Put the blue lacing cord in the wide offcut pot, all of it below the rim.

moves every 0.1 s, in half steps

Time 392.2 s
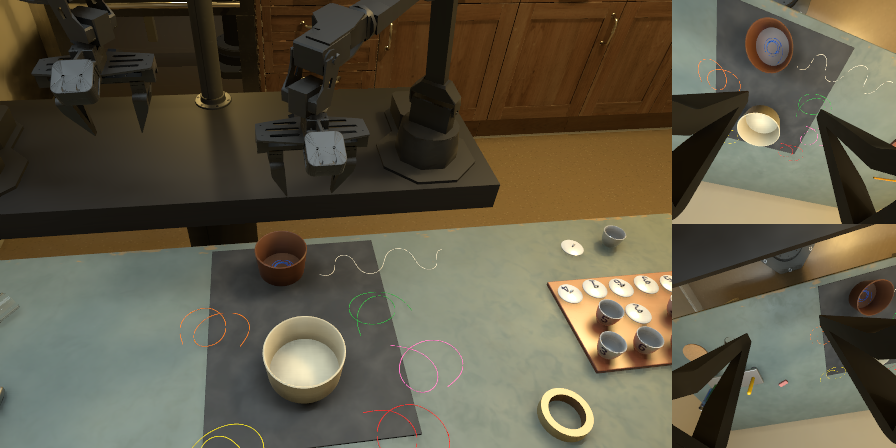C543 R421609411499600501599501515066 L496622397501600501599499515066

R498484500499500496500 L500484500495500503493
L494494501
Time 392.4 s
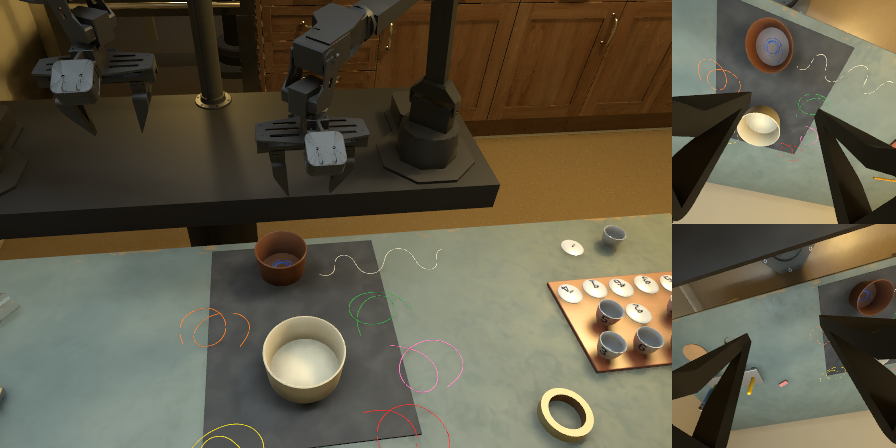C543 R421609411499600501599501515066 L496622397501600501599499515059

L488512502497502506484
L475538506497502508500
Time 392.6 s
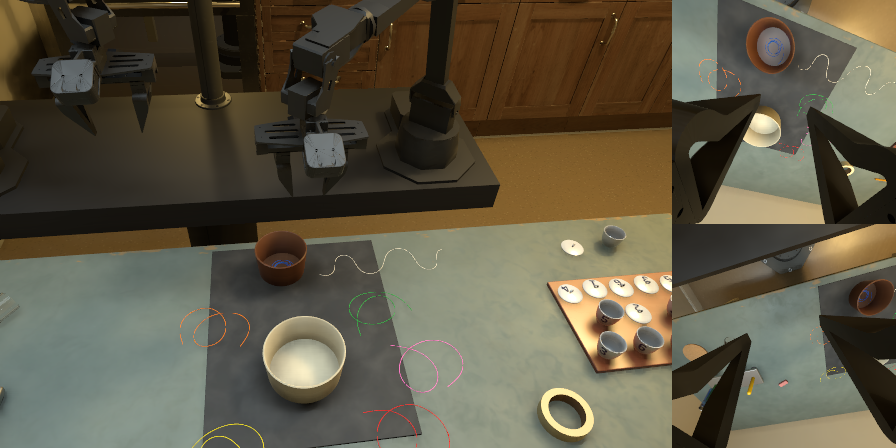C543 R421609411499600501599501515066 L495623397500600501599500515045

L464566512498504512485
L453590517498504514500
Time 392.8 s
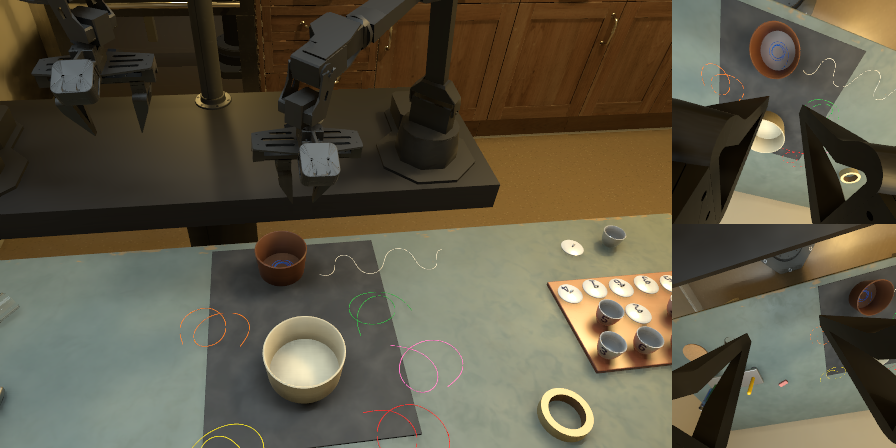C543 R421609411499600501599501515066 L492628398497600500599503514030

L448606518500504514488
L448608520500504514500
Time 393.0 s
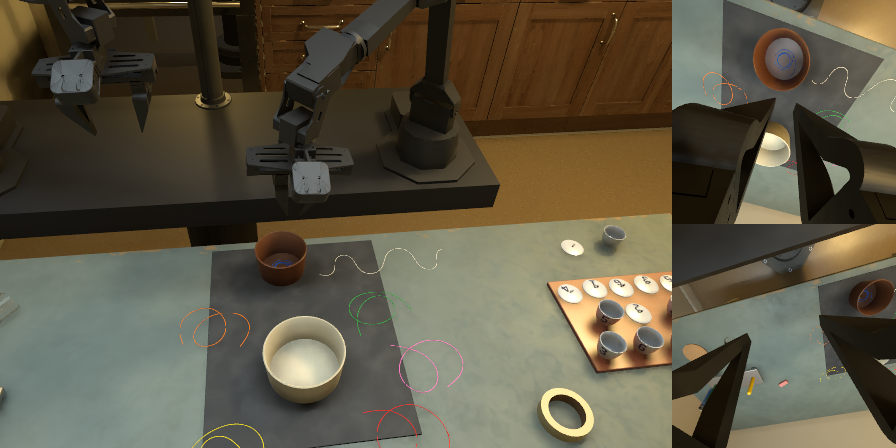C543 R421609411499600501599501515066 L489637399493600500599507513018

L450604518500504512494
L457590515500504510500
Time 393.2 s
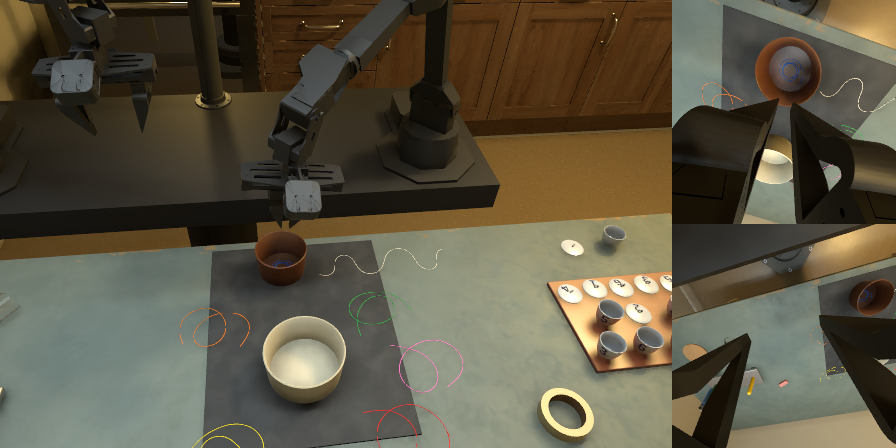C543 R421609411499600501599501515066 L485645401490600500599510512012

L464574512500504510500
L472556510
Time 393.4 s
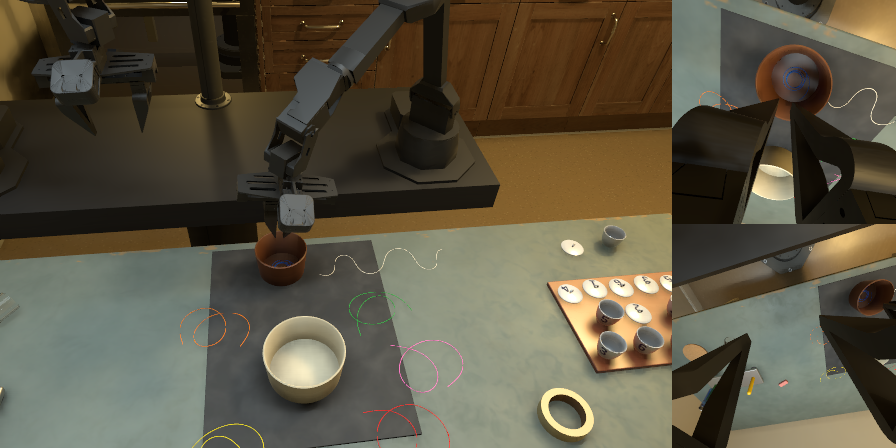C543 R421609411499600501599501515066 L482651402488599501599512511012

L481538505
L489522502
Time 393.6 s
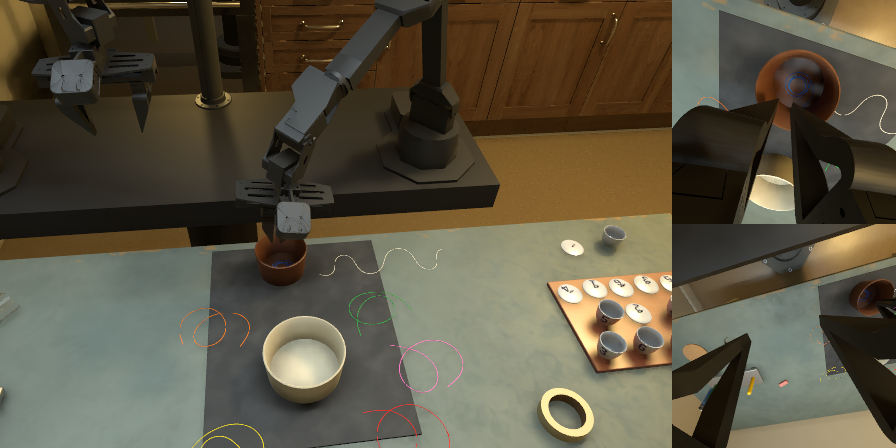C543 R421609411499600501599501515066 L481654402487599501599513511012

L494510501
hold
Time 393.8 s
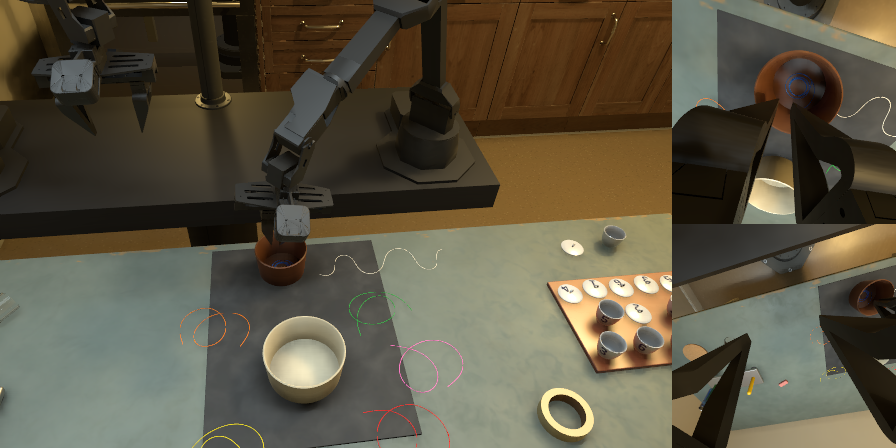C543 R421609411499600501599501515066 L481655402487599501599513511012

L496500499
hold
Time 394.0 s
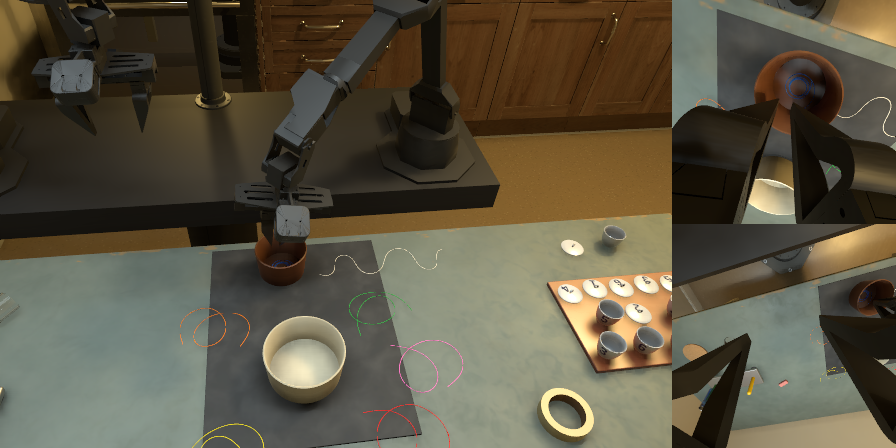C543 R421609411499600501599501515066 L481655402487599501599513511012

hold
L496500499
L496516501
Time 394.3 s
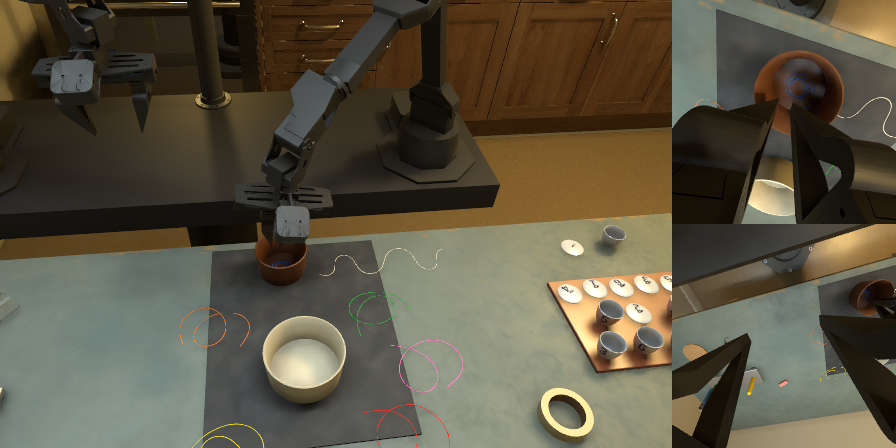C543 R421609411499600501599501515066 L481655402487599501599513511012

L496534501500502500500
L493556503
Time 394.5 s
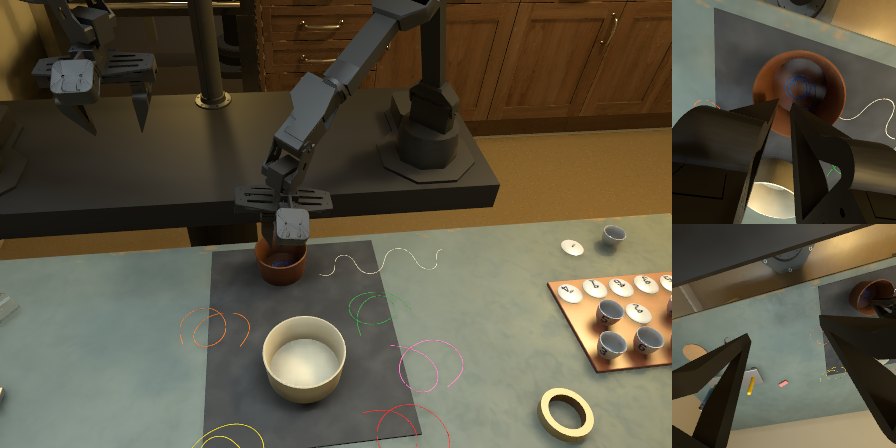C543 R421609411499600501599501515066 L481657402487599501599513511012

L493568503500504500500
L493568503
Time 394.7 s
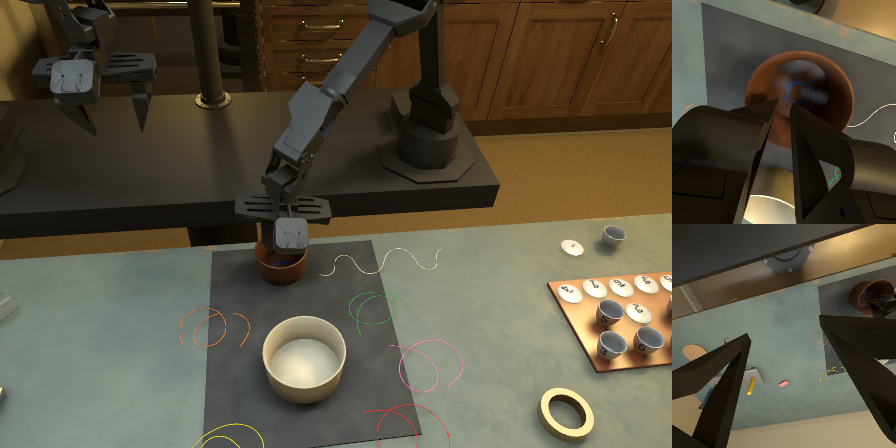C543 R421609411499600501599501515066 L481662402488599502599512510012

L493560503
L494546501
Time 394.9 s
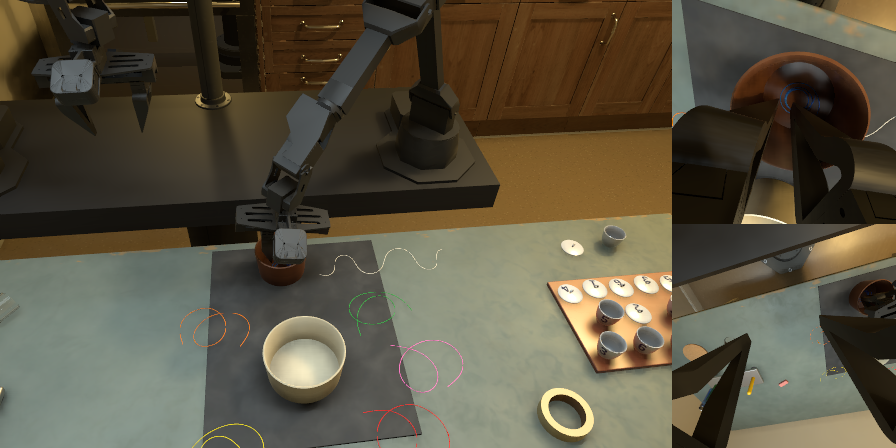C543 R421609411499600501599501515066 L480668402488599502599512509012

L496536499500502498500
L498522500502502490500
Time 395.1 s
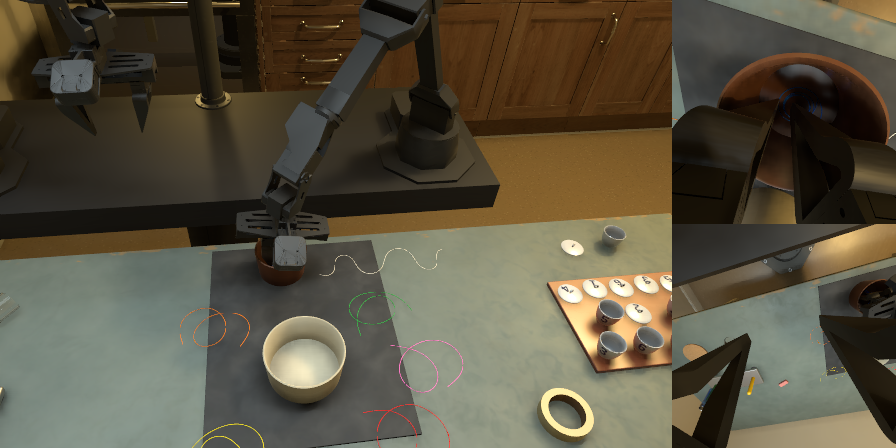C543 R421609411499600501599501515066 L480671403488599502599512509012

L500510498502502478496
L502508500502502472500
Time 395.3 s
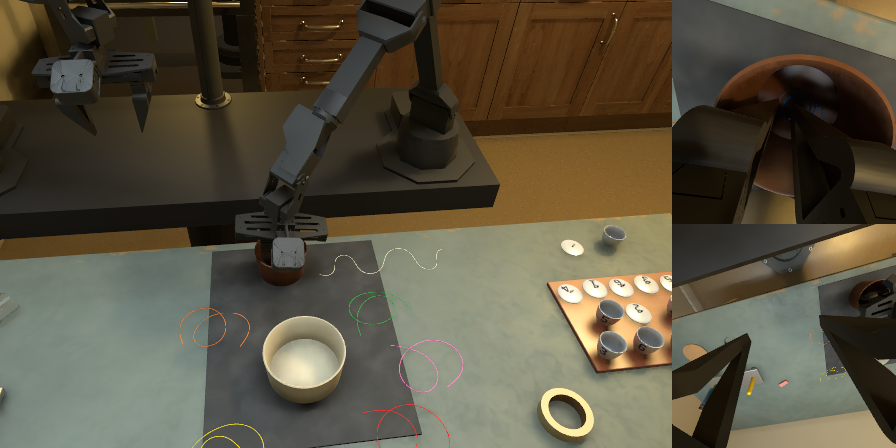C543 R421609411499600501599501515066 L480671402491600502599508509012

L502508500502502472487
L502508500501502480500
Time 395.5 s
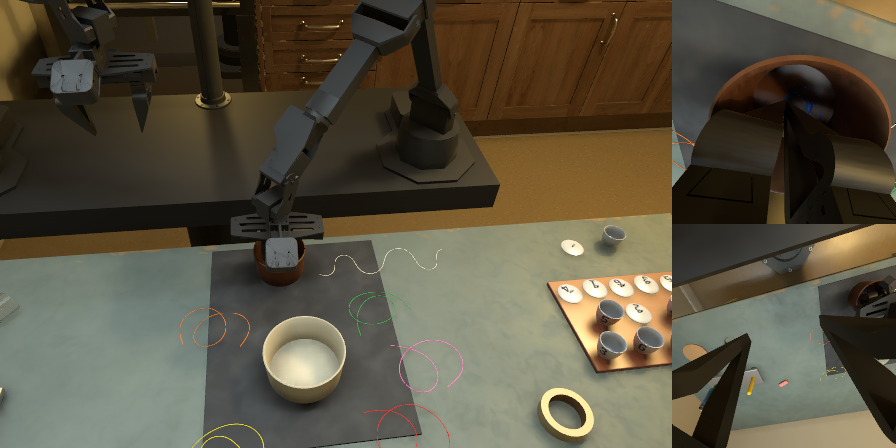C543 R421609411499600501599501515066 L481671402499600502600501509000

hold
hold
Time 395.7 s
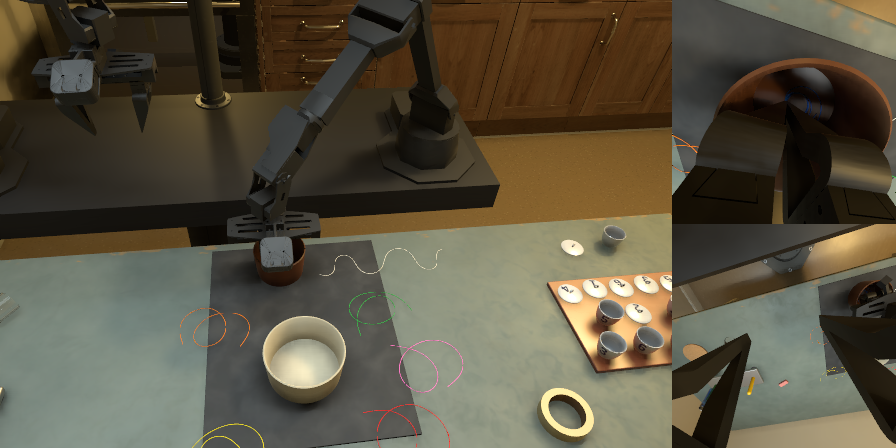C543 R421609411499600501599501515066 L481671402503600502600497509000

hold
hold
hold
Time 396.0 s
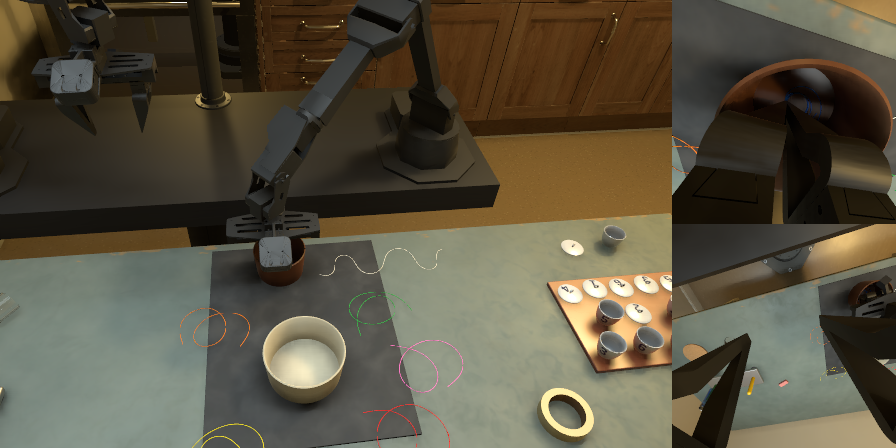C543 R421609411499600501599501515066 L481671402503600502600497508000

hold
hold
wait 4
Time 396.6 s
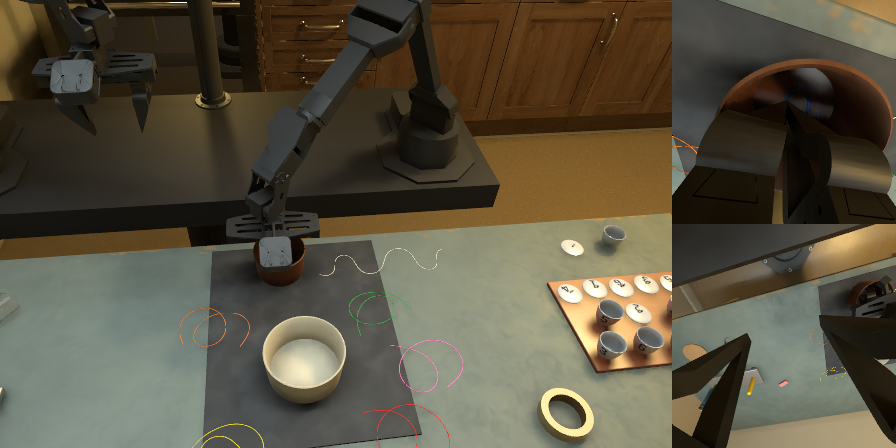C543 R421609411499600501599501515066 L481671402503600502600497508000

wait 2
L502490502
L503468505
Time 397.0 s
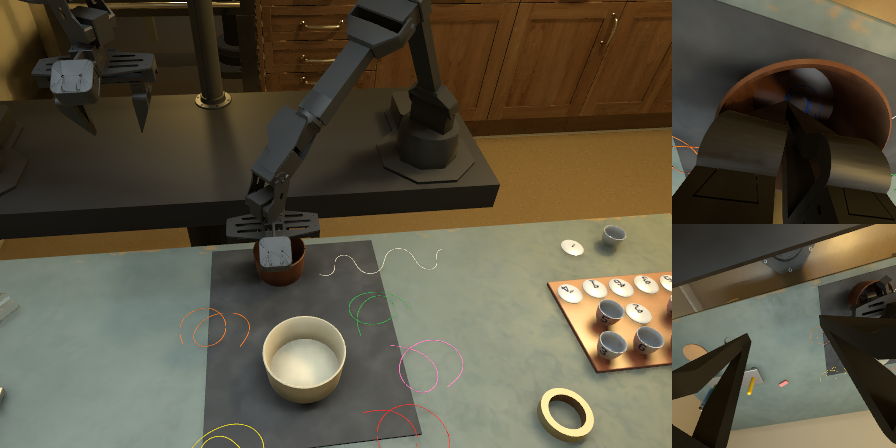C543 R421609411499600501599501515066 L481671402504600503600496508000

L505432505
L504394501
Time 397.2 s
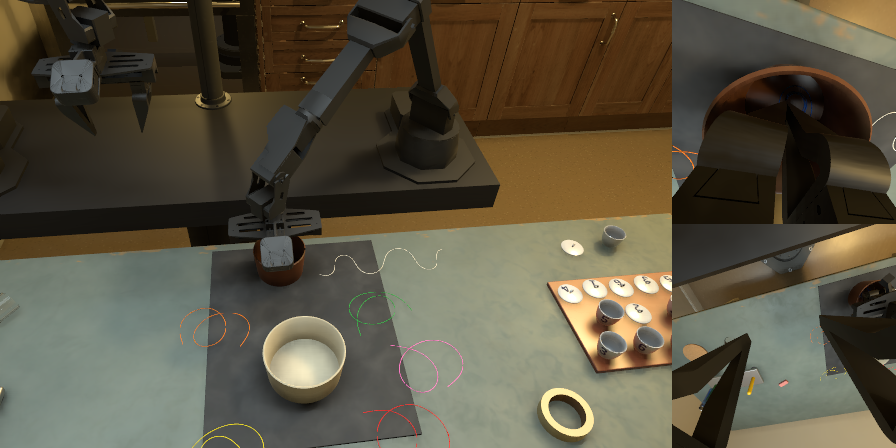C543 R421609411499600501599501515066 L483670404507600506599492508000

L499358494
L496334489
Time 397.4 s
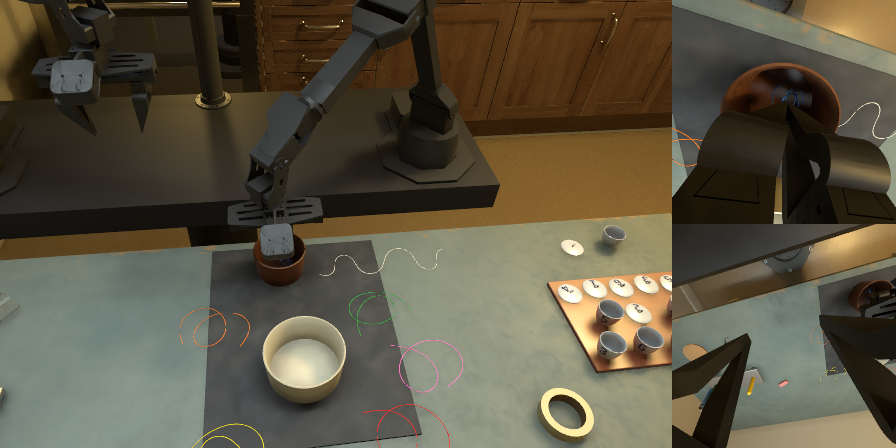C543 R421609411499600501599501515066 L483662404508599507599492508000

L496326489
L496322489
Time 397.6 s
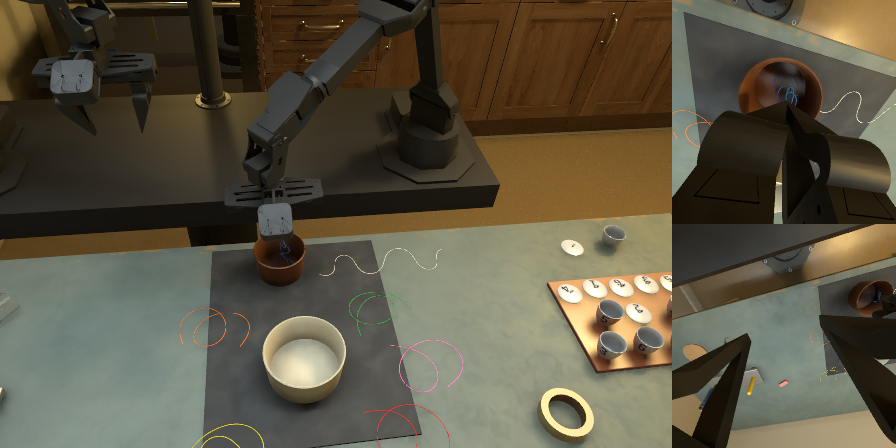C543 R421609411499600501599501515066 L483652404508599507599492508000

L497320491
L499320494
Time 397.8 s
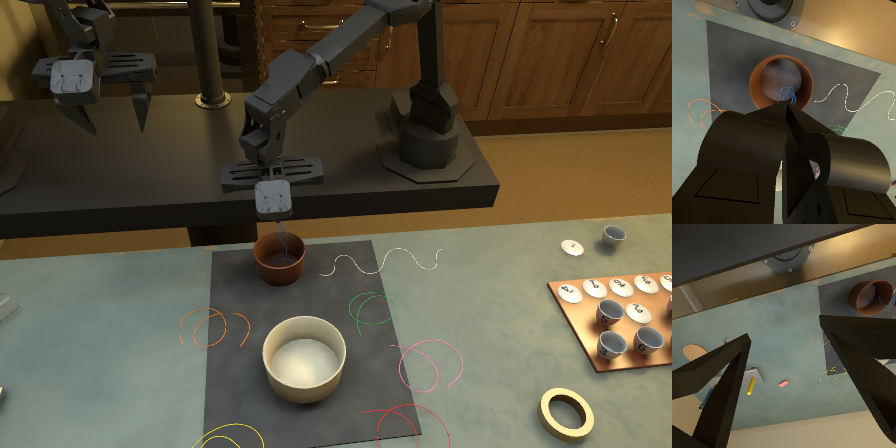C543 R421609411499600501599501515066 L483641404508599507599492508000

L501322496
L502326500
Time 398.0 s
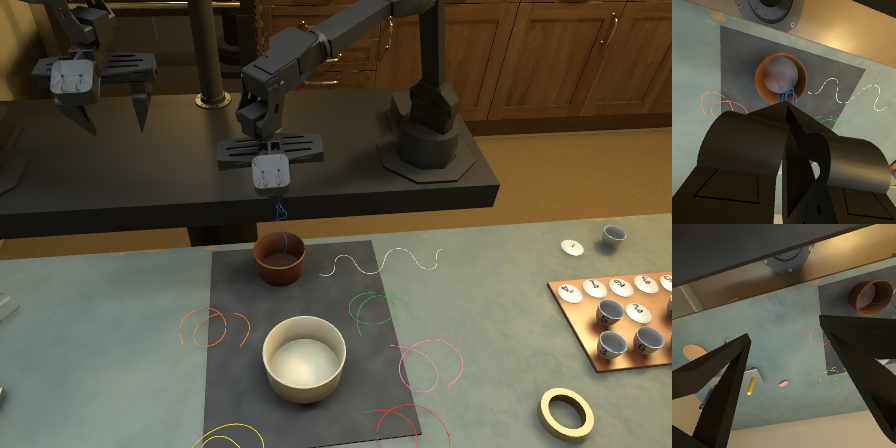C543 R421609411499600501599501515066 L483630404508599507599492508000

L504338501
L506352501
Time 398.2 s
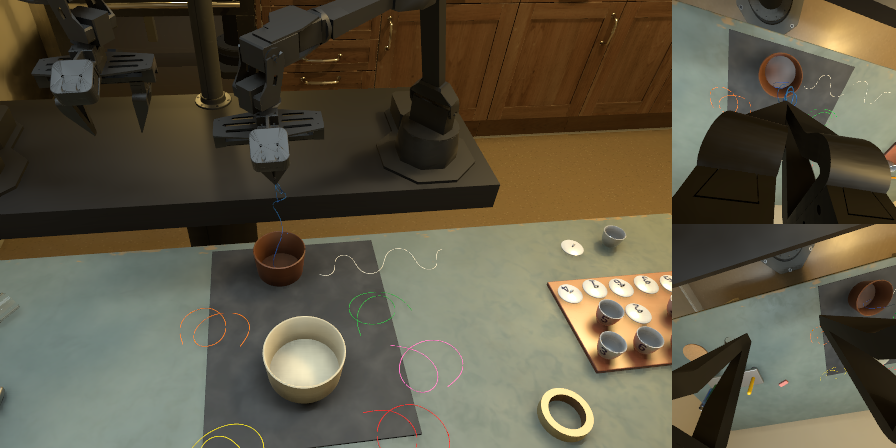C543 R421609411499600501599501515066 L483621404508600506599492508000

L506374501
L506396501493500507500
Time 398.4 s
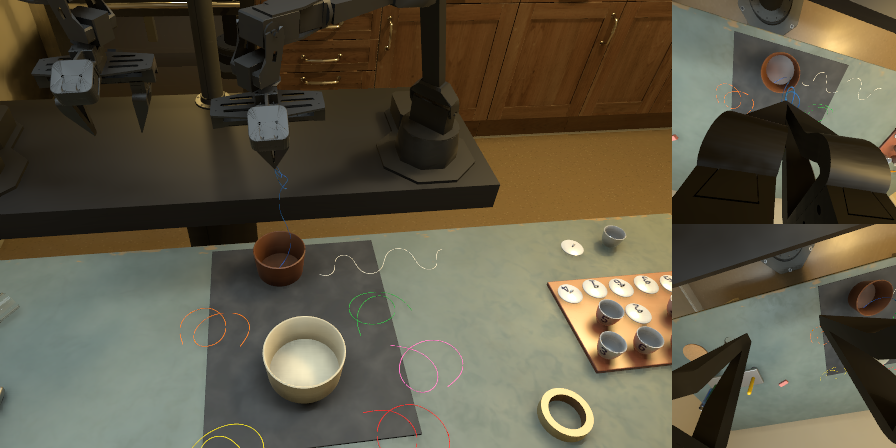C543 R421609411499600501599501515066 L483614404507600506599492508000

L506422503
hold
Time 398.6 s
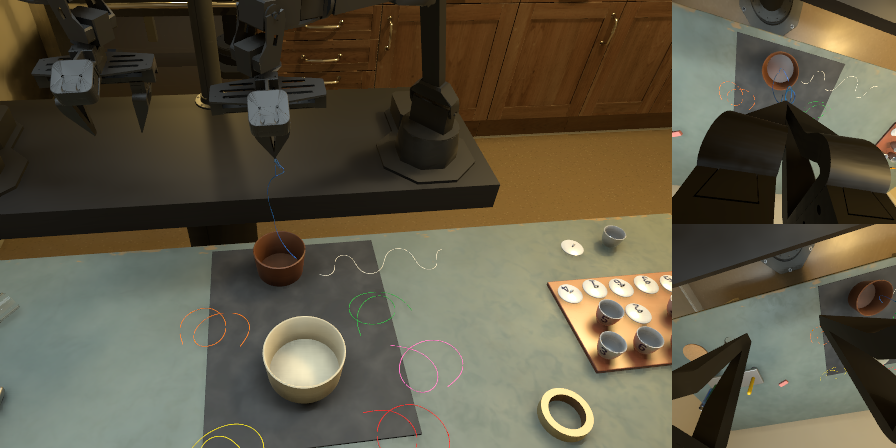C543 R421609411499600501599501515066 L483610404507600506599493508000

hold
hold
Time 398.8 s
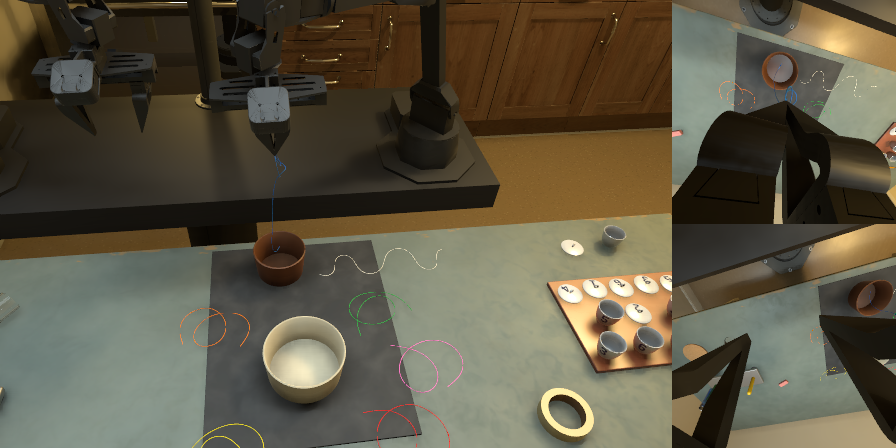C543 R421609411499600501599501515066 L483609404507600506599492508000

hold
hold
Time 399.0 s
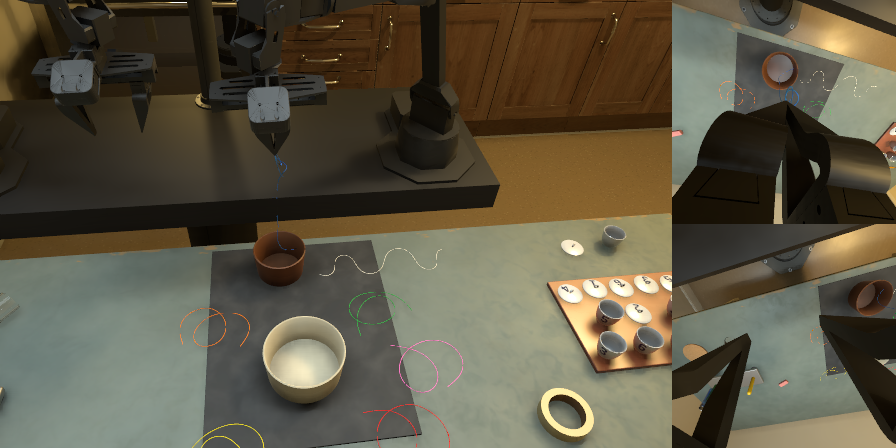C543 R421609411499600501599501515066 L483609404507600506599493508000

hold
hold
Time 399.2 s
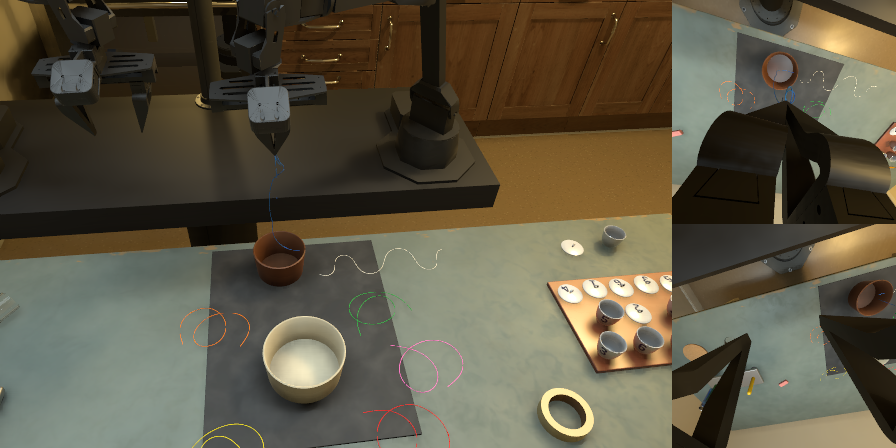C543 R421609411499600501599501515066 L483609404507600506599493508000

hold
hold
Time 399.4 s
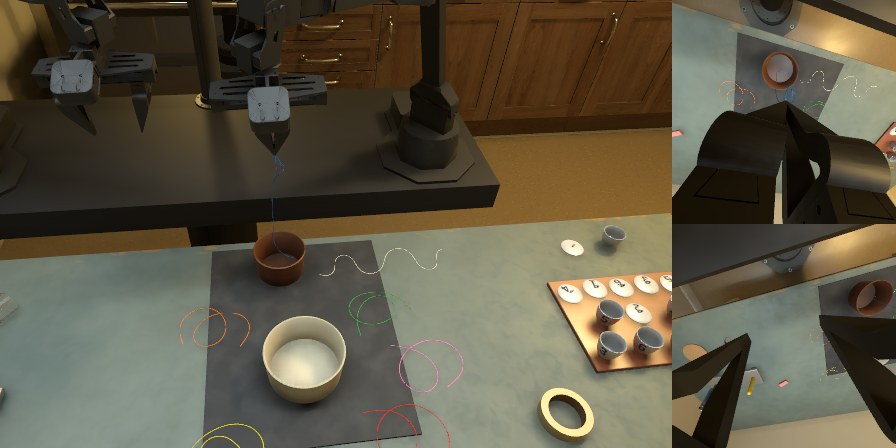C543 R421609411499600501599501515066 L483609404507600506599493508000

hold
hold
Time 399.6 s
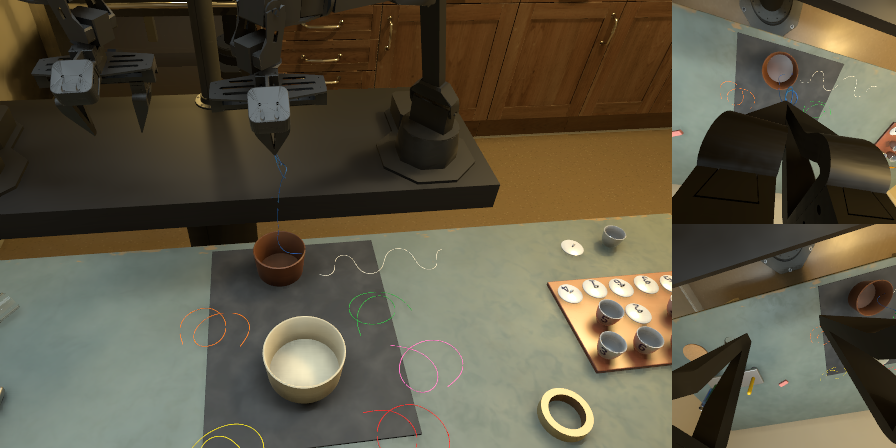C543 R421609411499600501599501515066 L483609404507600506599493508000

hold
hold
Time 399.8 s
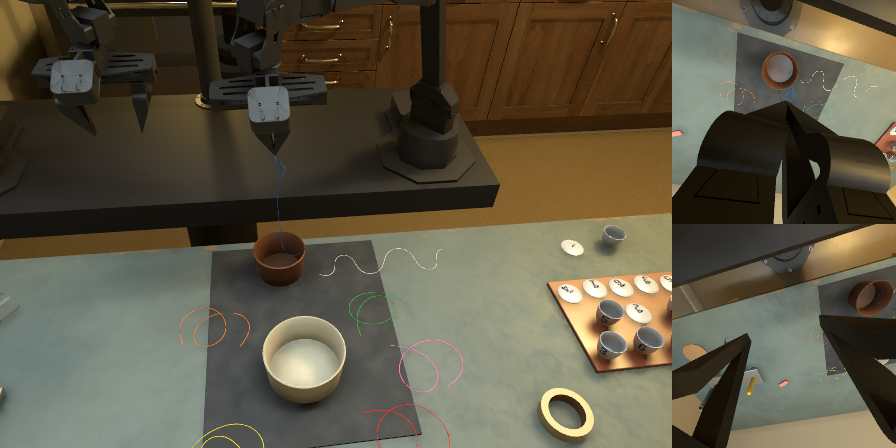C543 R421609411499600501599501515066 L483609404507600506599493508000

hold
hold
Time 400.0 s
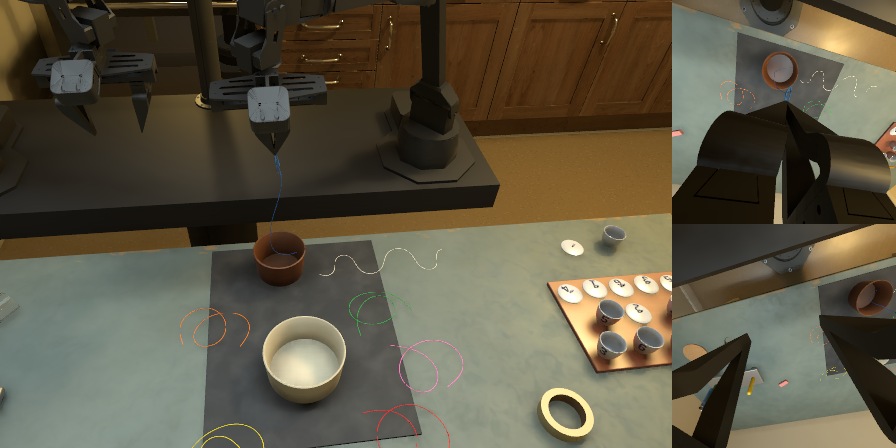C543 R421609411499600501599501515066 L483609404507600506599493508000

hold
hold
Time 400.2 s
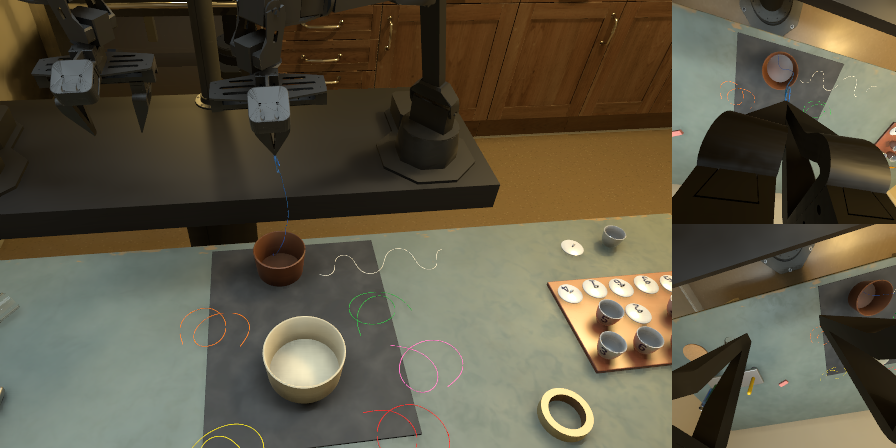C543 R421609411499600501599501515066 L483609404507600506599493508000

hold
hold
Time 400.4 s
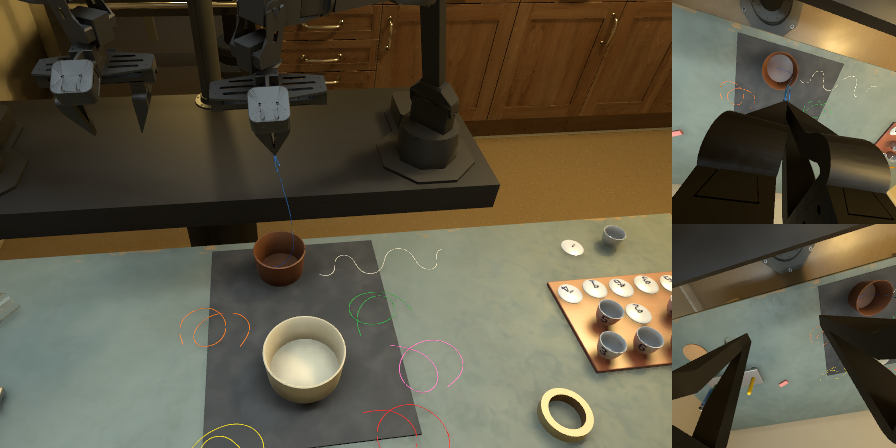C543 R421609411499600501599501515066 L483609404507600506599493508000

hold
hold
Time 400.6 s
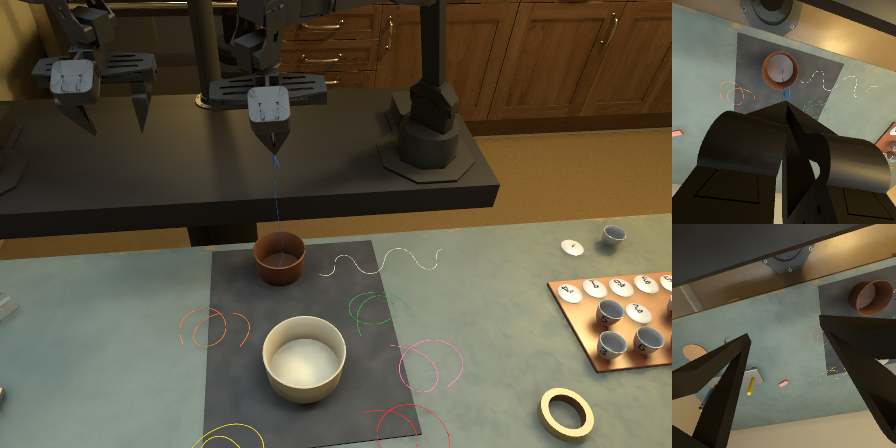C543 R421609411499600501599501515066 L483609404507600506599493508000

hold
hold
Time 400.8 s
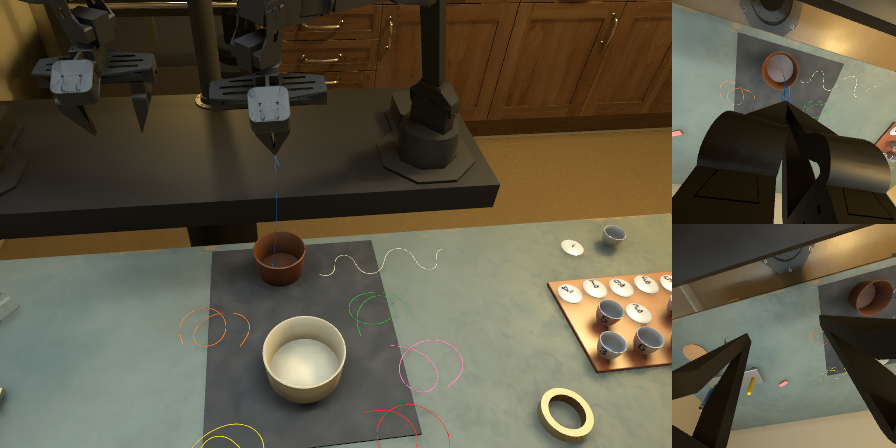C543 R421609411499600501599501515066 L483609404507600506599493508000

hold
hold
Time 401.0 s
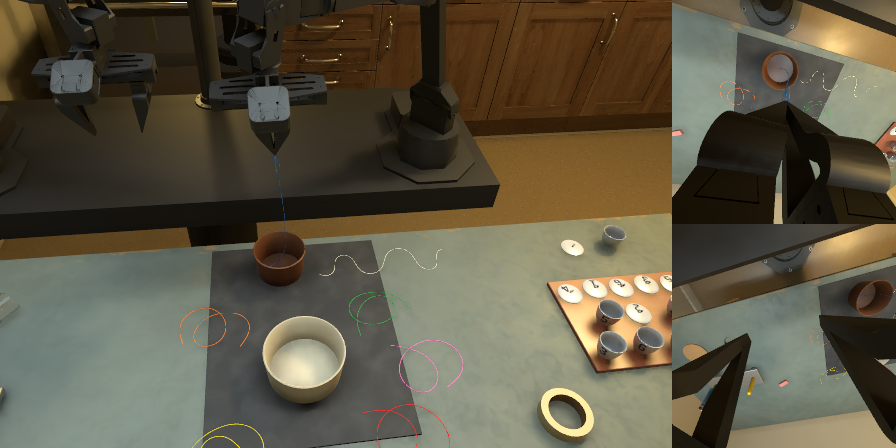C543 R421609411499600501599501515066 L483609404507600506599493508000

hold
hold
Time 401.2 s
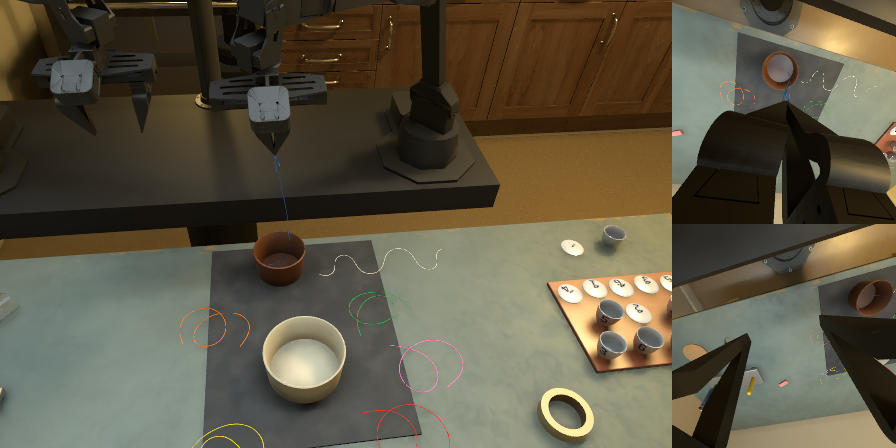C543 R421609411499600501599501515066 L483609404507600506599493508000

hold
hold
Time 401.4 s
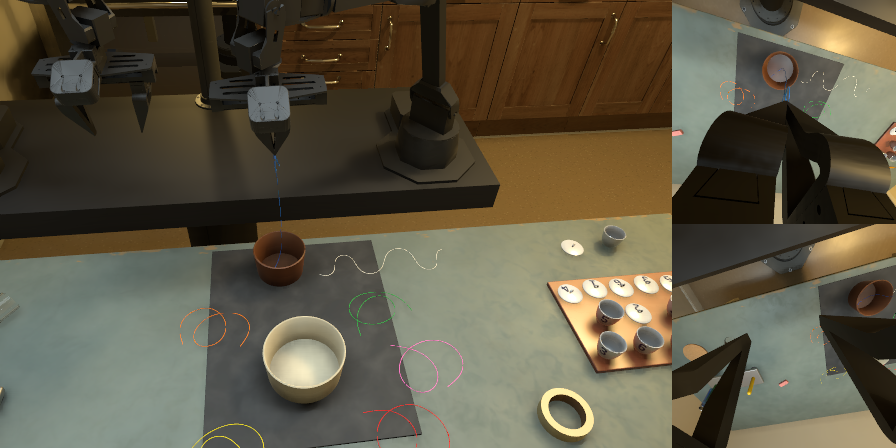C543 R421609411499600501599501515066 L483609404507600506599493508000

hold
hold
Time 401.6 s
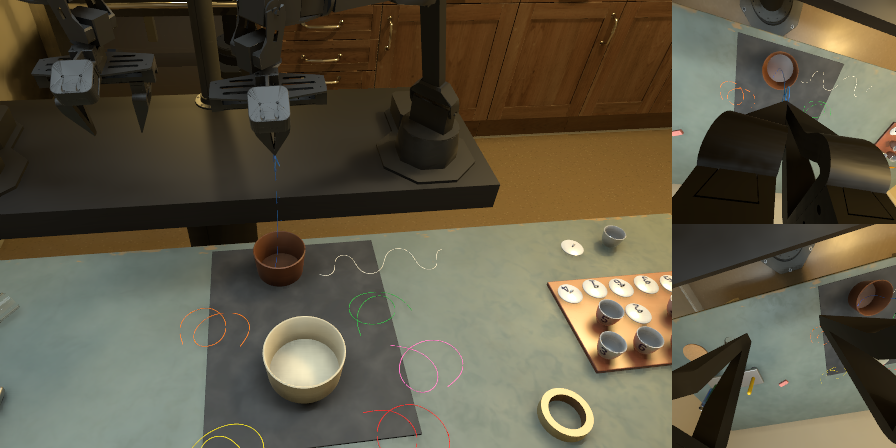C543 R421609411499600501599501515066 L483609404507600506599493508000

hold
hold
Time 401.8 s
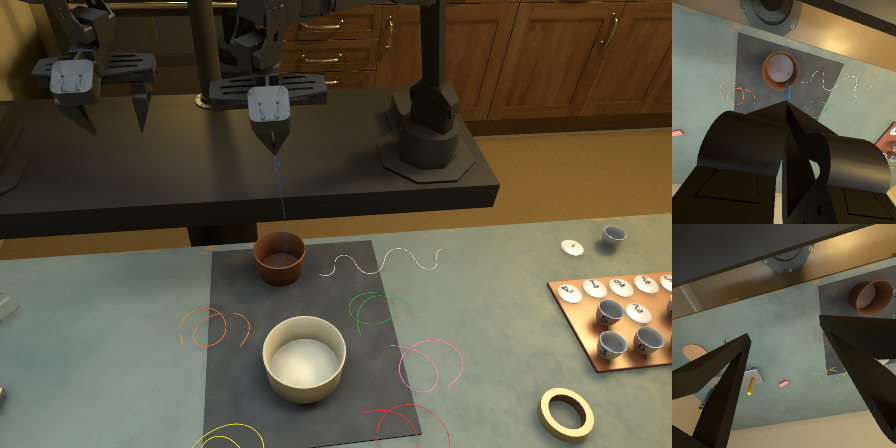C543 R421609411499600501599501515066 L483609404507600506599493508000

hold
hold
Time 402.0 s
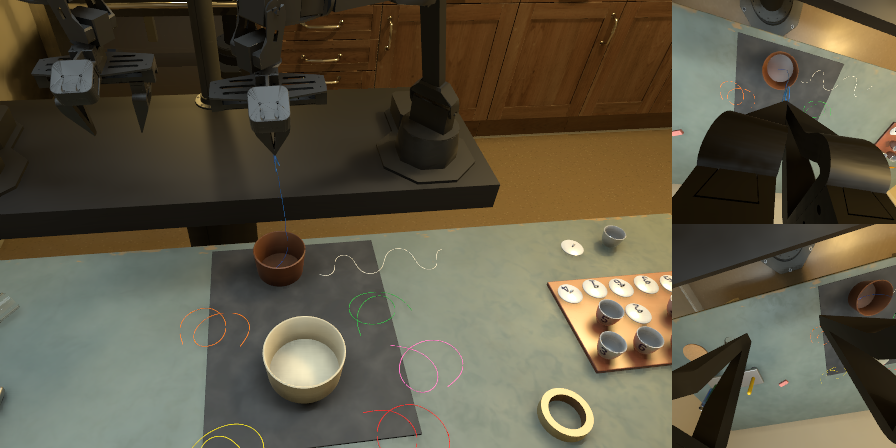C543 R421609411499600501599501515066 L483609404507600506599493508000

hold
hold
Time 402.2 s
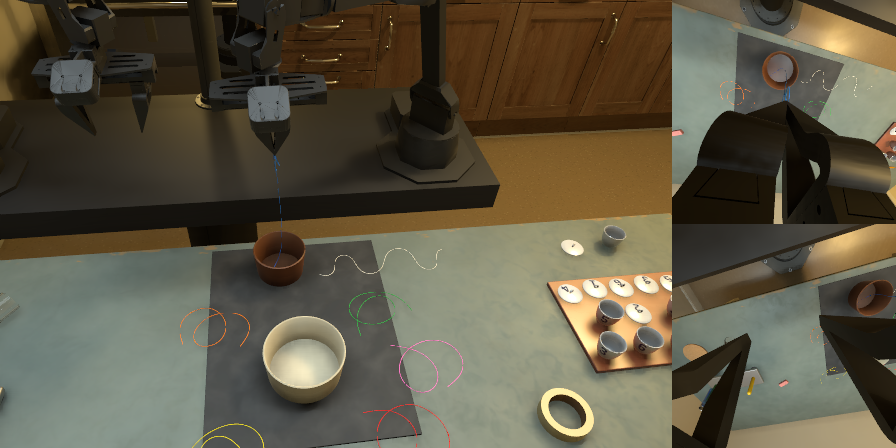C543 R421609411499600501599501515066 L483609404507600506599493508000

hold
hold
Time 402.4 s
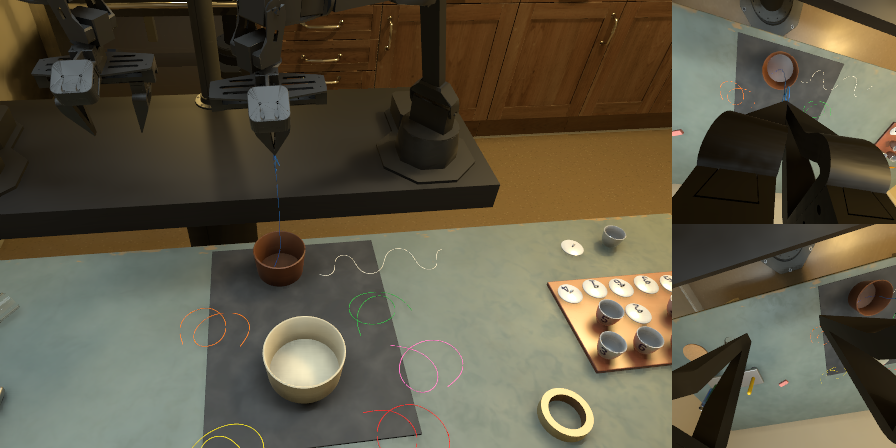C543 R421609411499600501599501515066 L483609404507600506599493508000

hold
hold
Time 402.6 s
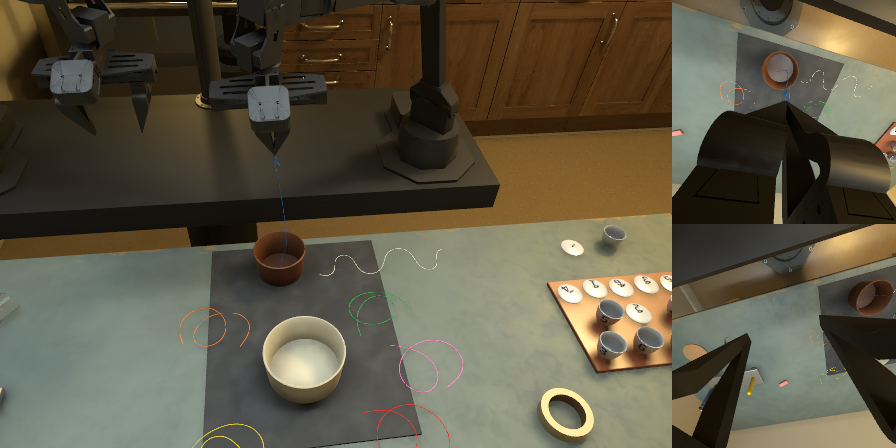C543 R421609411499600501599501515066 L483609404507600506599493508000

hold
hold
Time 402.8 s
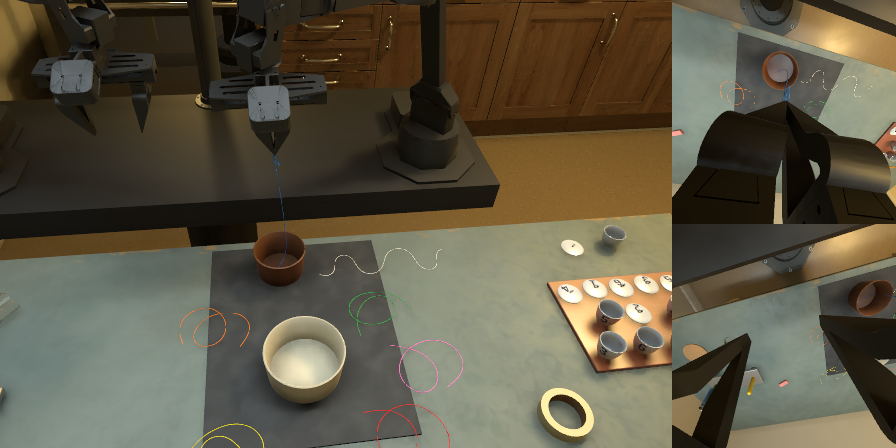C543 R421609411499600501599501515066 L483609404507600506599493508000

hold
hold
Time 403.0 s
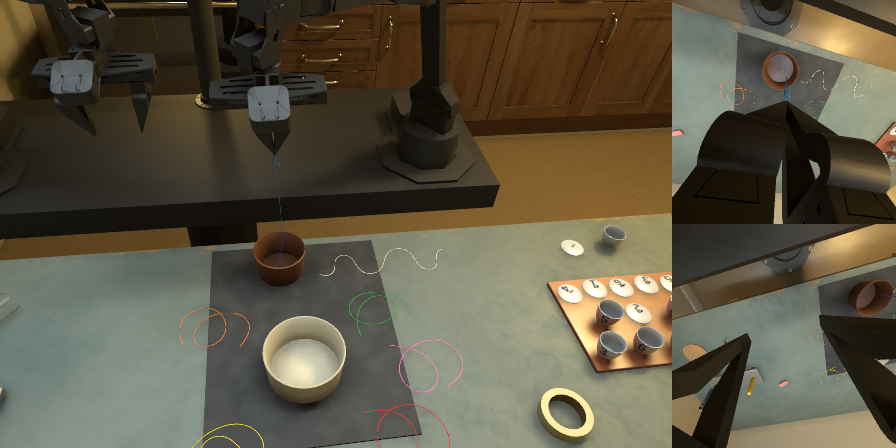C543 R421609411499600501599501515066 L483609404507600506599493508000

hold
hold
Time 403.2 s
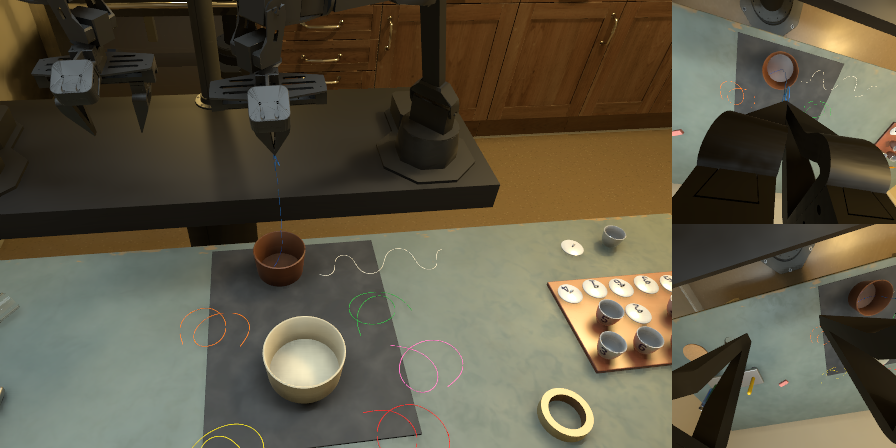C543 R421609411499600501599501515066 L483609404507600506599493508000

hold
hold
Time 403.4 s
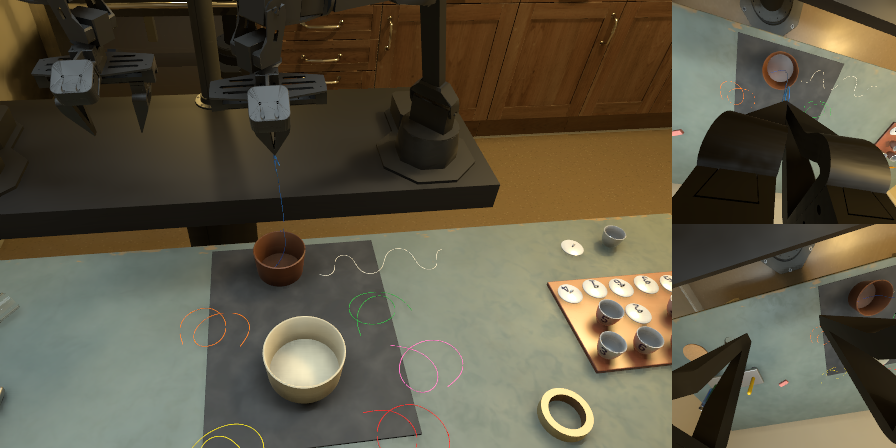C543 R421609411499600501599501515066 L483609404507600506599493508000

hold
hold
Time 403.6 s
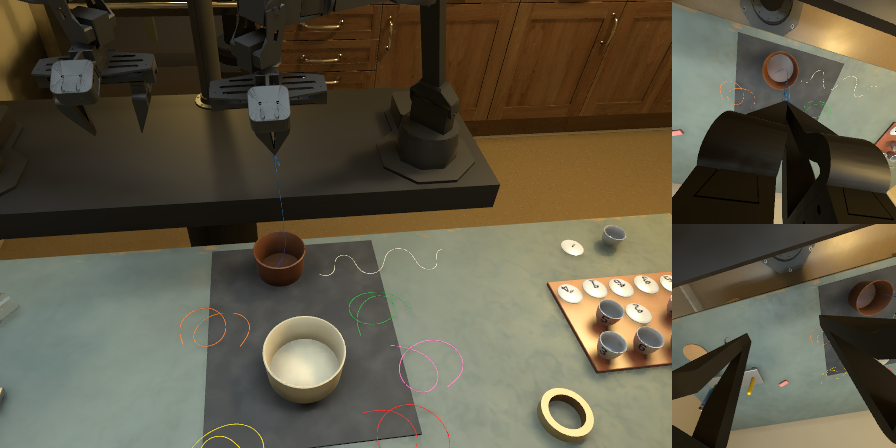C543 R421609411499600501599501515066 L483609404507600506599493508000

hold
hold
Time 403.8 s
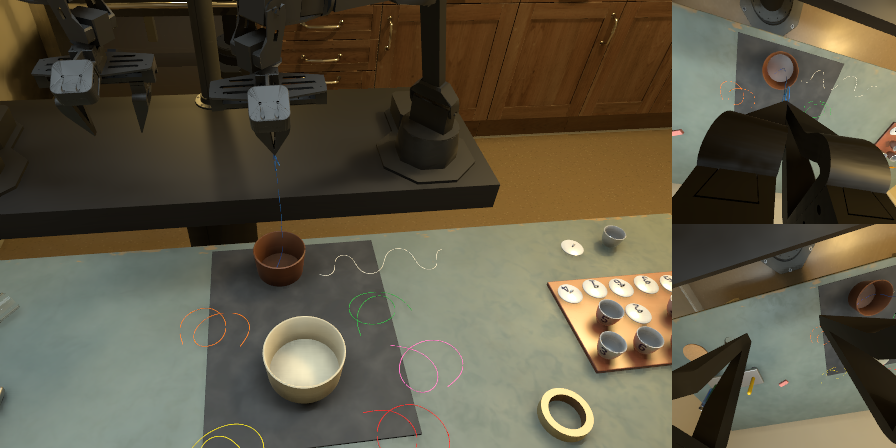C543 R421609411499600501599501515066 L483609404507600506599493508000

hold
hold
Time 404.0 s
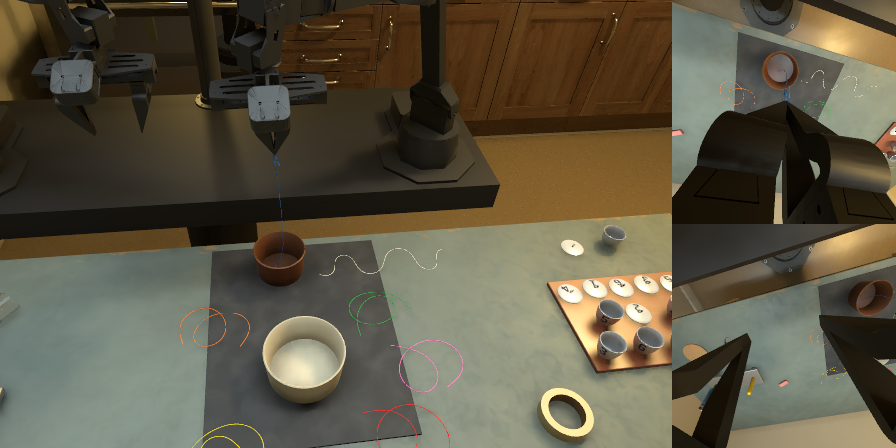C543 R421609411499600501599501515066 L483609404507600506599493508000

hold
hold
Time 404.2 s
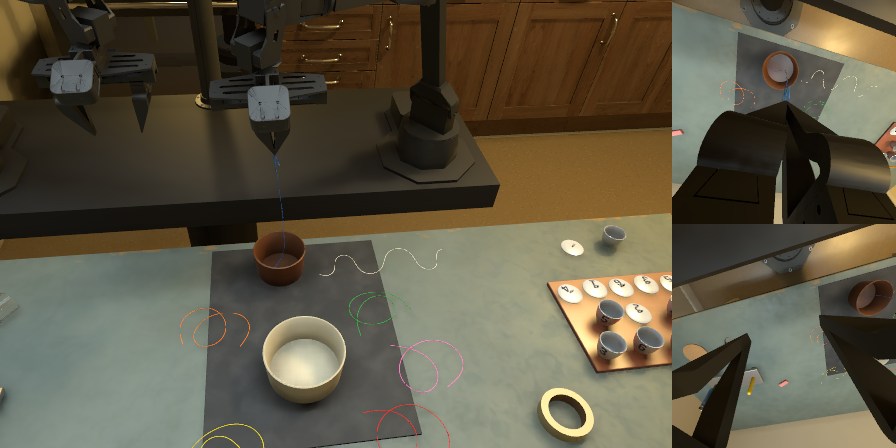C543 R421609411499600501599501515066 L483609404507600506599493508000

hold
hold
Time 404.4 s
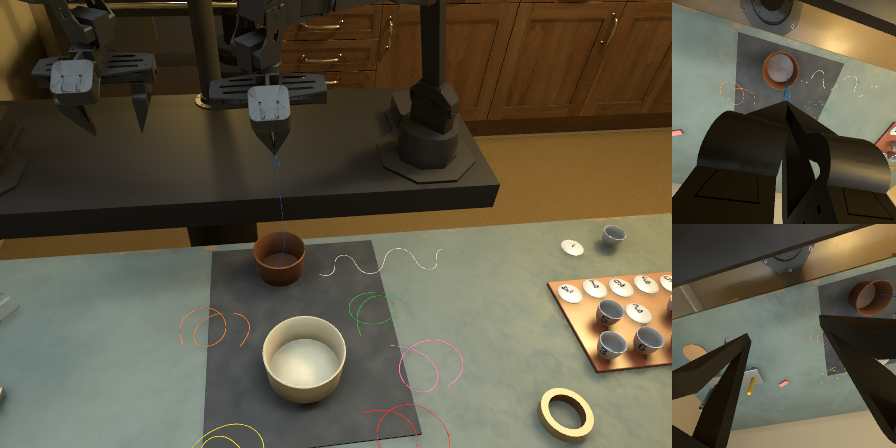C543 R421609411499600501599501515066 L483609404507600506599493508000

hold
hold
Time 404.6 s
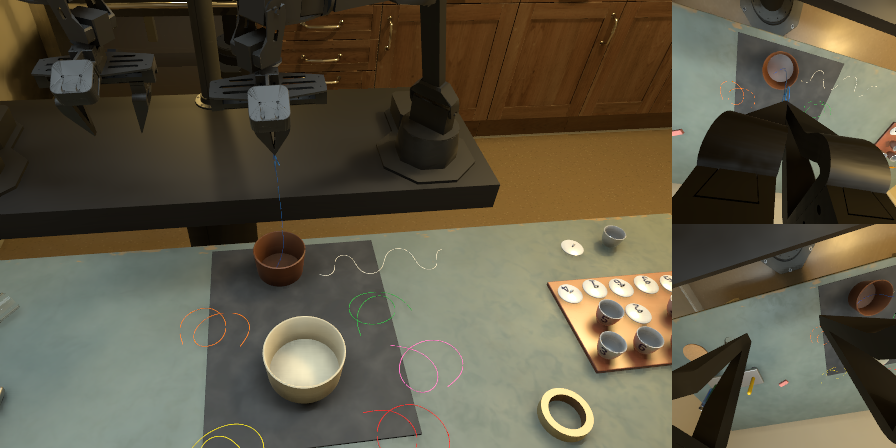C543 R421609411499600501599501515066 L483609404507600506599493508000

hold
hold
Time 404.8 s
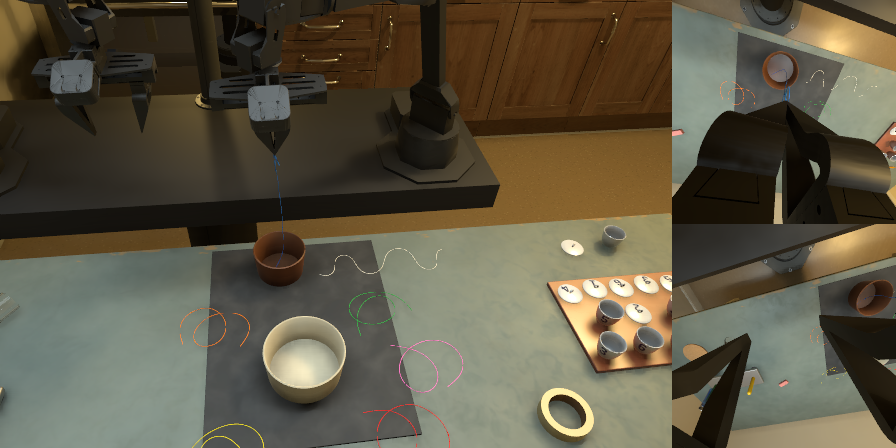C543 R421609411499600501599501515066 L483609404507600506599493508000

hold
hold
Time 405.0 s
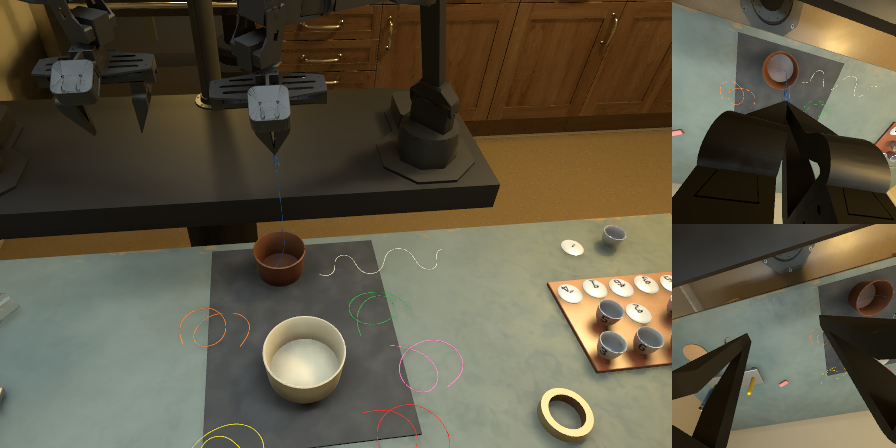C543 R421609411499600501599501515066 L483609404507600506599493508000

hold
hold
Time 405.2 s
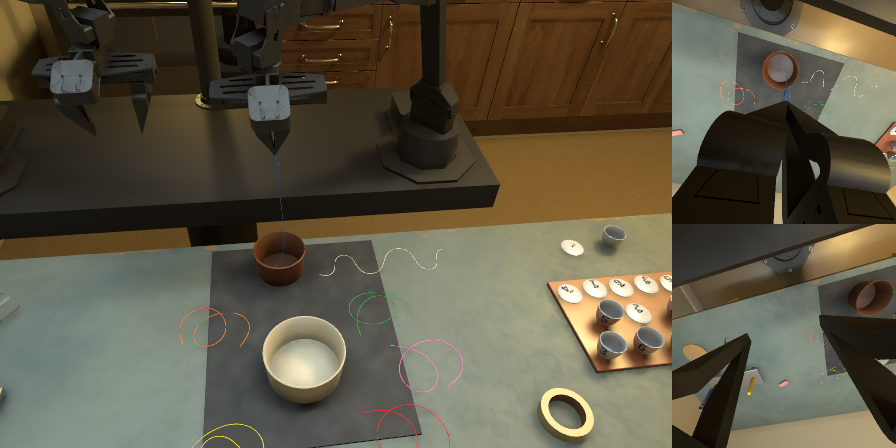C543 R421609411499600501599501515066 L483609404507600506599493508000

hold
hold
hold
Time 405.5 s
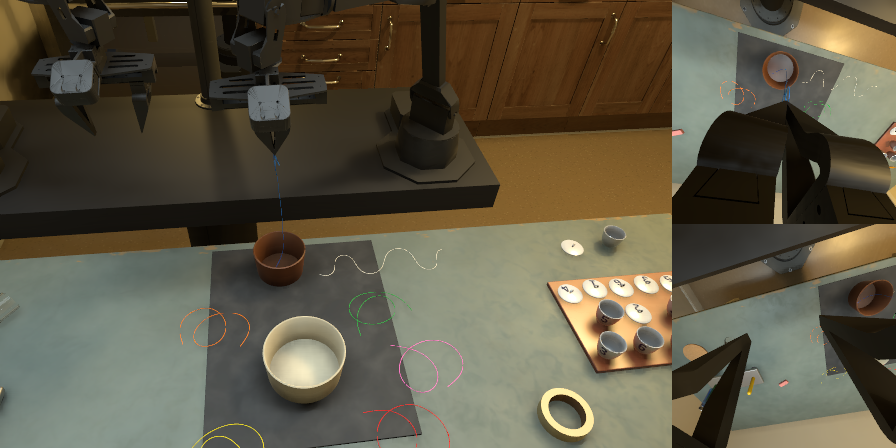C543 R421609411499600501599501515066 L483609404507600506599493508000

hold
hold
hold
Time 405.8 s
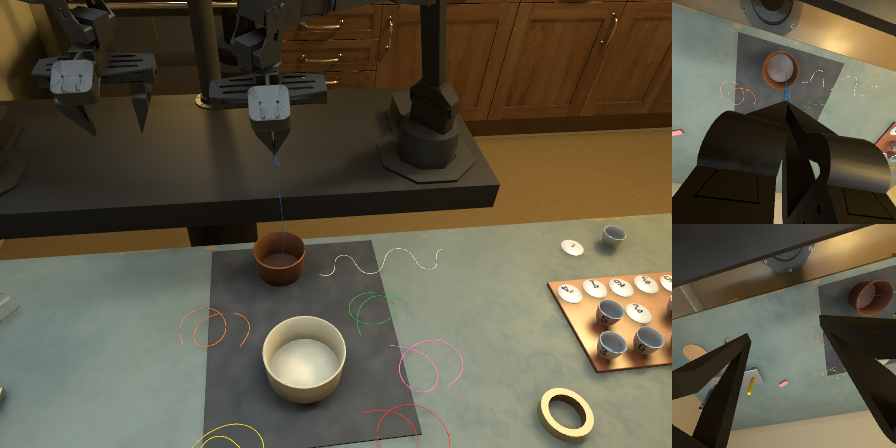C543 R421609411499600501599501515066 L483609404507600506599493508000

L504450501
L504426501
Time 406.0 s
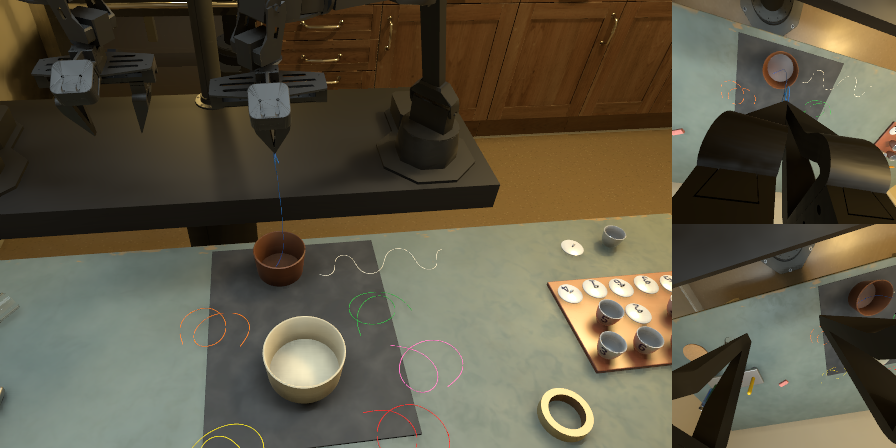C543 R421609411499600501599501515066 L483607404506600505599493508000

L505396497493500505500
L506384491491500505500
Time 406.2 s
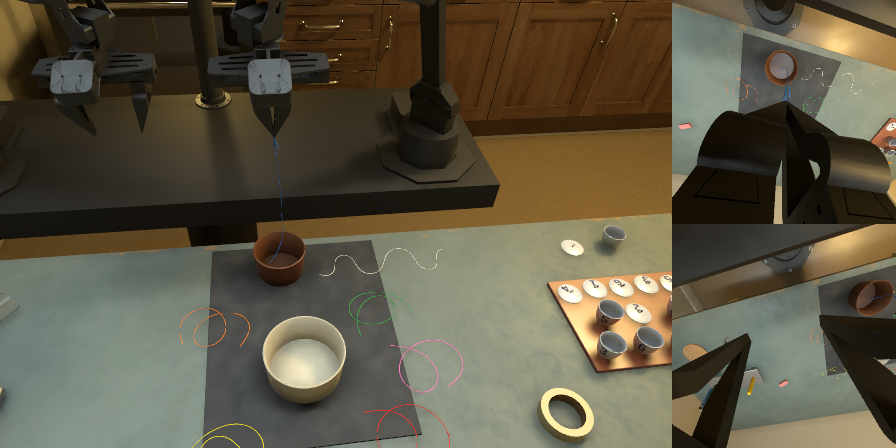C543 R421609411499600501599501515066 L483599404505600504600494508000

L508402477489500508500
L512428463484500510500
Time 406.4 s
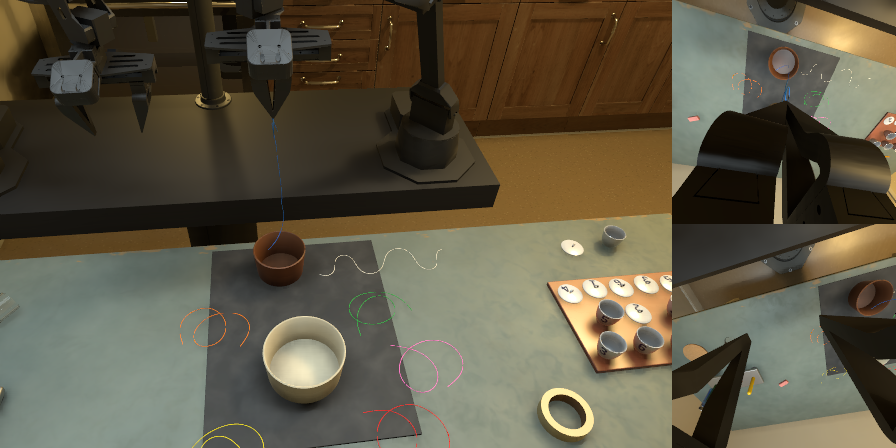C543 R421609411499600501599501515066 L484592402504600502600496508000

L519456446478500513500
L526474429476500512500
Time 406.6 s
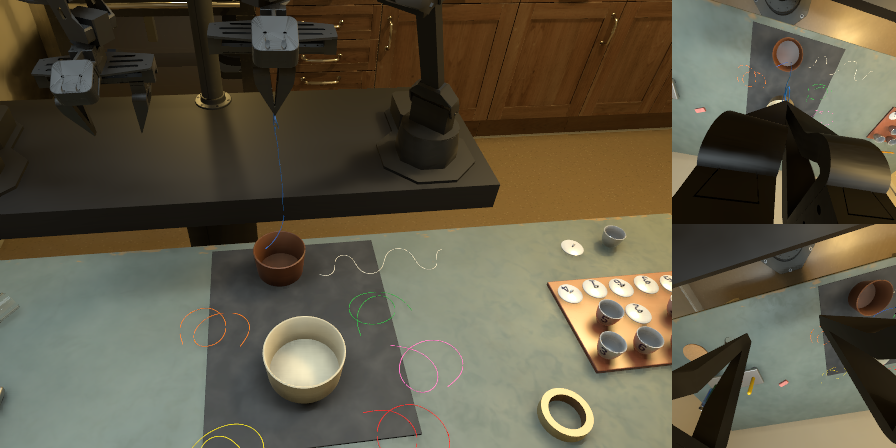C543 R421609411499600501599501515066 L485590398501600497600499508000

L529480409469500515500
L534480392463500518500
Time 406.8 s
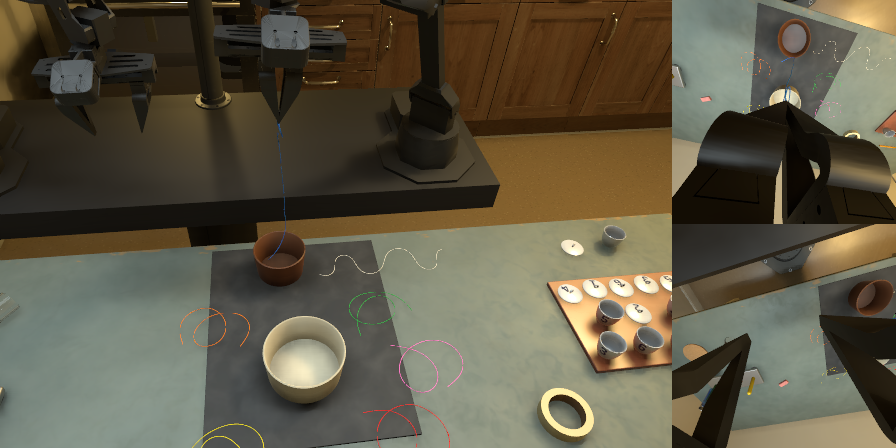C543 R421609411499600501599501515066 L487589391498599490600503507000

L534482378456498523500
L537484370453498525500
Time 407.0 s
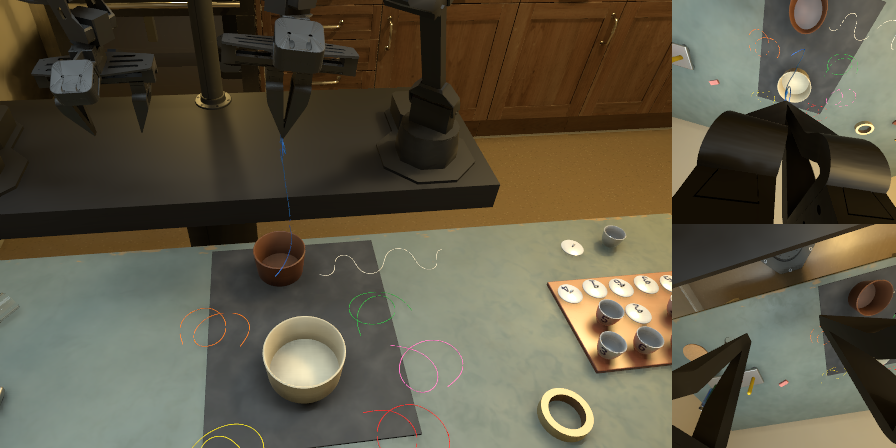C543 R421609411499600501599501515066 L489590381492598480599509507000

L539482373453498525500
L539472383456500523500
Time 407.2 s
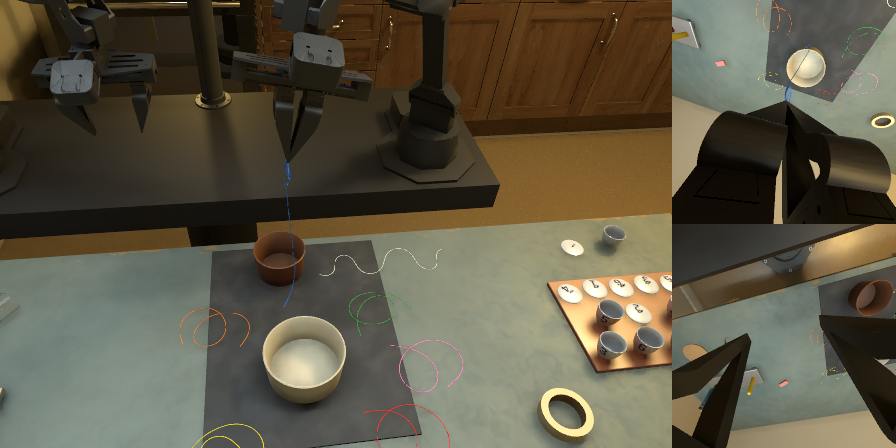C543 R421609411499600501599501515066 L491591371487594469599516506000

L534466400460500522500
L530466416465500519500
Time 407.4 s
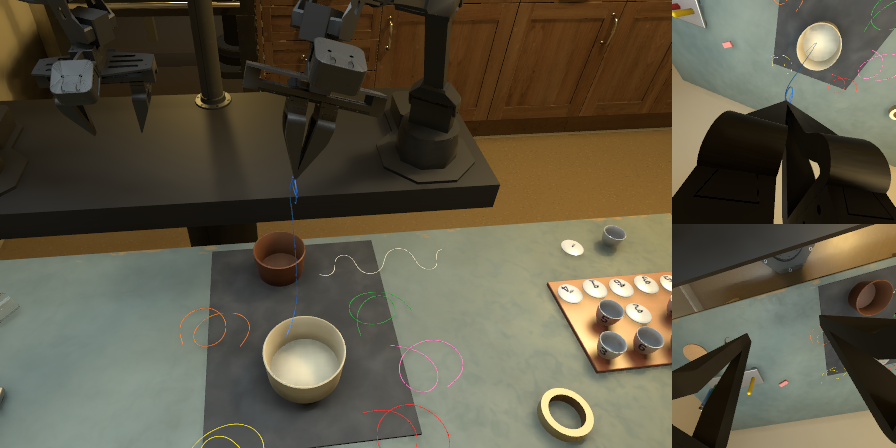C543 R421609411499600501599501515066 L493590363482590461598521504000

L525470435471500516500
L518476450476500512500
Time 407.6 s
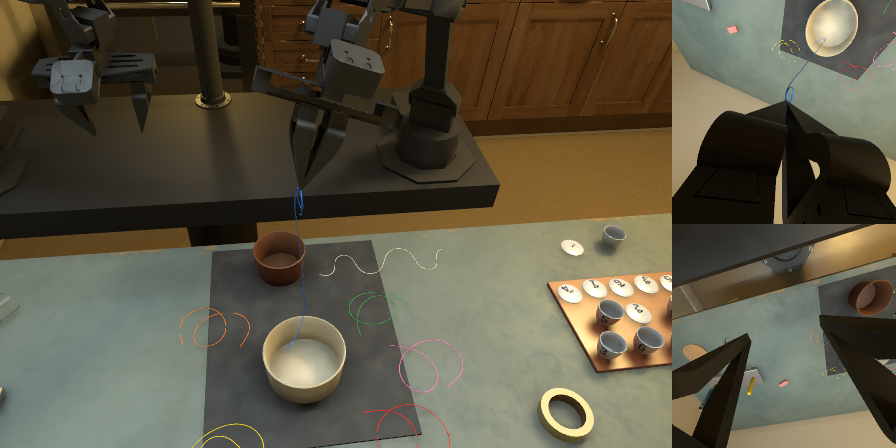C543 R421609411499600501599501515066 L495589358479587455597525502000

L513478468
L507478481
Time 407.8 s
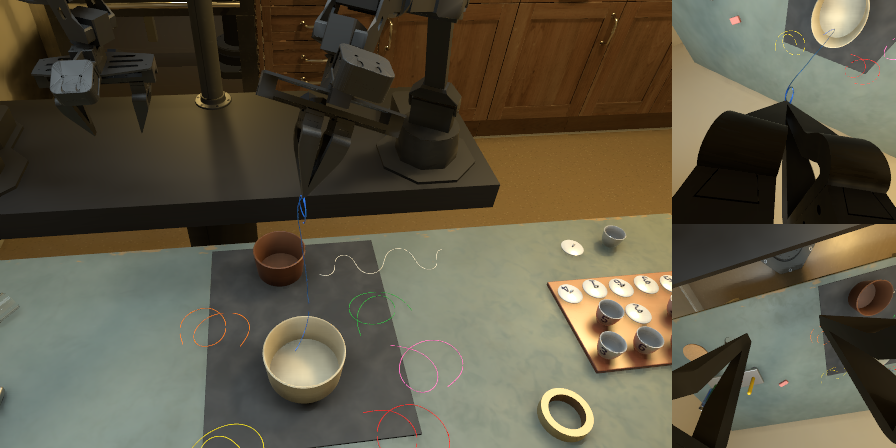C543 R421609411499600501599501515066 L496589355477585452596527501000

hold
L503480496493500503500
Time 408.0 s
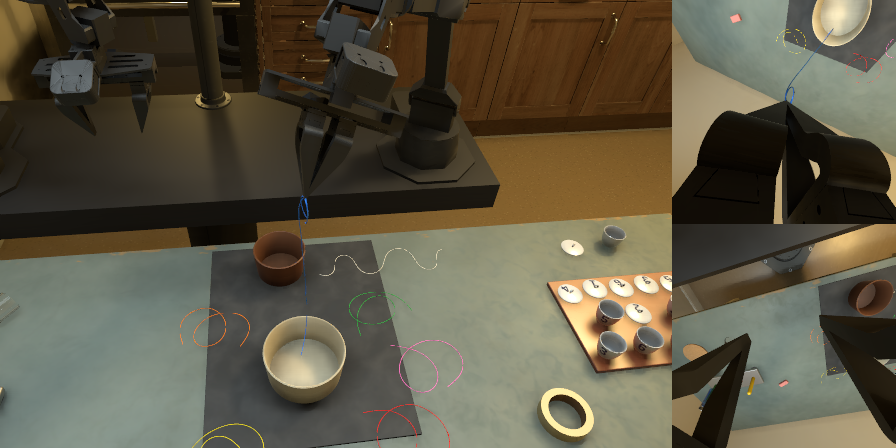C543 R421609411499600501599501515066 L496589355477584451596527501000

hold
hold
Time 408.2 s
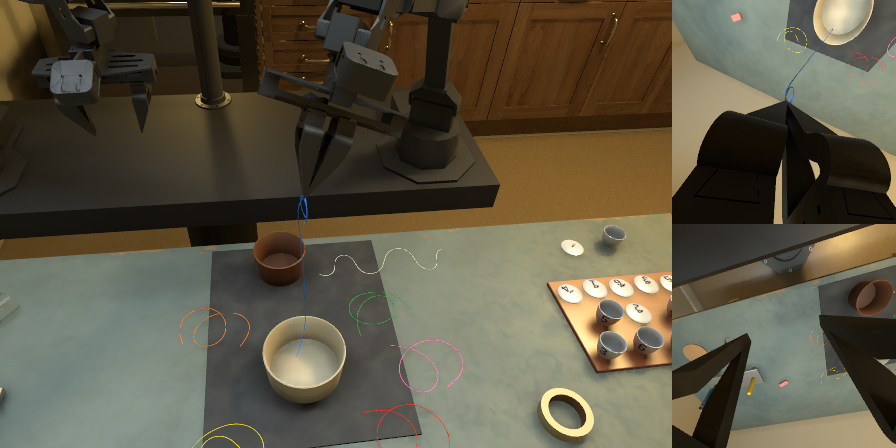C543 R421609411499600501599501515066 L496588354477584451596527501000

hold
hold
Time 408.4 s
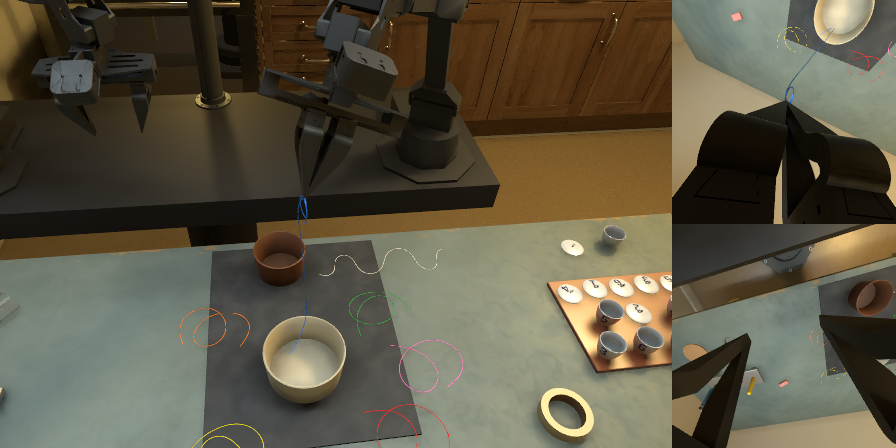C543 R421609411499600501599501515066 L496588354477584451596527501000

hold
hold
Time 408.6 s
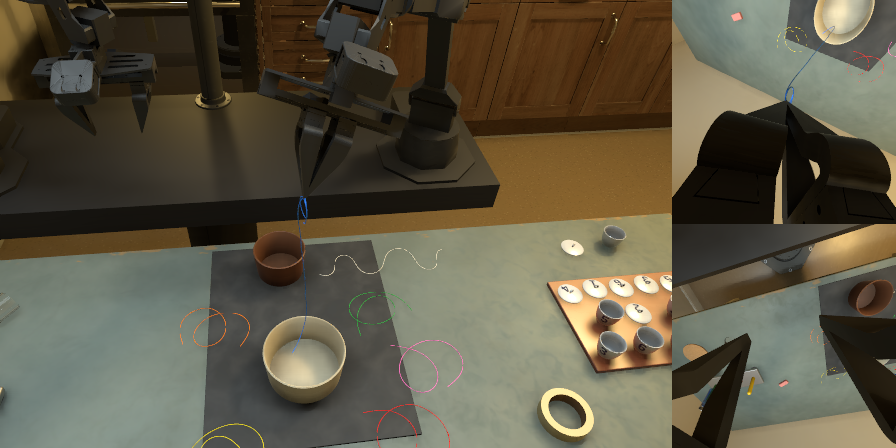C543 R421609411499600501599501515066 L496588354477584451596527501000

hold
hold
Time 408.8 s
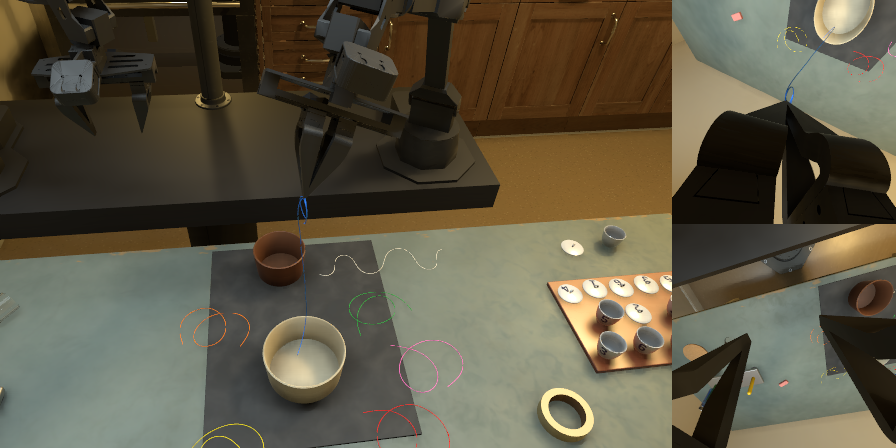C543 R421609411499600501599501515066 L496588354477584451596527501000

hold
hold
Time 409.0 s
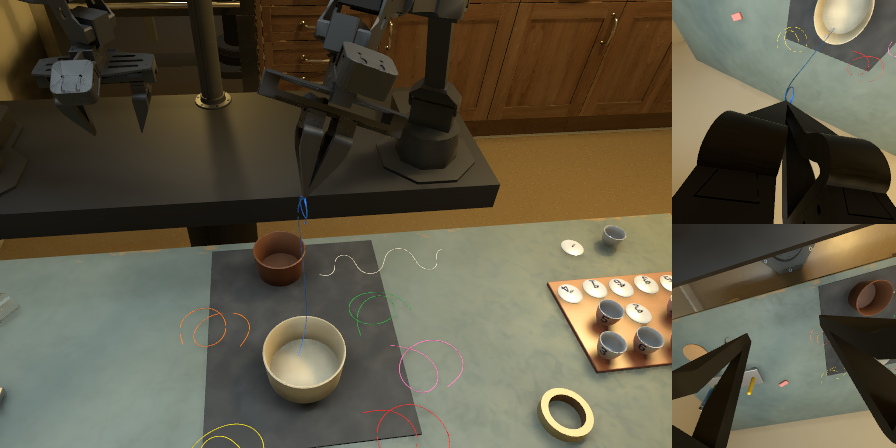C543 R421609411499600501599501515066 L496588354477584451596527501000

hold
hold
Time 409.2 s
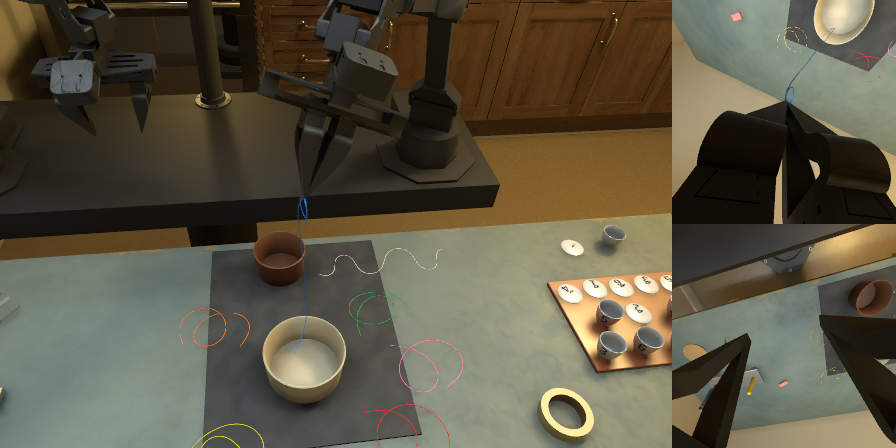C543 R421609411499600501599501515066 L496588354477584451596527501000

hold
hold
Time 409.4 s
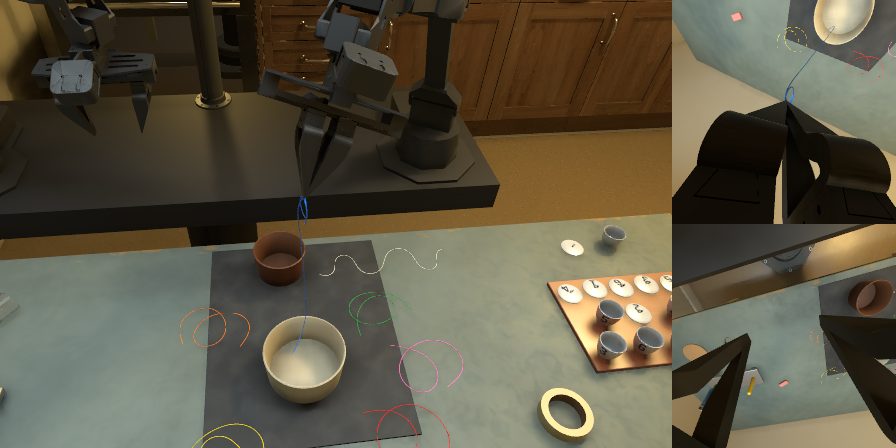C543 R421609411499600501599501515066 L496588354477584451596527501000

hold
hold
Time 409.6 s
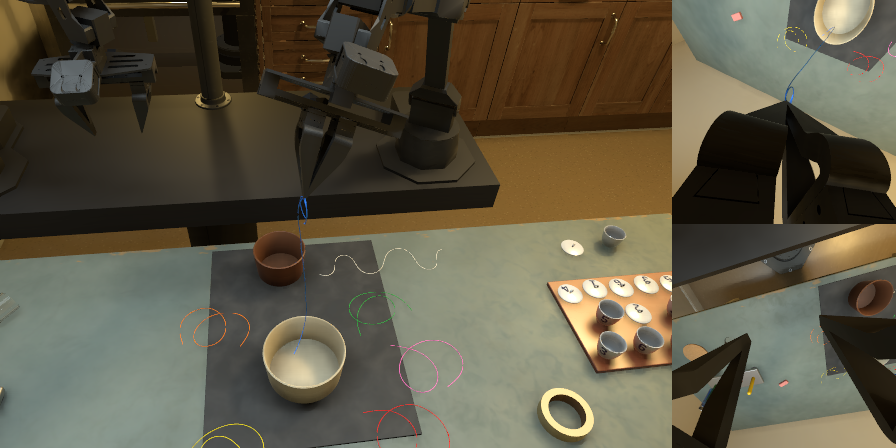C543 R421609411499600501599501515066 L496589354477584451596527501000

hold
L501506504500500500500
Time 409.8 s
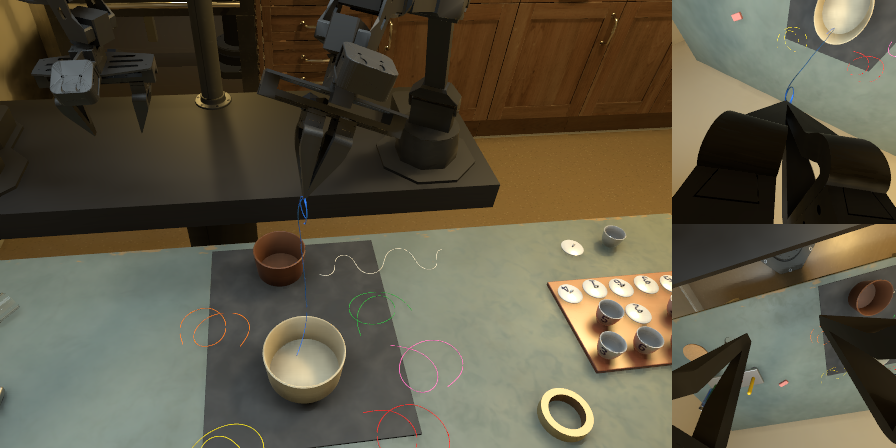C543 R421609411499600501599501515066 L496589354477584451596527501000

L501530506505500497500
L502556511509500495500
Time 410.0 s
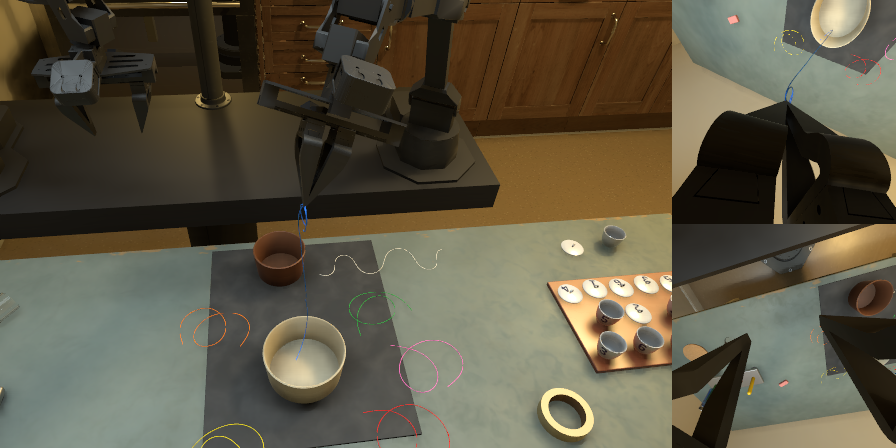C543 R421609411499600501599501515066 L496593354478585453597526502000

L502572512511498494500
L500582510513498492500
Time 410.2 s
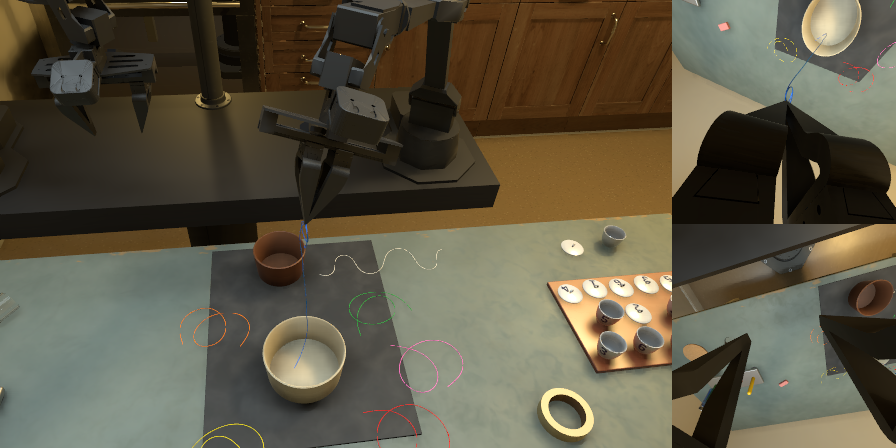C543 R421609411499600501599501515066 L496600355480588457597524503000

L496588510516498490500
L495600505518500491500
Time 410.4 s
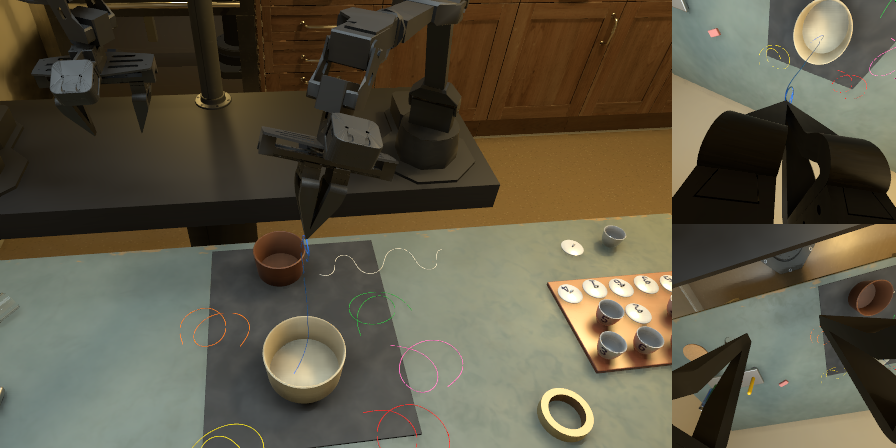C543 R421609411499600501599501515066 L496607356483590460598521505000

L495618503520500489500
L496622501520500489500
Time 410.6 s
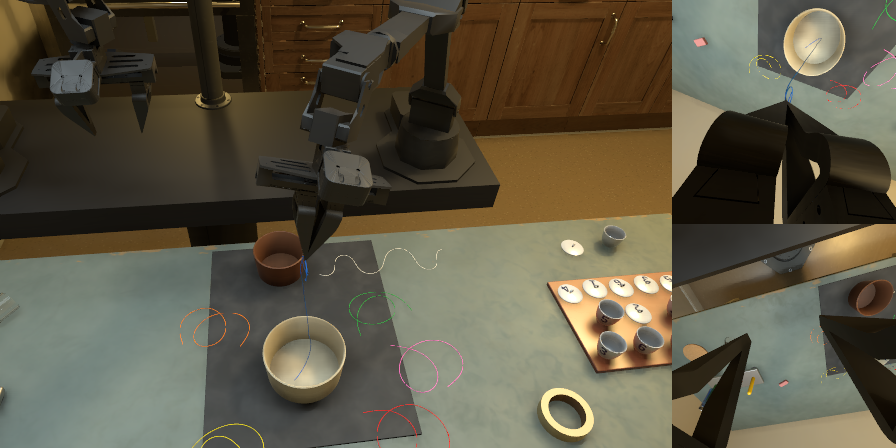C543 R421609411499600501599501515066 L496616356485593466598518506000

L496622497522500487500
L495620493522500487500
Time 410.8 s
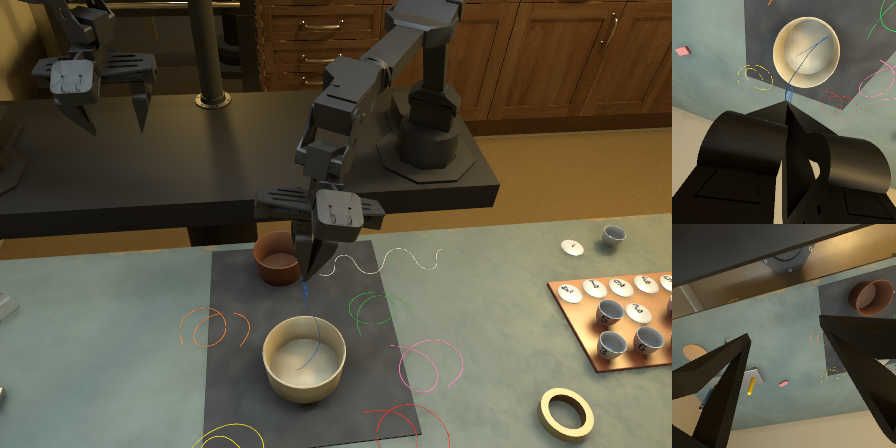C543 R421609411499600501599501515066 L496626356489595472599514507000

L494620489522500487500
L492616485520498489500
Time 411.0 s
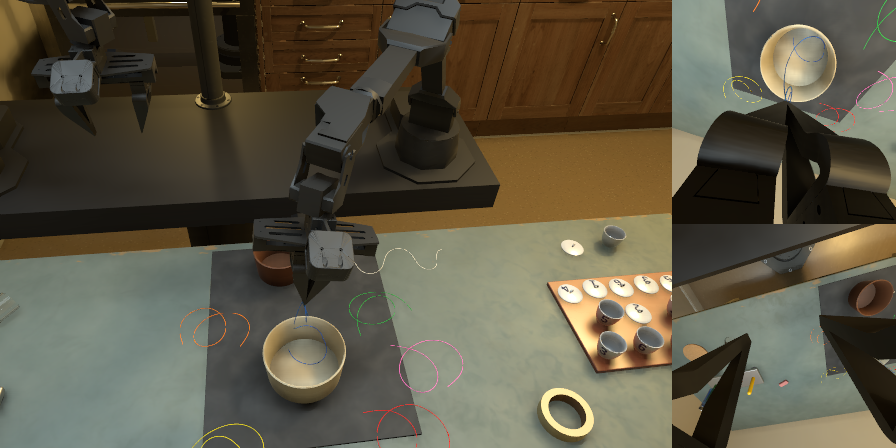C543 R421609411499600501599501515066 L496637355492597479599510508000

L493610483520498489500
L495604483518498491500
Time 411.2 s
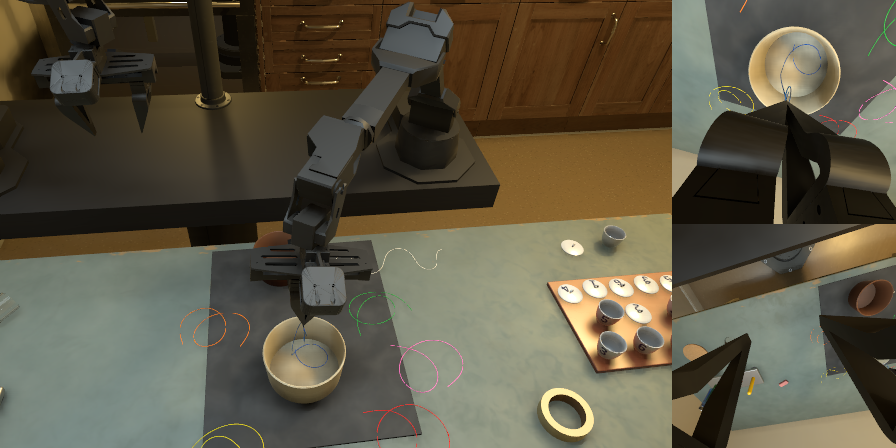C543 R421609411499600501599501515066 L495647354495599485599506509000

L496598487516500490500
L498586488513500492500
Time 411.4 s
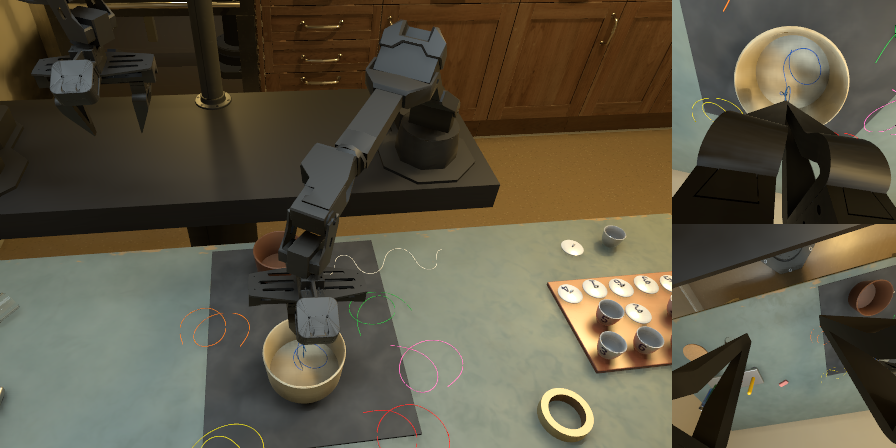C543 R421609411499600501599501515066 L495655354498599490600503509000

L498574489513500492500
L498556489511500494500
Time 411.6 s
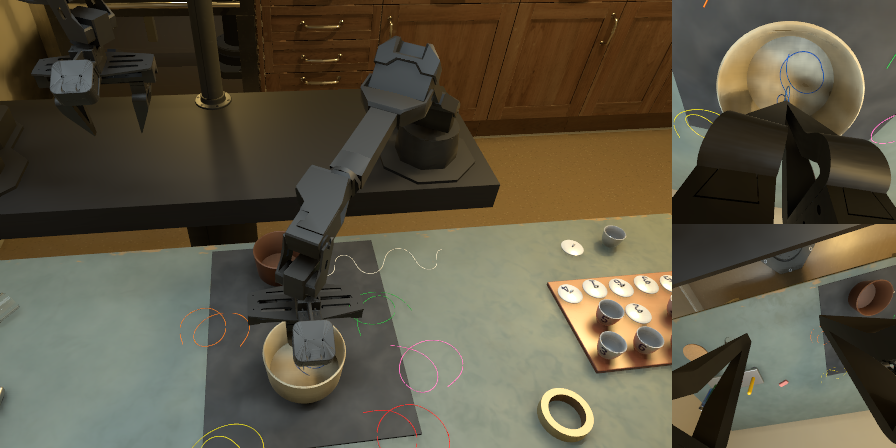C543 R421609411499600501599501515066 L495662353501600494600500509000

L498542489
L497520491502500498500
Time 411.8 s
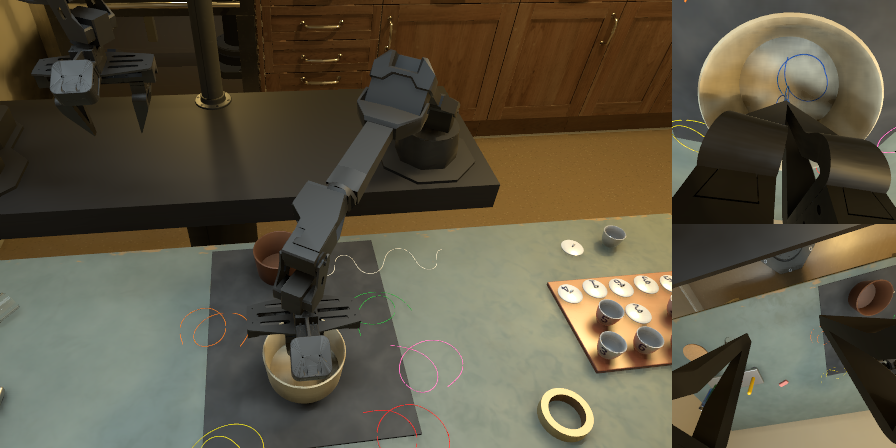C543 R421609411499600501599501515066 L495667353502600497600498509000

L497504491
hold
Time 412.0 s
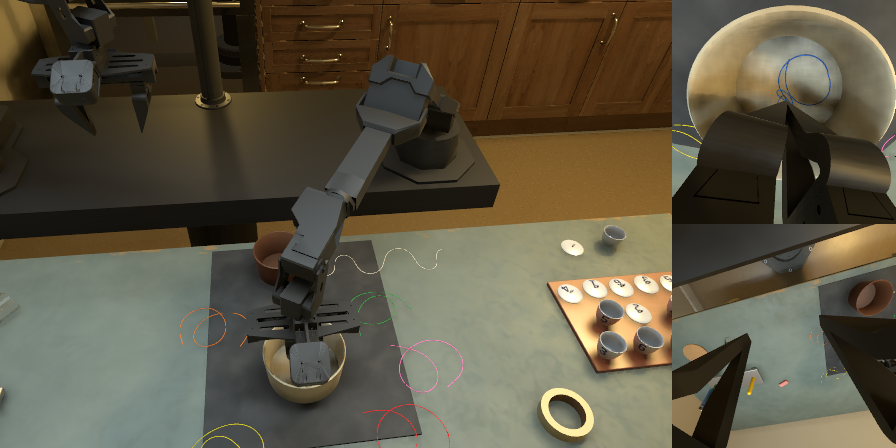C543 R421609411499600501599501515066 L495668353502600498600498509000

hold
hold
L499484494496500501524
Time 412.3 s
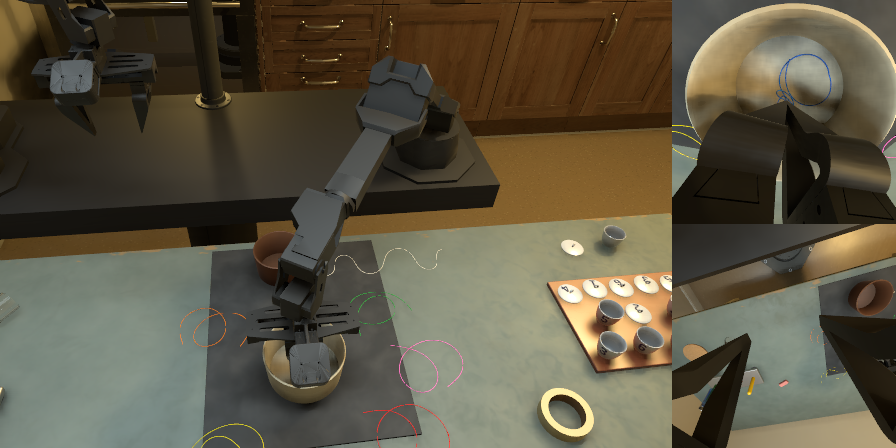C543 R421609411499600501599501515066 L495668353503600498600498509000

hold
hold
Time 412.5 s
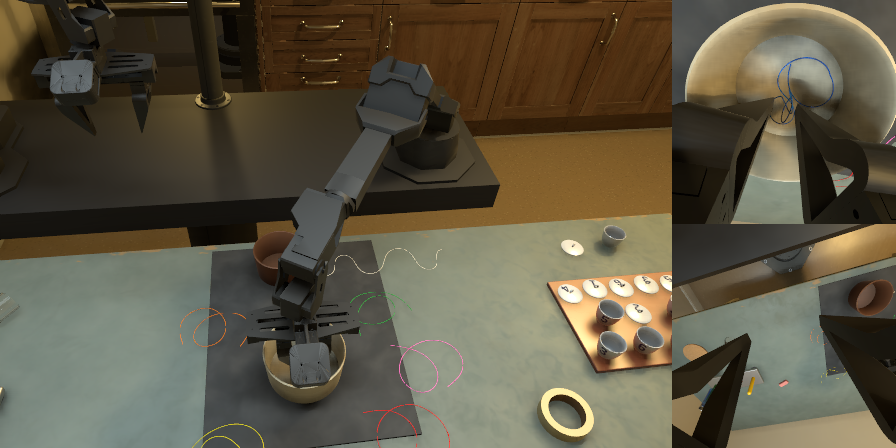C543 R421609411499600501599501515066 L495668353503600498600498509024

hold
L499480494
L499460494
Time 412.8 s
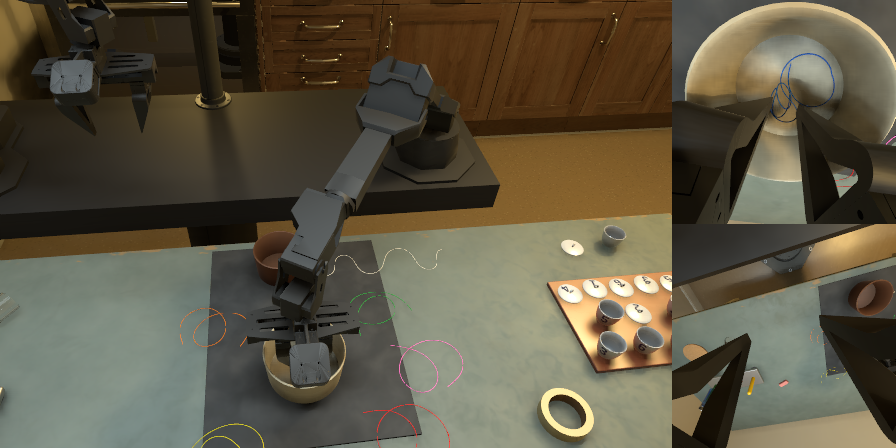C543 R421609411499600501599501515066 L495668353503600498600498509024

L499436494
L499398494
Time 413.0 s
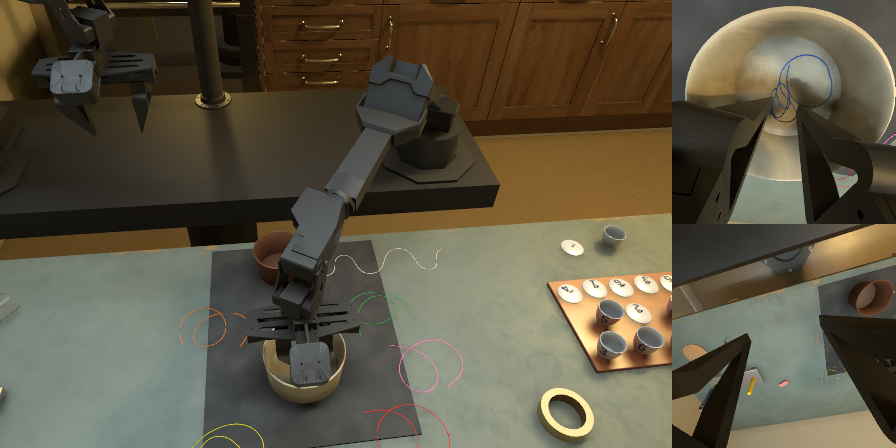C543 R421609411499600501599501515066 L495667353503600499600497509024

L501364494
L504338503
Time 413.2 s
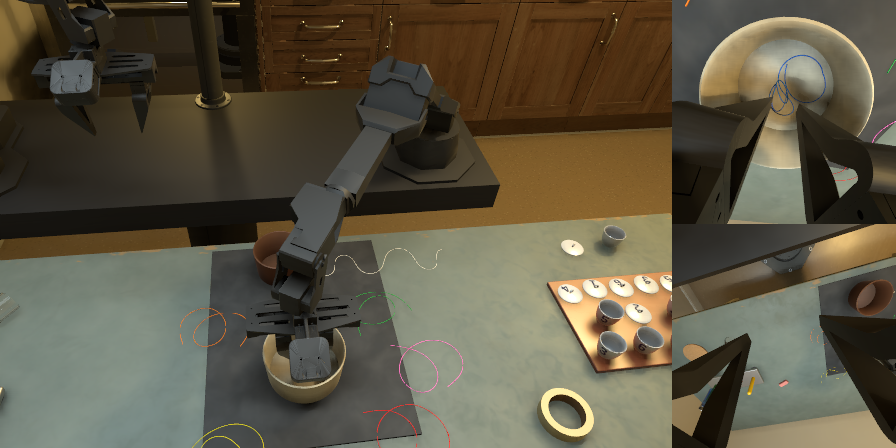C543 R421609411499600501599501515066 L496664354504600501599496509024

L508316513
L517306535
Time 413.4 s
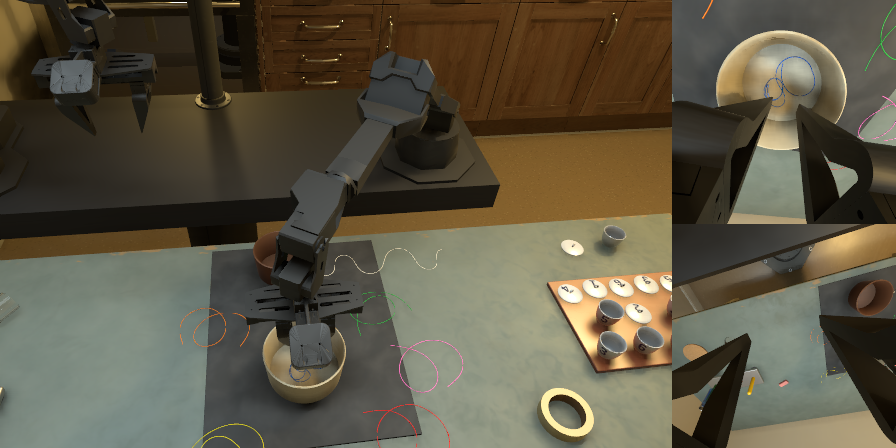C543 R421609411499600501599501515066 L496656355505600502599495509024

L524310552487500506500
L530330566
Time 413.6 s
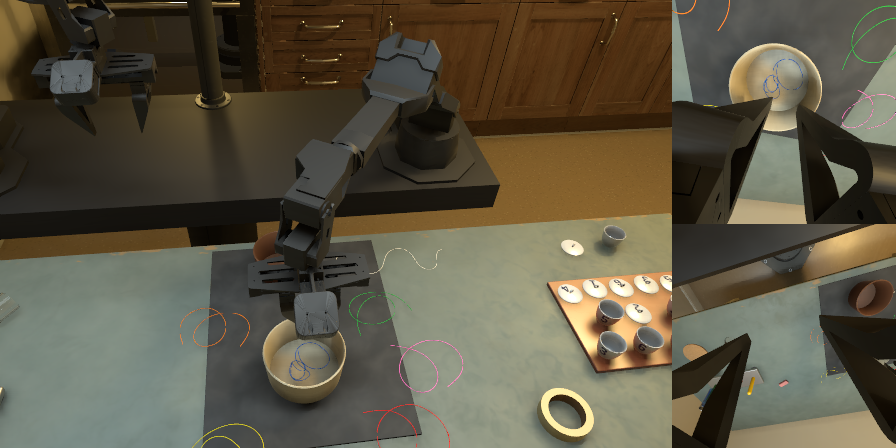C543 R421609411499600501599501515066 L498644358504600501600496509024

L530352566
L526376555
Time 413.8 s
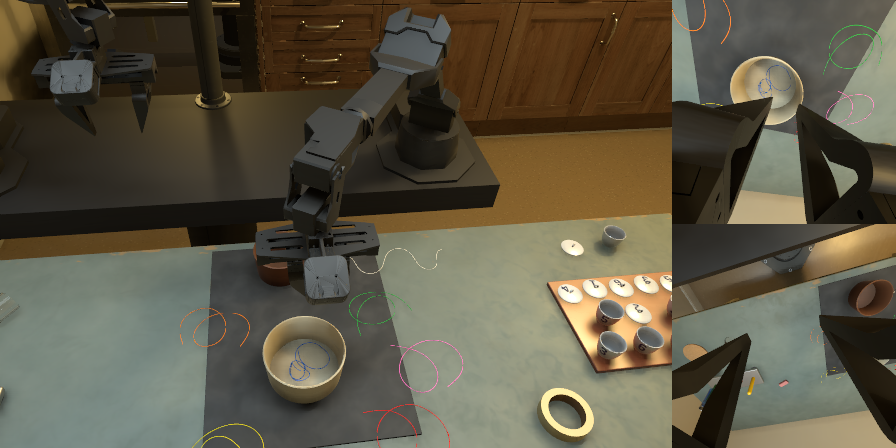C543 R421609411499600501599501515066 L500636363504600501599496509024

L518396541
L512420524
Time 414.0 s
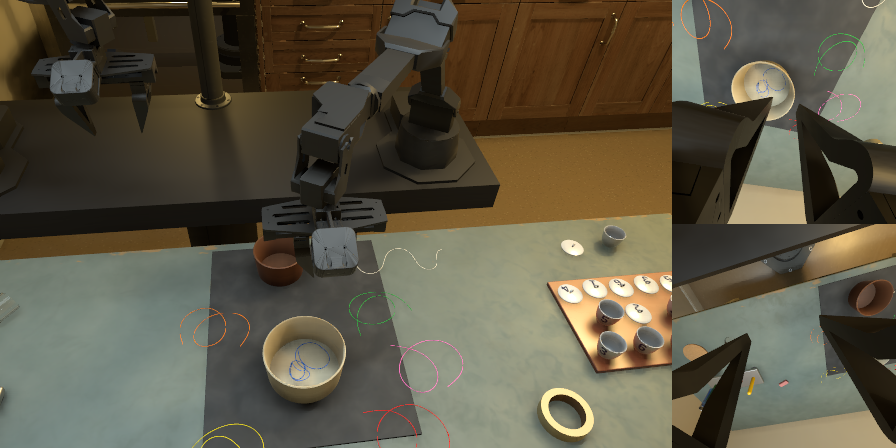C543 R421609411499600501599501515066 L502631367504600500600496509024

L506438515
hold
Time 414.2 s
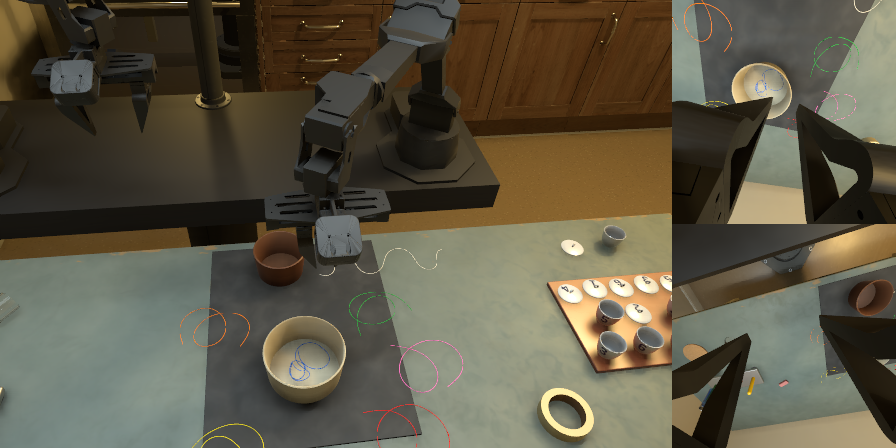C543 R421609411499600501599501515066 L502629368504600500599496509024

hold
hold
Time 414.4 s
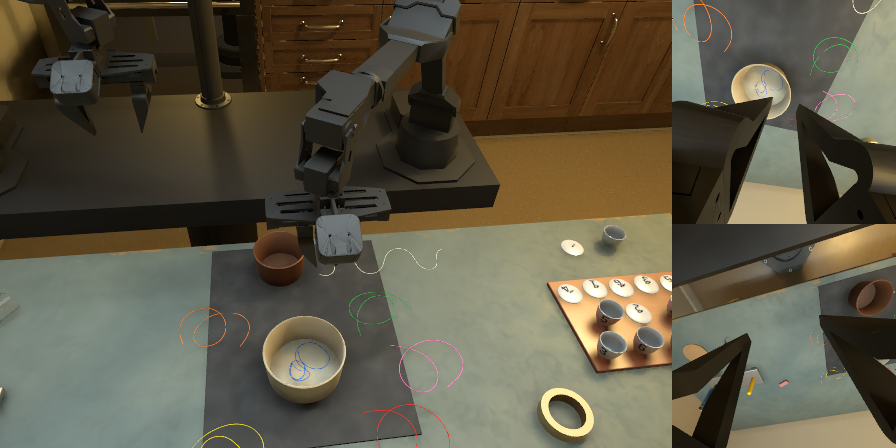C543 R421609411499600501599501515066 L503629368503600500600497509024

hold
hold
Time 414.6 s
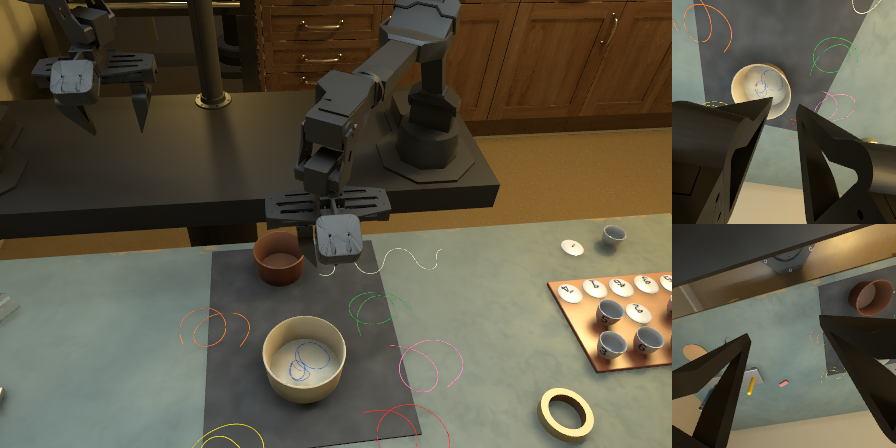C543 R421609411499600501599501515066 L503629368504600500599496509024

hold
hold
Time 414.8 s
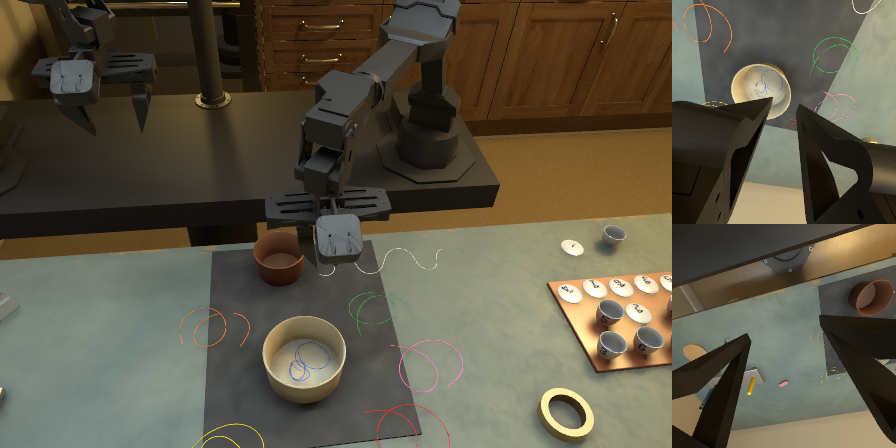C543 R421609411499600501599501515066 L503629368504600500599496509024

hold
hold
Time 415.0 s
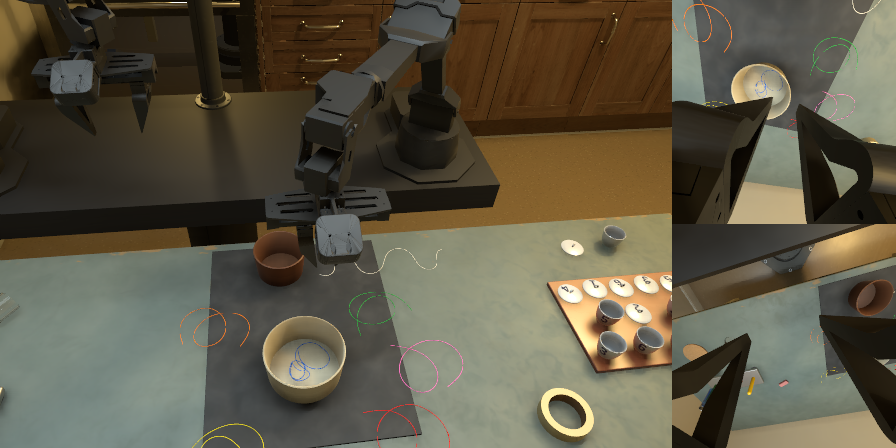C543 R421609411499600501599501515066 L503629368504600500599496509024

done
